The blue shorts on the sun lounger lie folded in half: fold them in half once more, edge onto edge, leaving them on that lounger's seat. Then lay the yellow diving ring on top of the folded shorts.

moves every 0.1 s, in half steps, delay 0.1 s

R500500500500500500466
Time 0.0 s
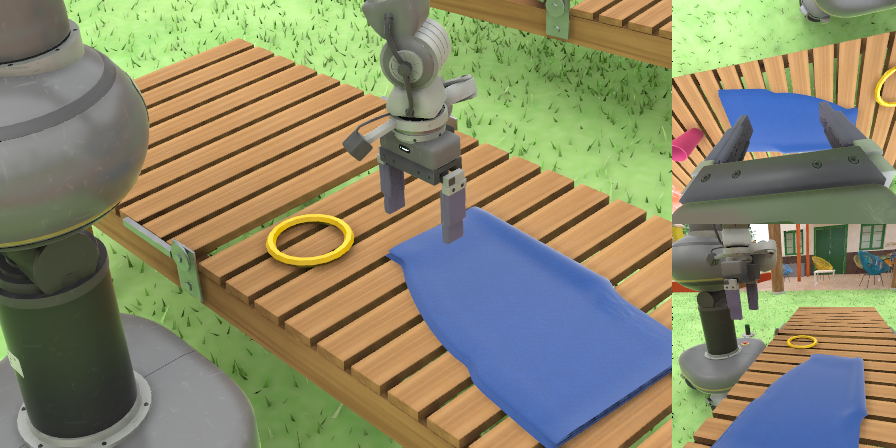C533 R512692545500600500434500575094e478557555

R501502516500500498500
R506504539503500494500
R511508573506500491500
R515510596508500487500
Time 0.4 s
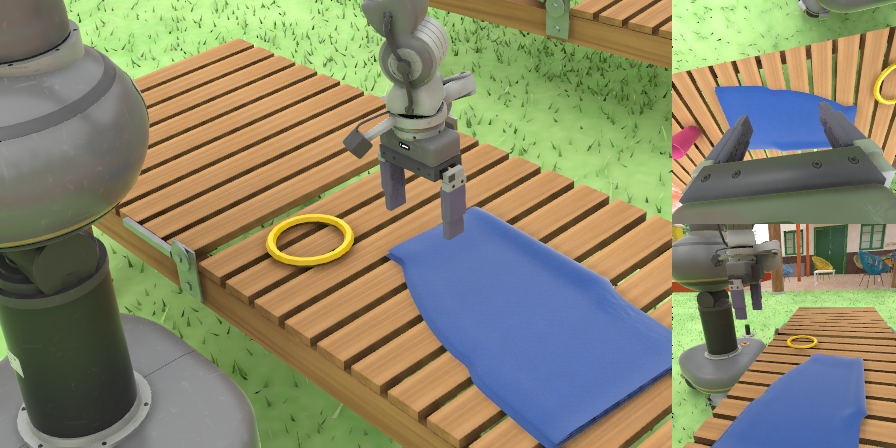C533 R513693551503600501434501575080e478557557

R516514612508500485500
R517514620509502483500
R519516623509502483500
R519518623509500483500
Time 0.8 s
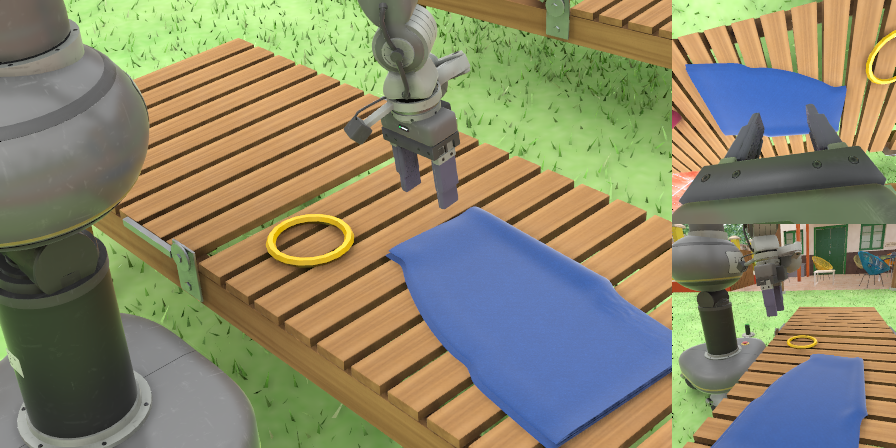C533 R517696572513599506435504576060e478559566

R519522623509500483500
R519526621509500483500
R519530621509502483500
R518538616509502483500
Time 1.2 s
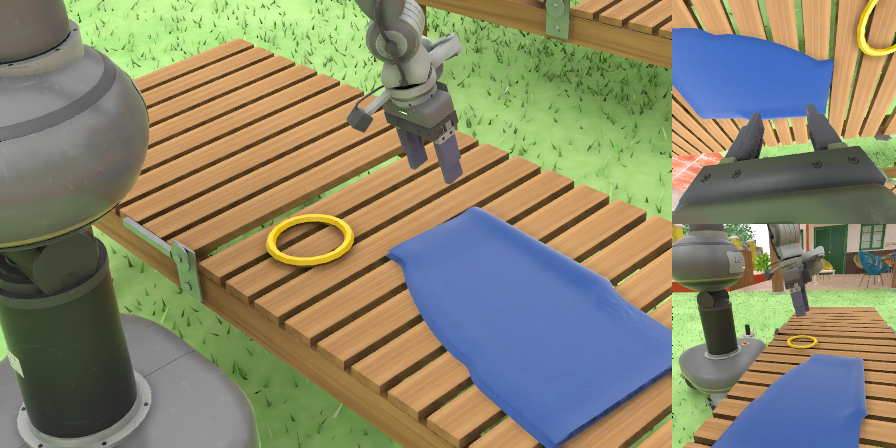C533 R521701597524596512436507576060e478565577

R516546614509500483500
R517554610509500481500
R516564602509500481500
R515574594511500482500
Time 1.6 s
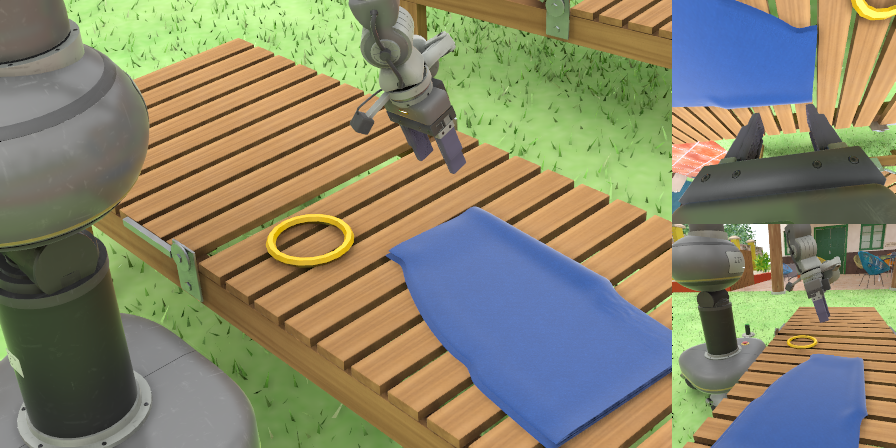C533 R523710615533593516436509577060e478577588

R513586581511500484500
R513598567509502483500
R510604550508502485500e483628505
R507606534508500487500e479632493
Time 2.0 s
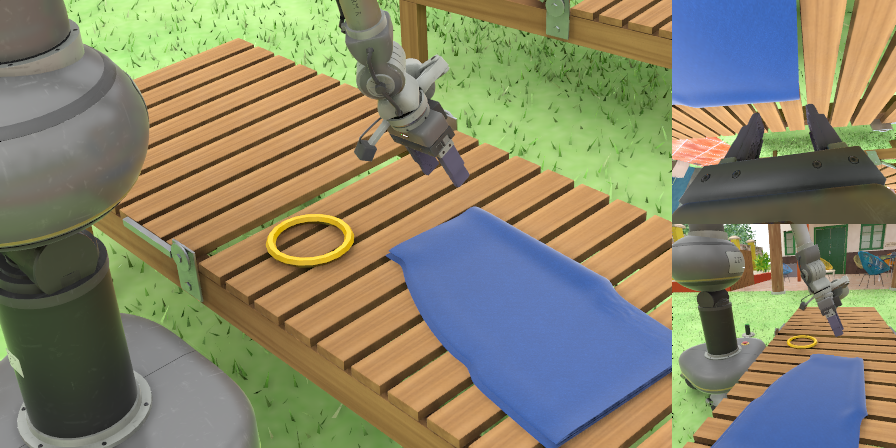C533 R525727629541589521438511578060e475598594

R505594517506500489500e476616488
R503576509e475594494
R502548502
R500524498
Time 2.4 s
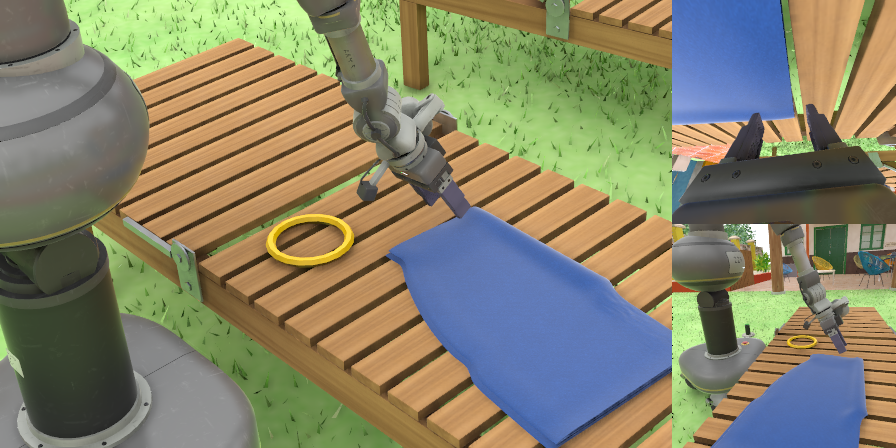C533 R526743632546586523439512578060e471616593

hold
hold
hold
R502502498
R504504499
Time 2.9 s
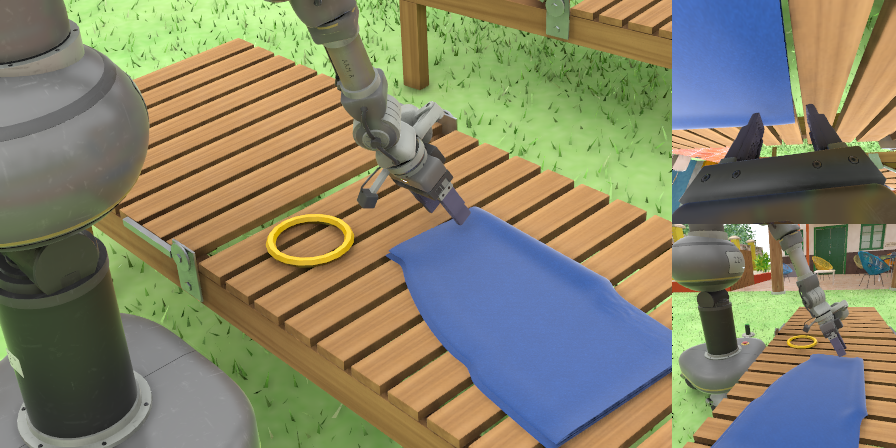C533 R526743631546586523439512578060e470617592

R507506497
R507508497
R507510497
R506510499
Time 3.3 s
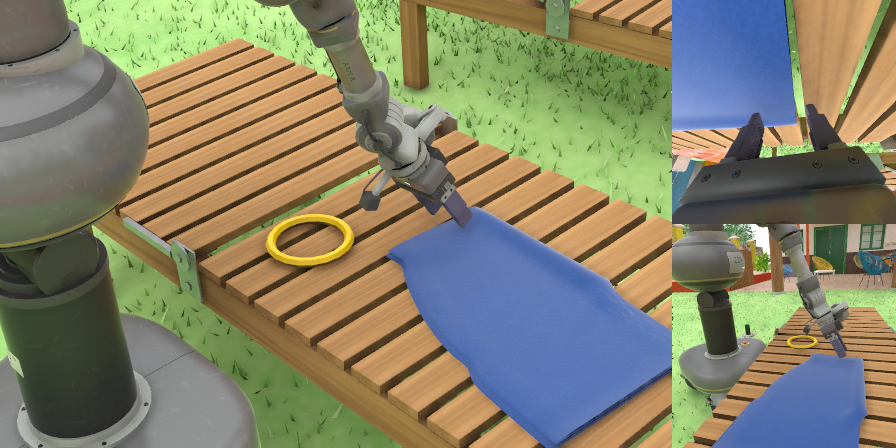C533 R527745631546586523439512578060e469620592

R506510499
R504510499
R502510498
R502510500
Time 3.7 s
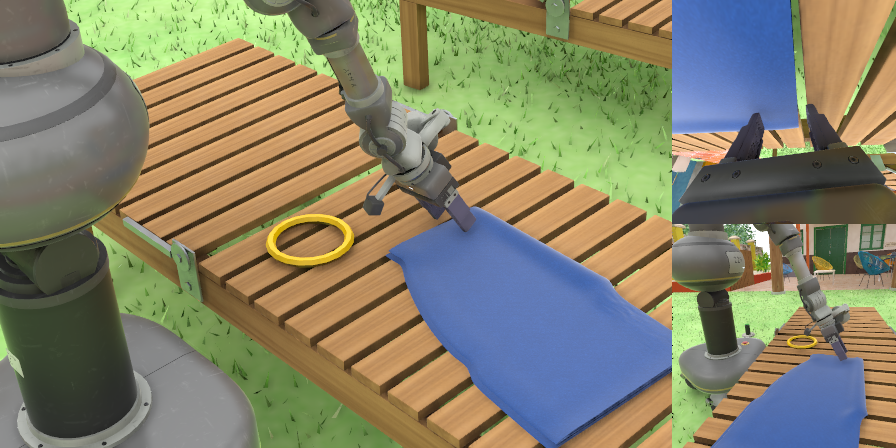C533 R528747631546586523439512578060e468623593

R502510500
R502512500
R500510498
R500508498
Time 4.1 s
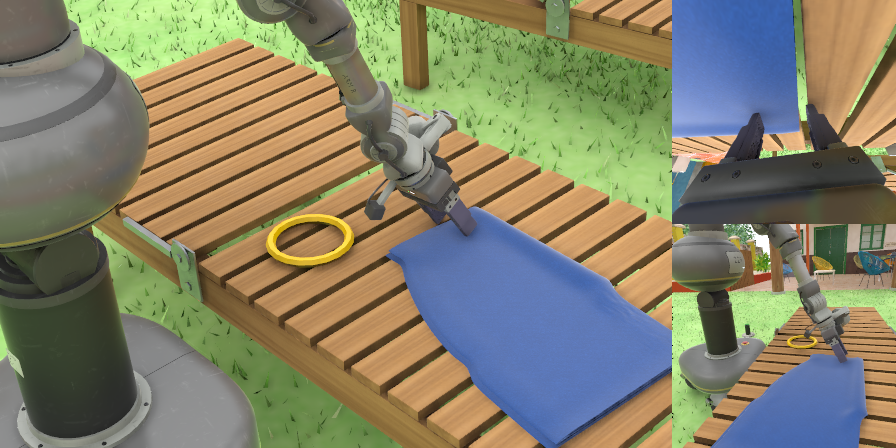C533 R529749631546586523438512578060e466625593

R500508498
R500500500
hold
hold
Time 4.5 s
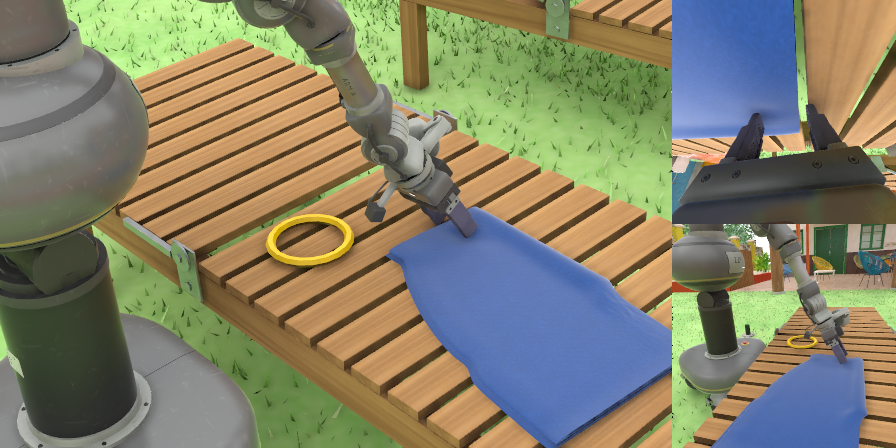C533 R529749631545586524438511578060e466626593

hold
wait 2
R500500498500500500487
R503502496500500500474
R505504493498500500500
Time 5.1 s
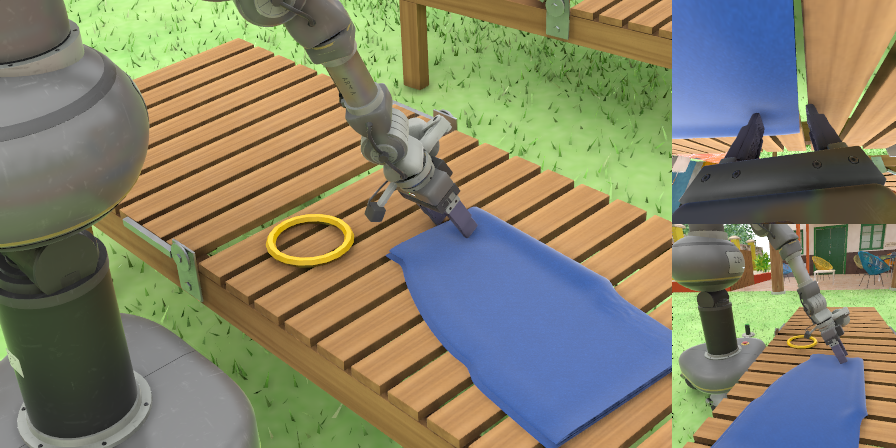C533 R529749631546586523438511578060e466626593

R508504489496500497462
R508502489494500497500
R508504487492500497490
R510504485493500495490
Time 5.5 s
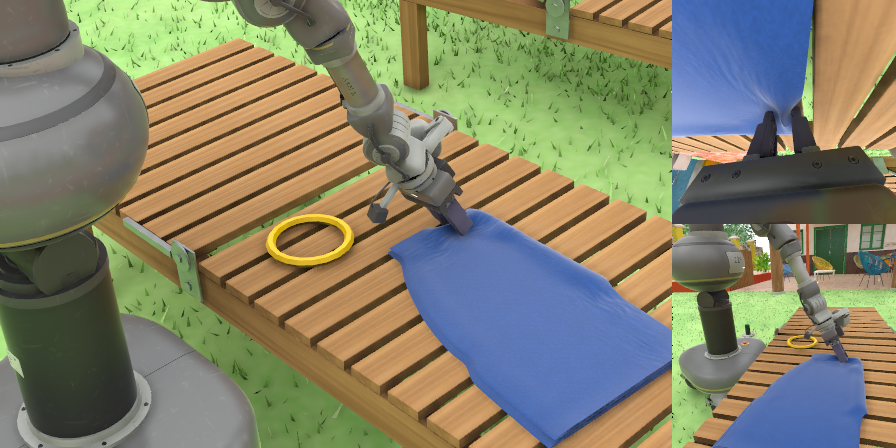C533 R530749629547586521439514578020e465626594

R508504485491500494490
R508504485489500492492
R506506487489500492494
R504506488491500494495
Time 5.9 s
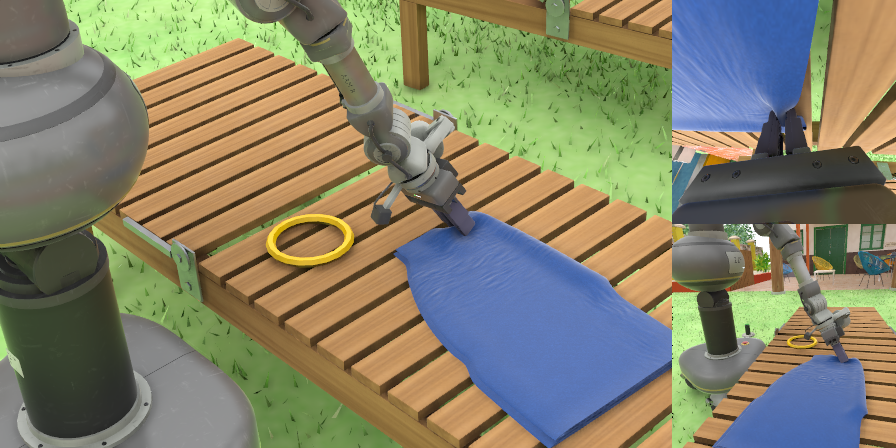C533 R532748627551584517439521577009e463626598

R499504492494500497500
R499496494
R499480492
R507446485
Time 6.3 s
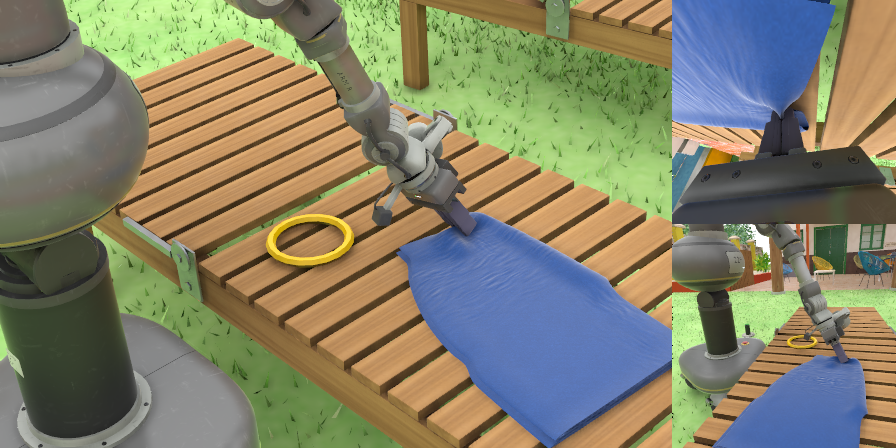C533 R533748626553584514440525576005e464624599

R513418482500500500490
R512430486
R505464493
hold
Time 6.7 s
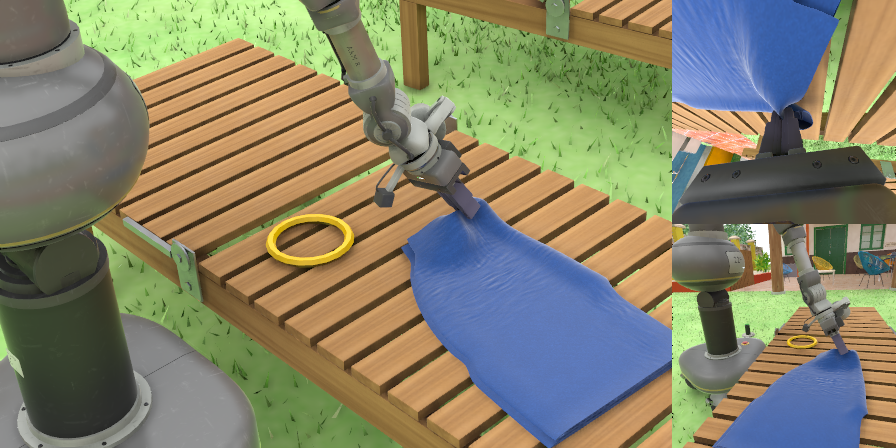C533 R534736623553584515440525576005e471611597

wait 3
R500498500
hold
hold
R494498511
R488500526
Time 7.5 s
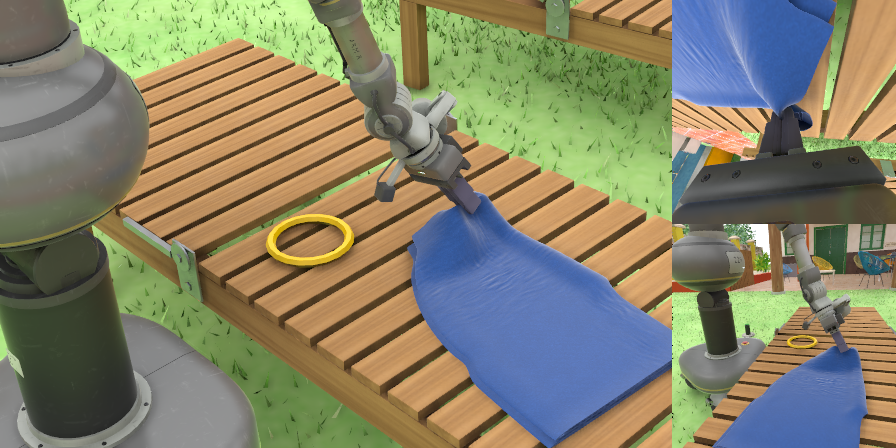C533 R534736623553584514440525576005e471611597

R479500545
R470500558498500500500
R464500569
R462500575
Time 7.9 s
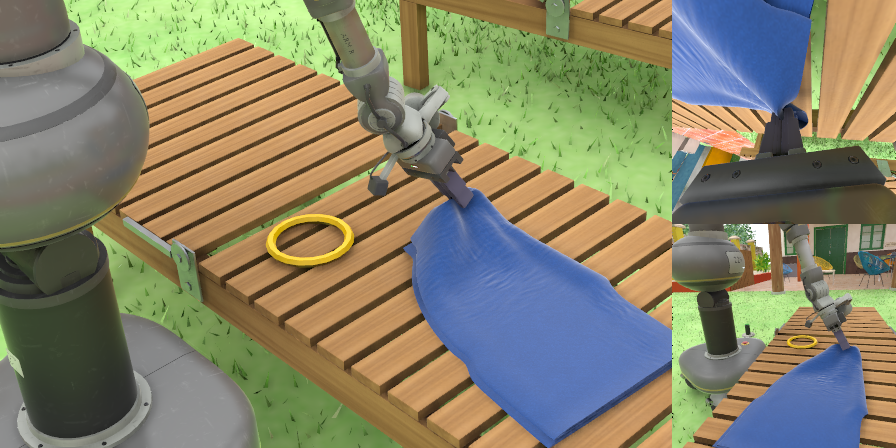C533 R530736632552584514440525576005e465611607

R462500575
R461500577
R462502575
R462502575
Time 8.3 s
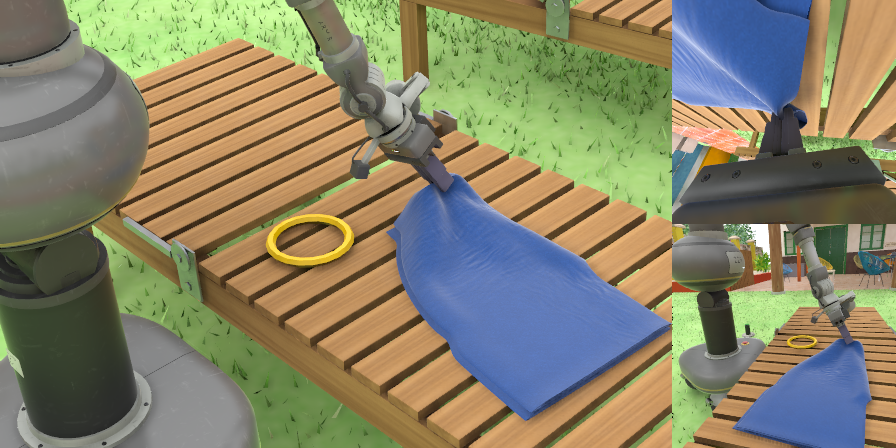C533 R523736645552584514440525576005e454614620

R464502571
R467500568
R470498560e391558549
R476496551
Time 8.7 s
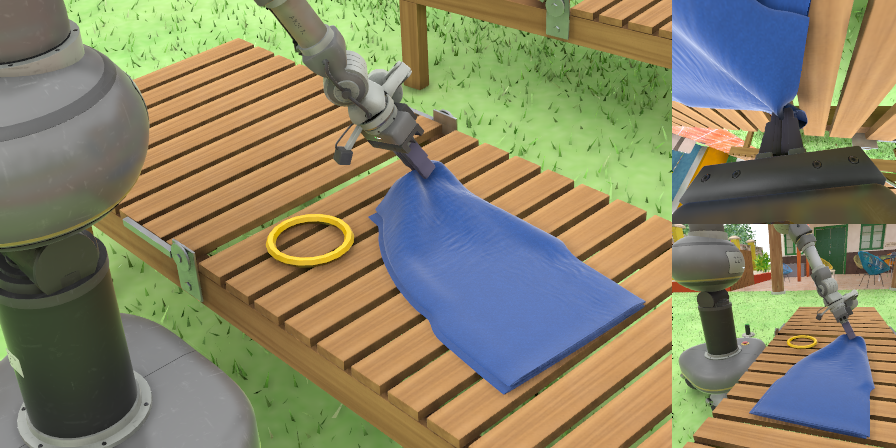C533 R517737658552584514440525576005e437621631

R484496534
R493498517
hold
hold
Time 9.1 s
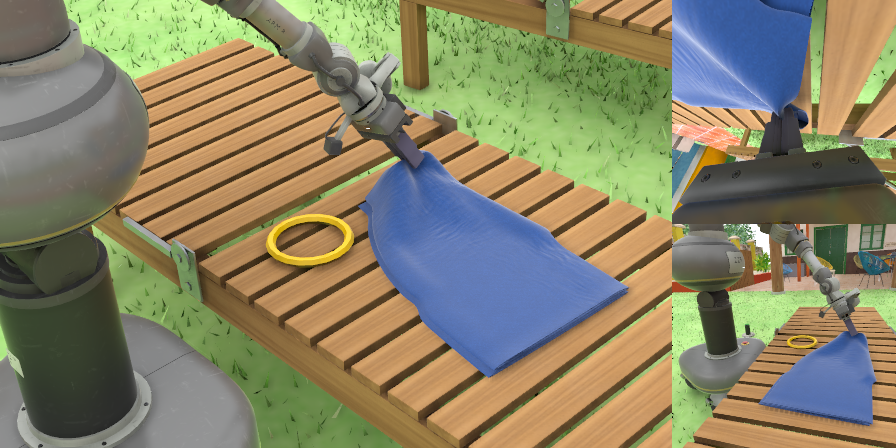C533 R514737664553584514440525576005e430626632

hold
hold
hold
R510480485
R519464469498500498500e575412498
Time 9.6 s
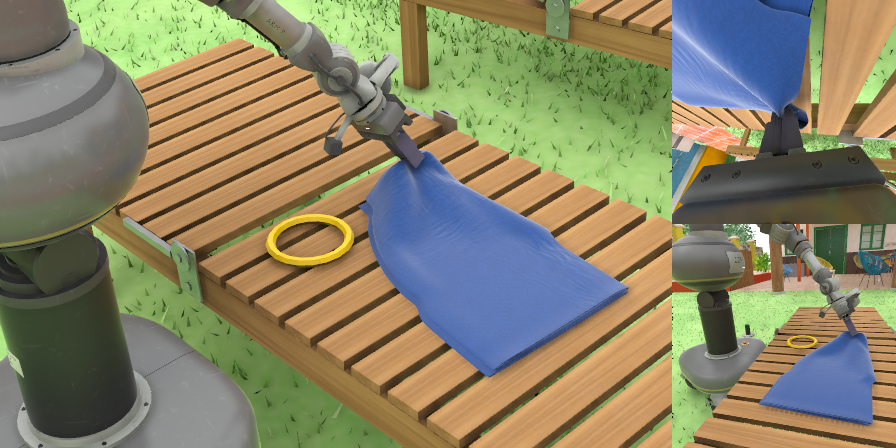C533 R515736663553584514440525576005e431625633

R530446452496500497500e622380475
R535440447496498497500e623382453
R544438438496498497500e607404442
R550446431498498498500e587430441
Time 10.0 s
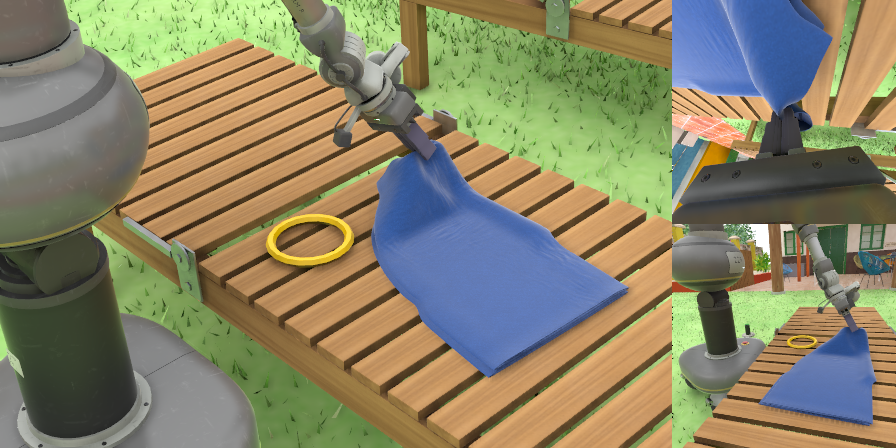C533 R521726654555583512440528575004e451605626

R555456422497498495500e570450442
R556464418e563460439
R558472418497500495500e552472440
R558480416497500495500e549484437
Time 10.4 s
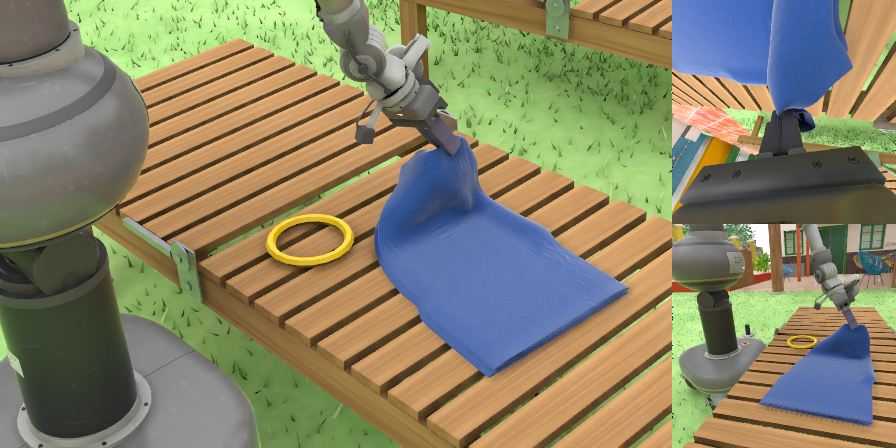C533 R531719639557581512440531574005e463596615

R560486415495500495500e542492438
R558490414495498495500e543500432
R560496417497498495500e538506431
R560500417497498493500
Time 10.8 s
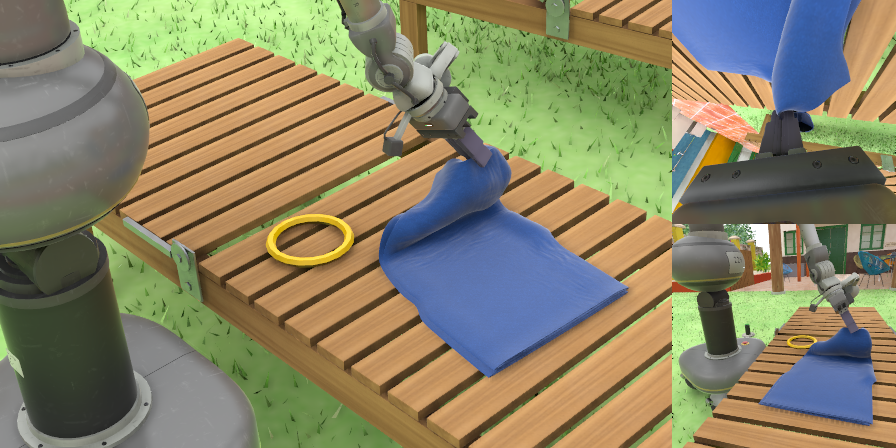C533 R543717624559580510441535573005e471596603

R558508416497500493500
R558512416497500493500
R558518416497498495500
R558524418497498495500
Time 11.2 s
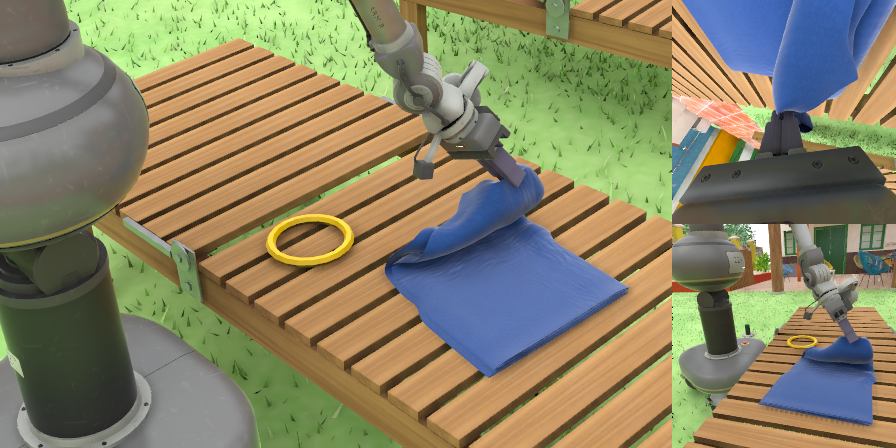C533 R553720609562578509442538572005e476601591

R556532420495498493500
R553538423
R548544431497500495500
R542546438
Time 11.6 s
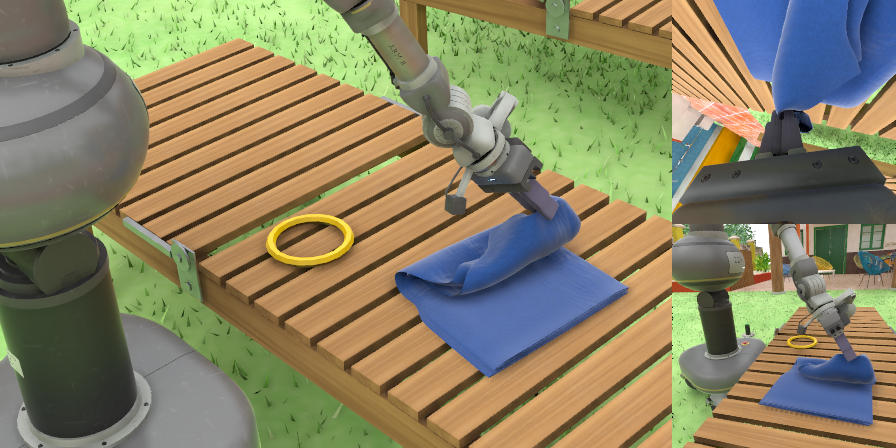C533 R564728593564577507442541570005e475615580

R532544453
R524536465
R513522484
hold
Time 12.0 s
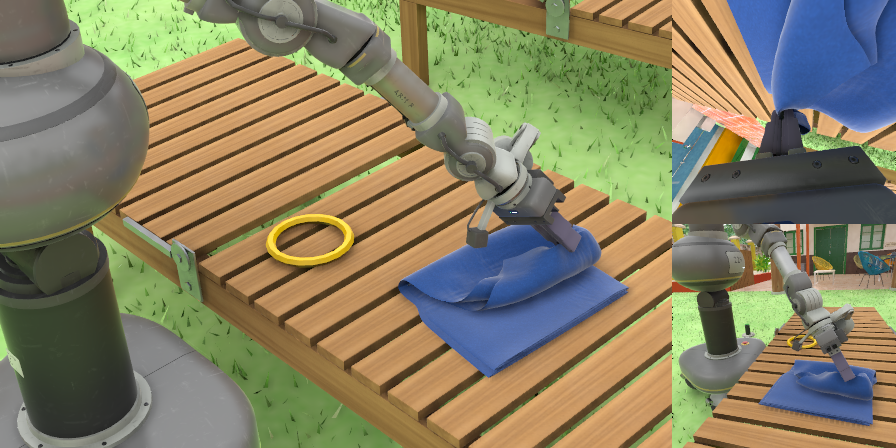C533 R568734587564577507442541570005e468633574

hold
hold
hold
hold
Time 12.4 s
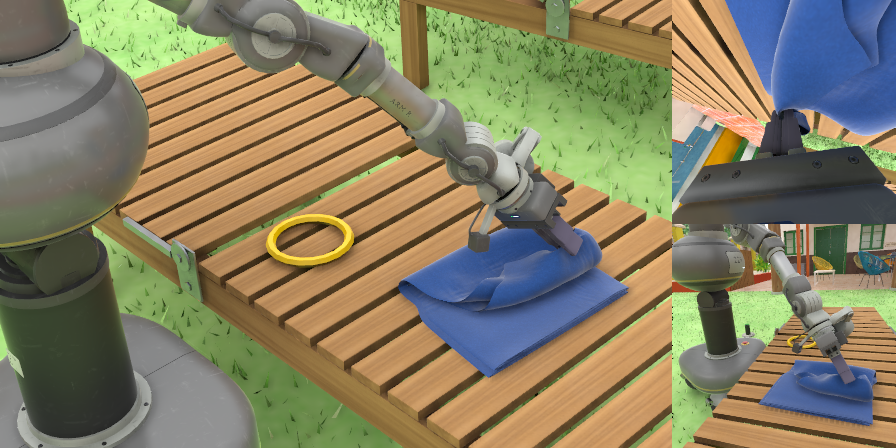C533 R568734587564576507443542570005e467634574

hold
hold
hold
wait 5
R500498490498500498524
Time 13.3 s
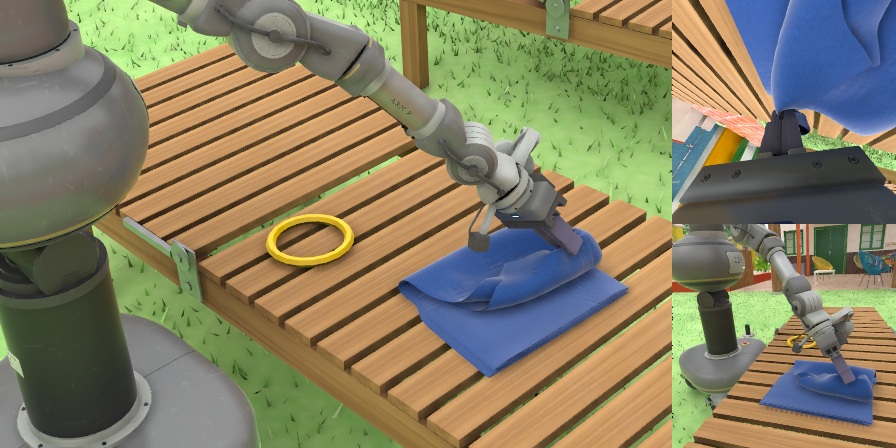C533 R568734587564576507443542570005e467634574

R501498480498498498532
R503498470
R501502468500498500529
R499506459
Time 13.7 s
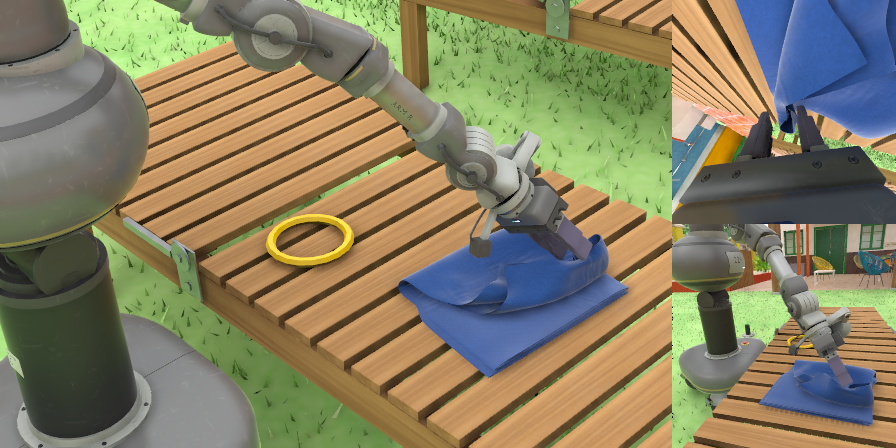C533 R569734583565576507442543570044e468633571

R496510453
R493514444
R490516438
R483520432
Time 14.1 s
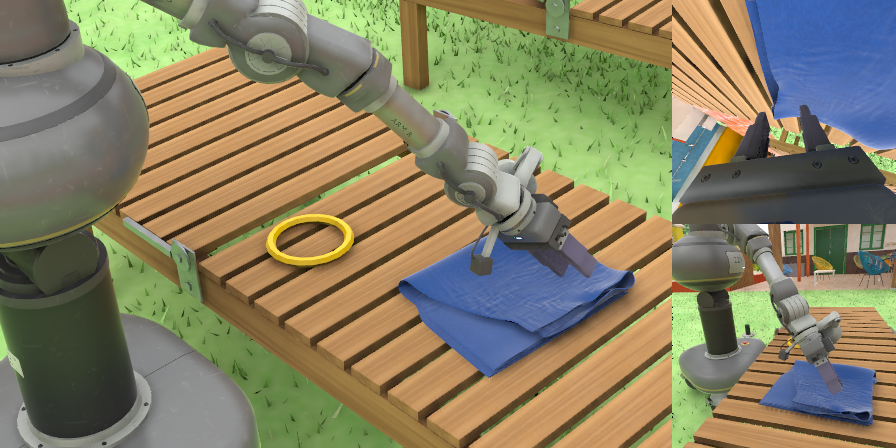C533 R568736573565576507442543570044e468633563

R477520431
R470516434
R466510438
R460500447
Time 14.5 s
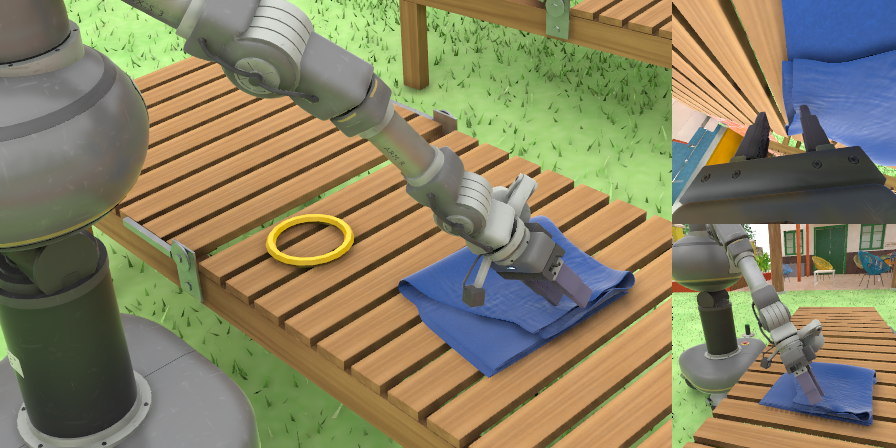C533 R562740559565576507442543570044e469631551

R457490454
R453474468
R450460482e520424438
R454444499
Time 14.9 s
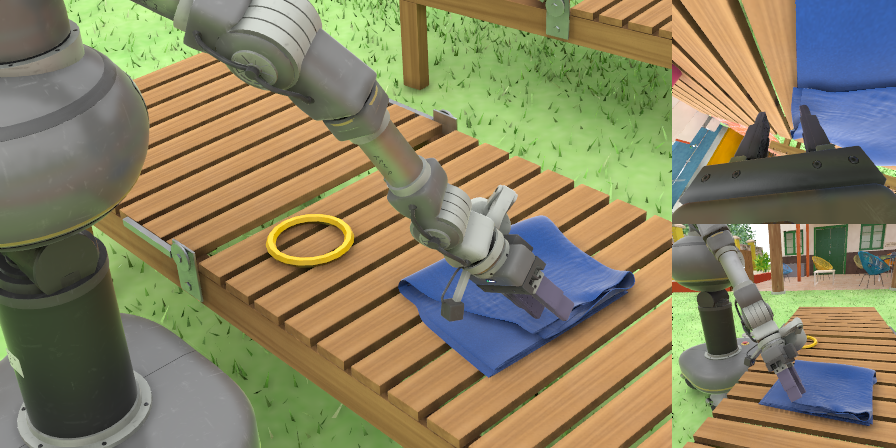C533 R554736554565575507442543570044e473620538

R455436513
R459434528
R462438536
R475458528
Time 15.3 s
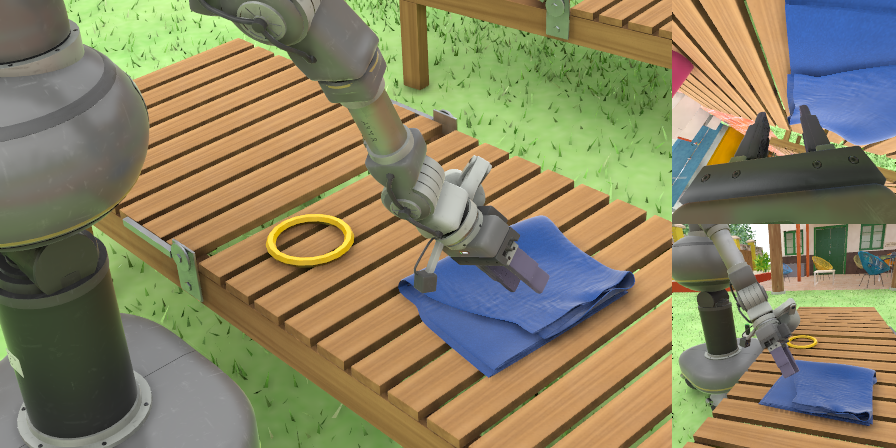C533 R546724558565576508442543570044e477604535

R488480514
hold
hold
hold
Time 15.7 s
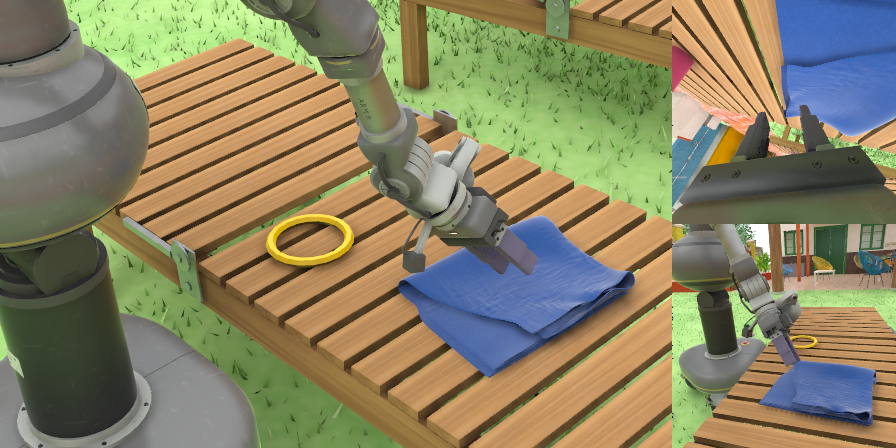C533 R545722560565576507442543570044e478600536

R483498518502500502500
R464498537503502505500e503488507
R440496559505502509500
R426498571506500511500
R416498580508500511500
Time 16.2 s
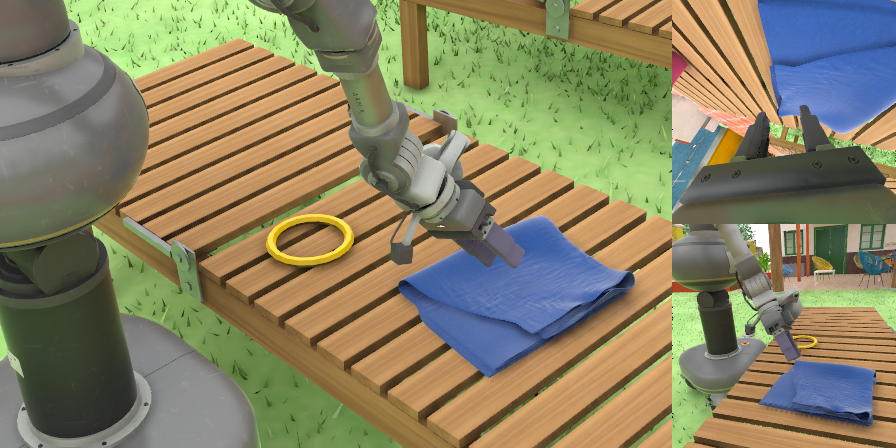C533 R538721568562578509441539571044e479597538

R412500583508500513500e509486530
R411500585508500513500e509490534
R411502587508500513500e507498534
R411502587508500513500e506502537
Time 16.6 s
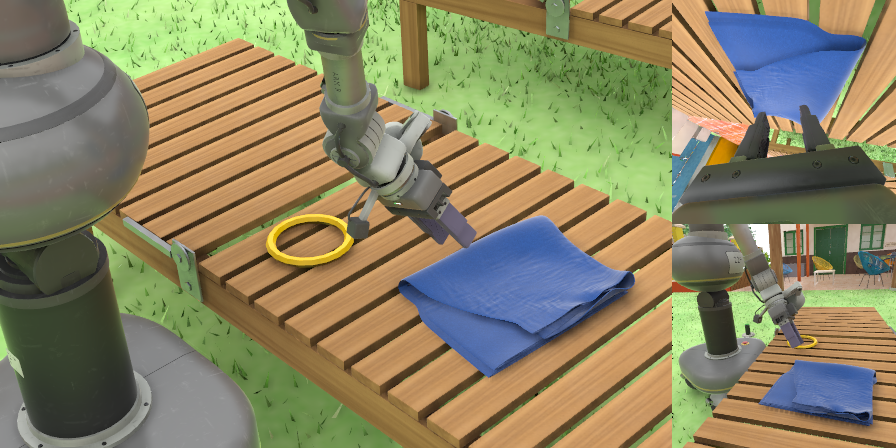C533 R521721583556582513439530573044e480595544

R411504585508502513500e505508541
R411504585508502513500e505508543
R409506585508500513500e503514543
R411508587508500513500e501520543
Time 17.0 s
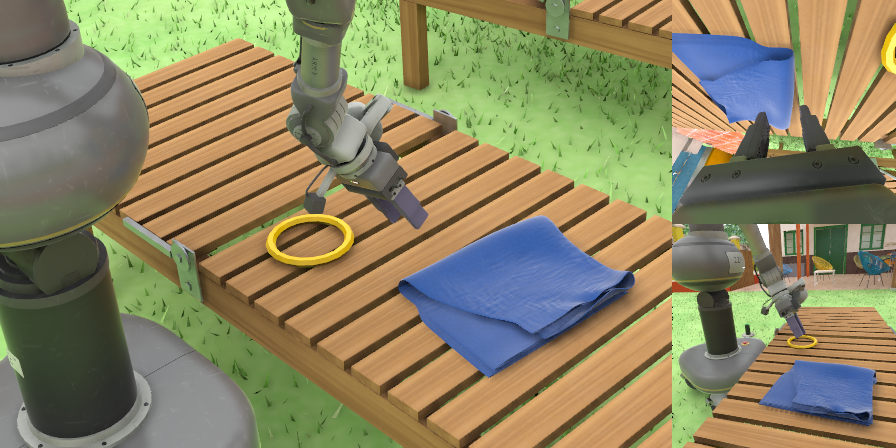C533 R503722600548586517437521575044e481597552

R411510585506500513500e499528546
R411512587508500513500e498528550
R411512585508500513500e496530552
R411516585508500513500e492538549
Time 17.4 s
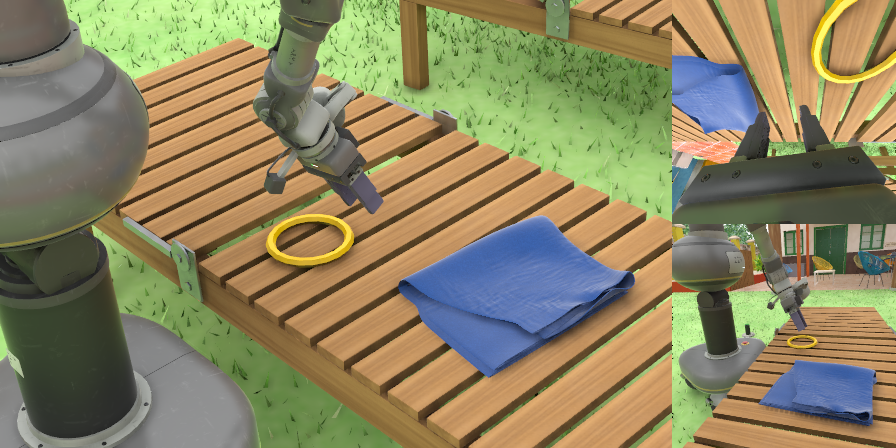C533 R489724614542589520436513576044e481602561

R412518583508500513500e488544547
R412524583508500513500e485548552
R416530582508500511500e481552554
R421540576507500509500e477556557
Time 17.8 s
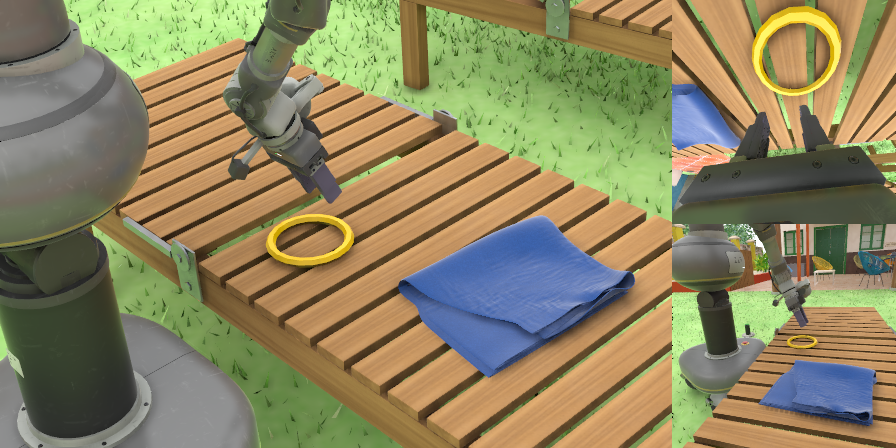C533 R471729632534591525435503576044e478610571

R431546566e471560556
R452548547502500502500e473548554
R471544528e478530551
R488528512e486512534
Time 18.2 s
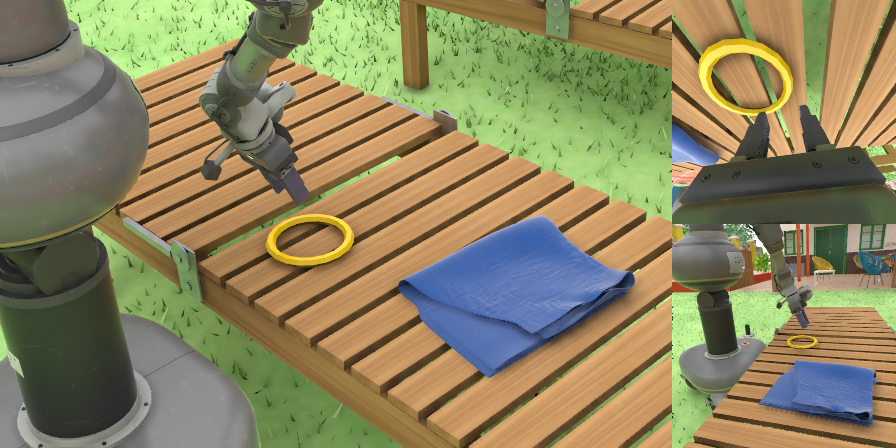C533 R461736641532591526436500576044e473619581

R495512503
R498502500
hold
hold
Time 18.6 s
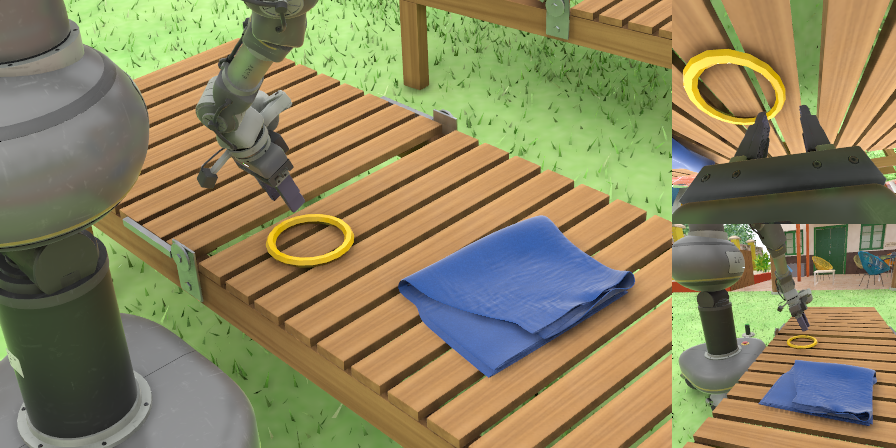C533 R460739642531591526435500576044e472620583

R502514500
R504530501e489514516
R504544501e483518530
R504546501e481520527
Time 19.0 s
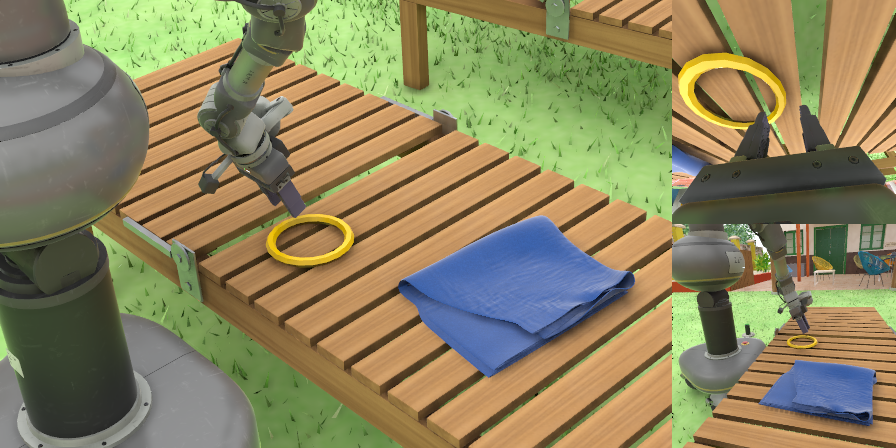C533 R461744642531591526435500576044e471622586

R502540500e484518522
R500530500e487516518
R500518500
hold
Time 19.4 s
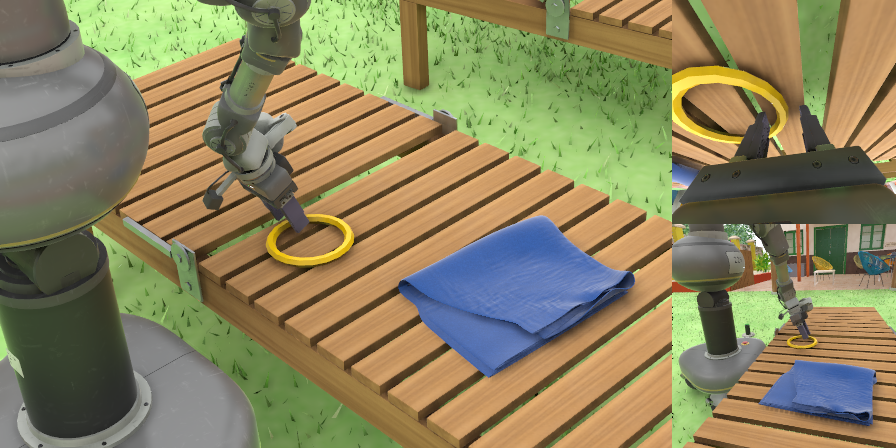C533 R461750642531591526435500576044e468625589

R500500500500500502500
R500498500500500502460
R500498500500500500460
R500500500500500500460
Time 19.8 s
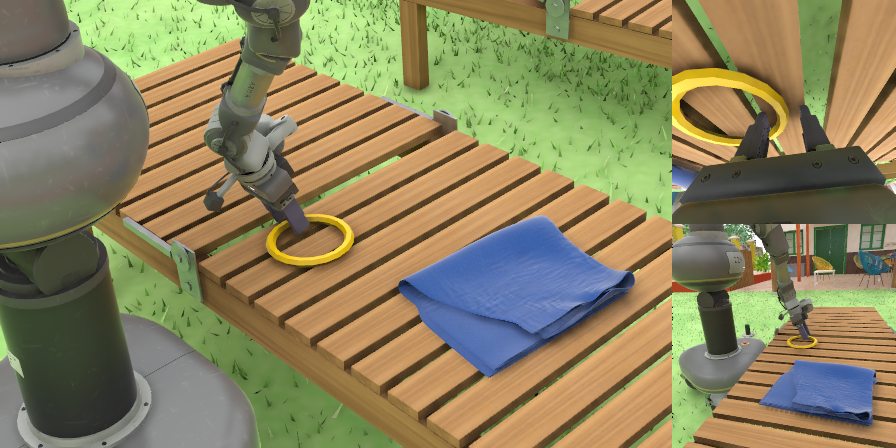C533 R461750642531591526435500576044e468625589

hold
hold
R500498500500500500468
hold
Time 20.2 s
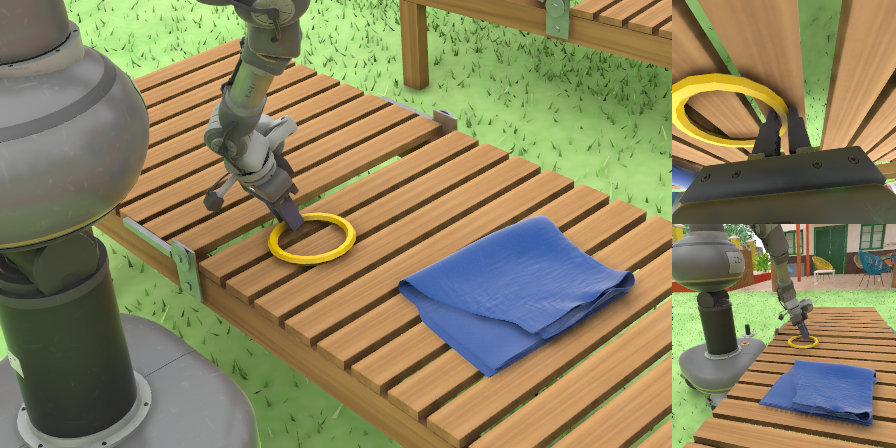C533 R461750642531592526435500576015e468625589

hold
R500496500
R500476500
R500452498
R500432500
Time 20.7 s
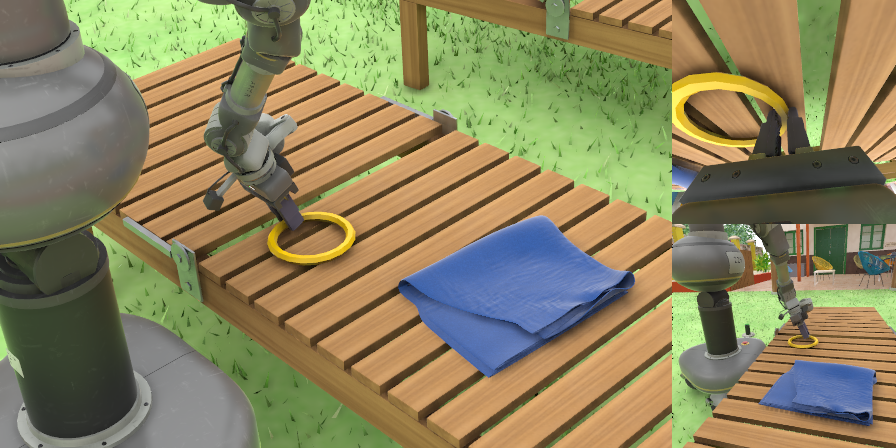C533 R461748642531591526435500576015e470621589

R500426500e525442494
R500448500e517458495
R500474500
hold
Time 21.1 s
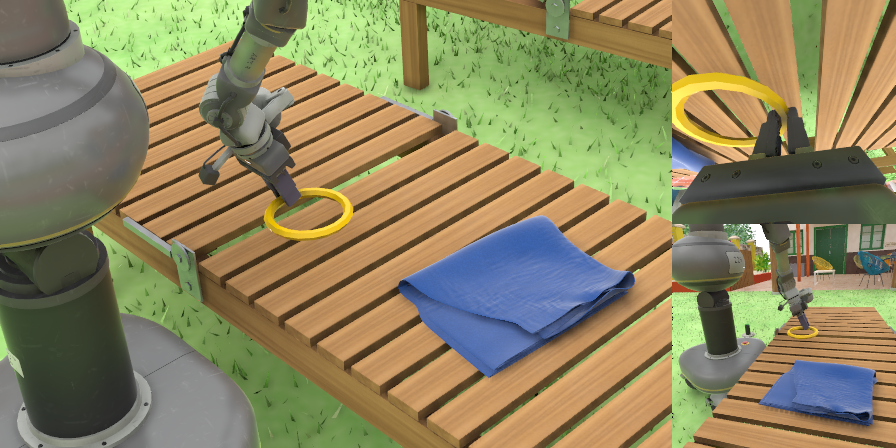C533 R461736642531592526436499576015e473613588

hold
hold
R522482487
R549466475
R579456460
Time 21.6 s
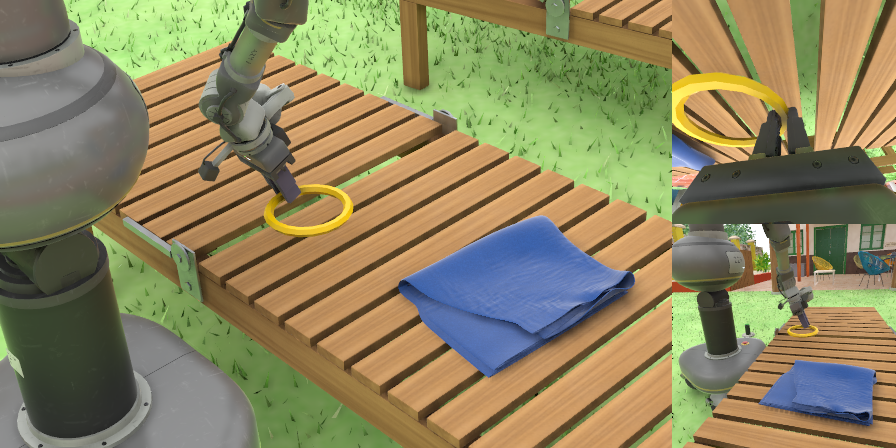C533 R463735641531591526435500576015e475610587

R595460453500498500500e529440446
R608466447e525444443
R613474443e519456446
R614480444e514462452
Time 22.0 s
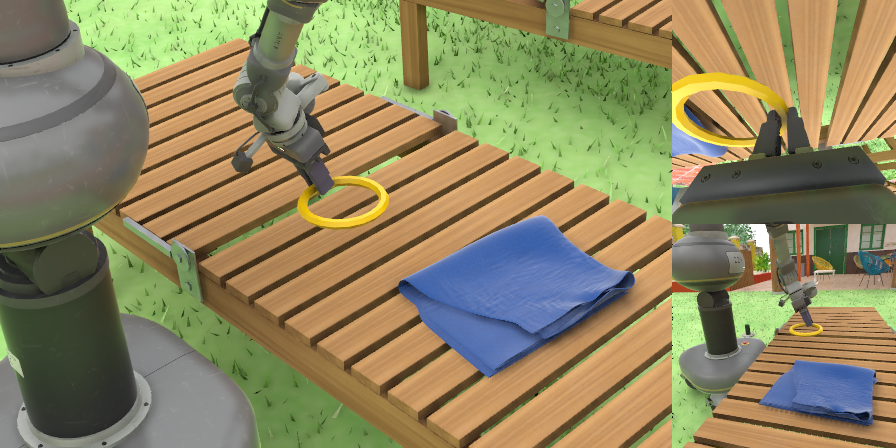C533 R480728632530591527435499576015e480599577

R613486441498500498500
R614490444
R614496444
R614502444
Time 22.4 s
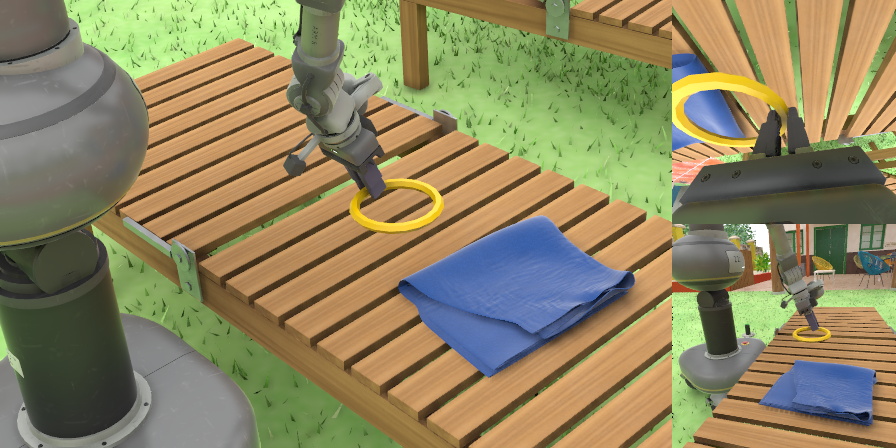C533 R502726622531591527435500576015e481595571

R615508442
R613514443500498498500
R612522445
R608534447
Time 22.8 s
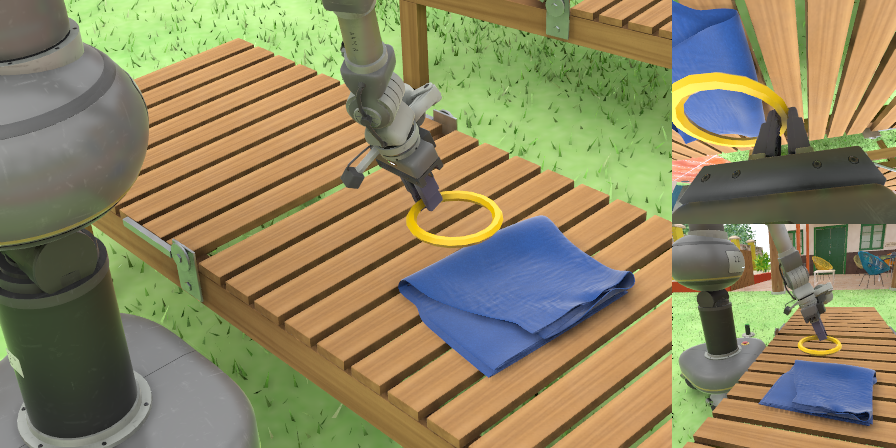C533 R523728612531591527434500575015e481599568

R599546449
R582556459
R560562469
R535556481
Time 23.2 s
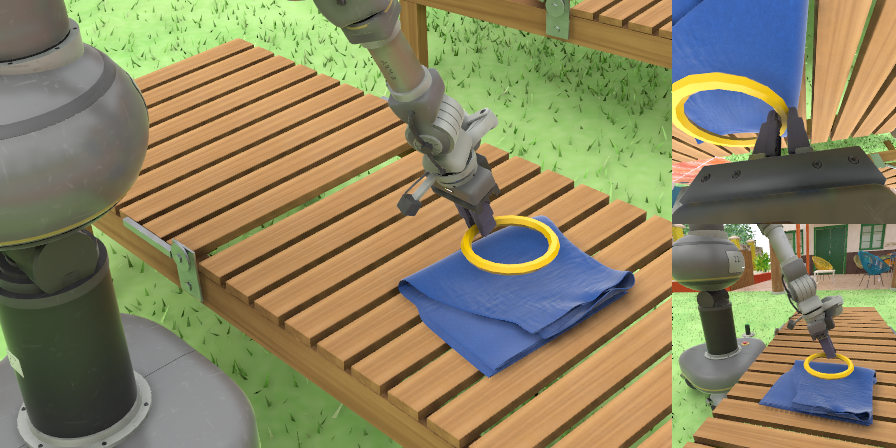C533 R540736603530591527434500575015e476616570

R515546492
R506528499
hold
R500502500
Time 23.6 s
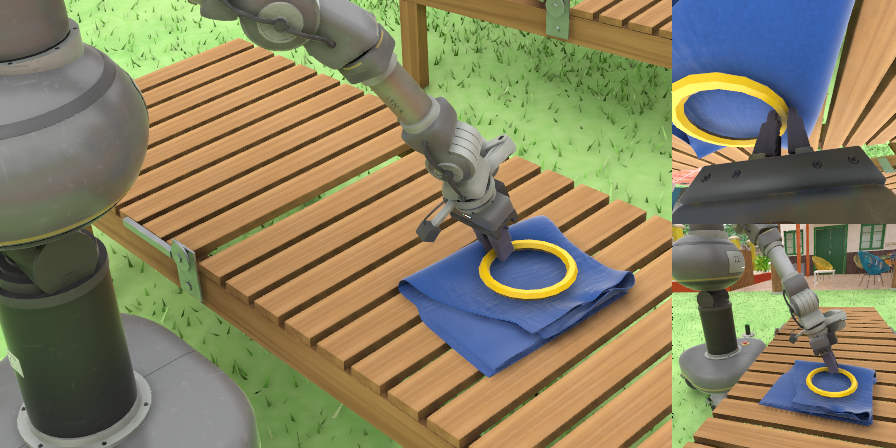C533 R543744601531591527434500575015e471627572

hold
hold
hold
R500500500500500500523
hold
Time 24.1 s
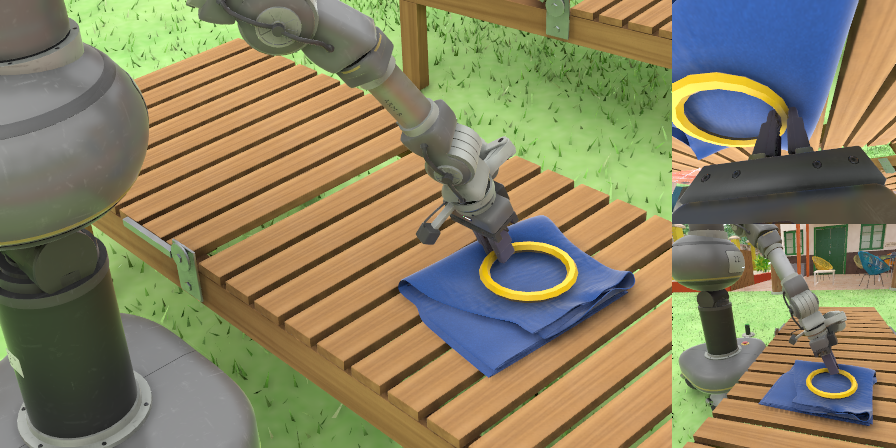C533 R543744601531591527434500575015e471626572

hold
hold
hold
hold
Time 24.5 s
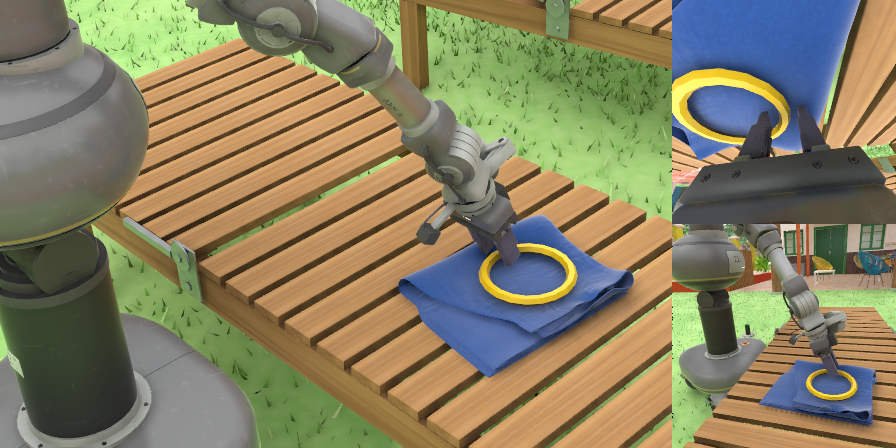C533 R543744601531591527434500575038e471627572

R496492497
R491474492
R484452487
R472430485
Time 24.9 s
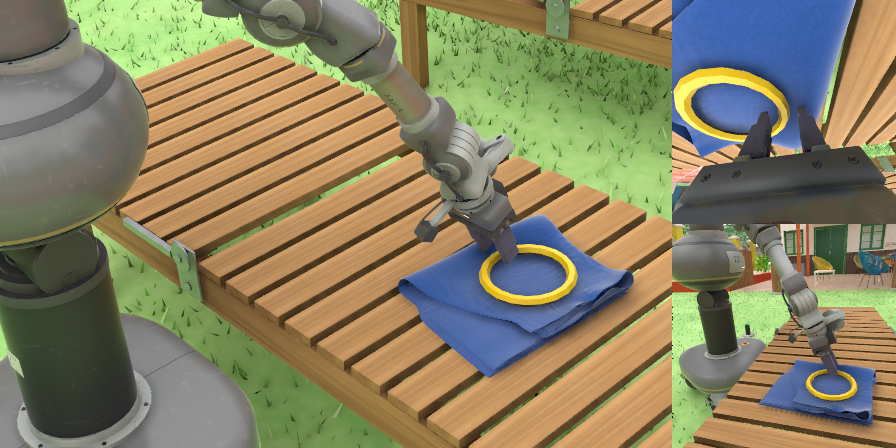C533 R542740600531591527434501575038e475619569

R462416484
R454406486
R449406488
R449412492
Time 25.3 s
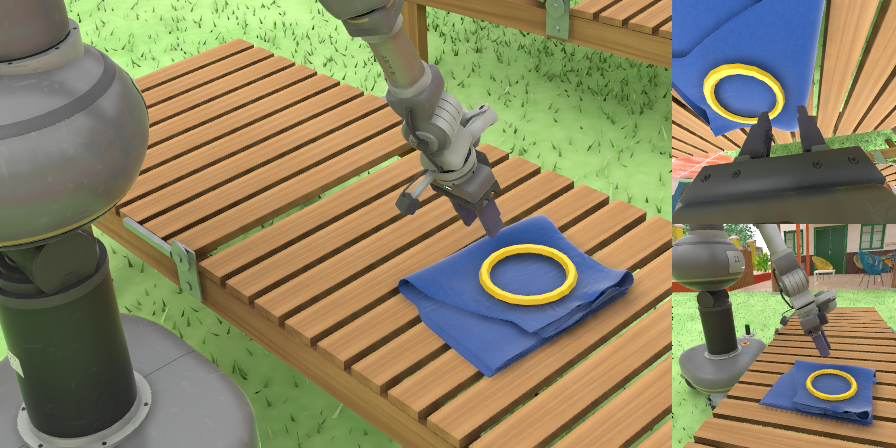C533 R534724597532591527434501575038e481597560

R454424495
R462440498
R472460499
R484480499
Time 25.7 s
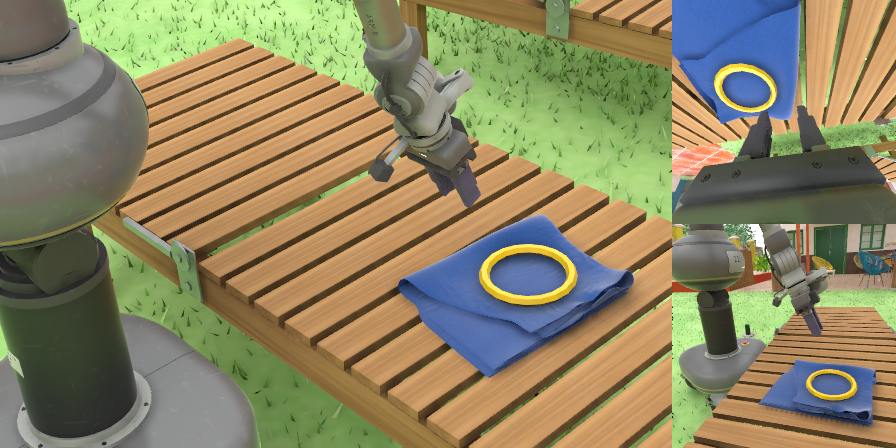C533 R527712597532591527434501575038e482583555

hold
hold
R500498500
hold
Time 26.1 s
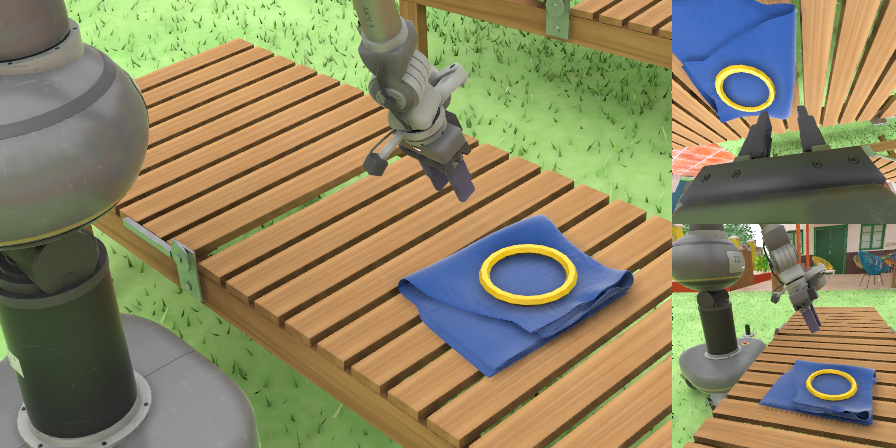C533 R526712597531591527434500575038e482582555

hold
hold
hold
hold
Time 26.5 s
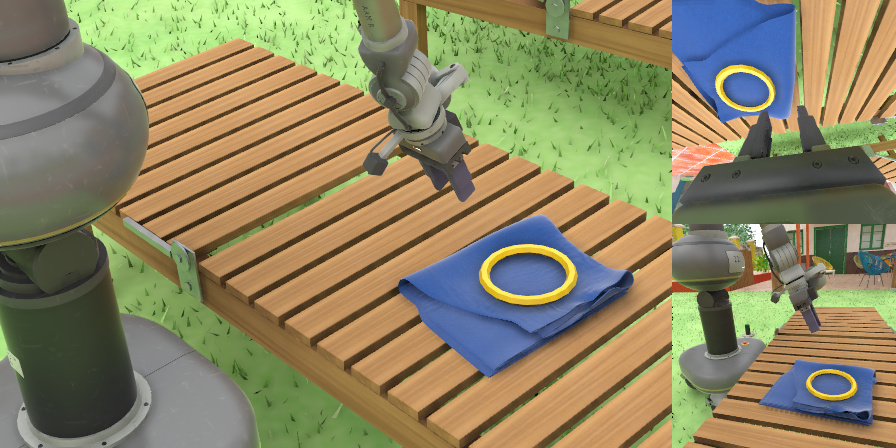C533 R526711597531591527434500575038e482582555

hold
hold
hold
hold
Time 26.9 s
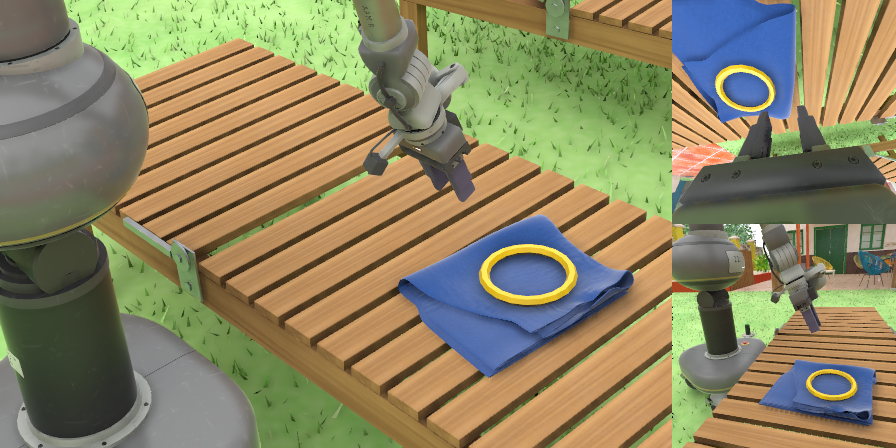C533 R526711597531591527434500575038e482582555

done
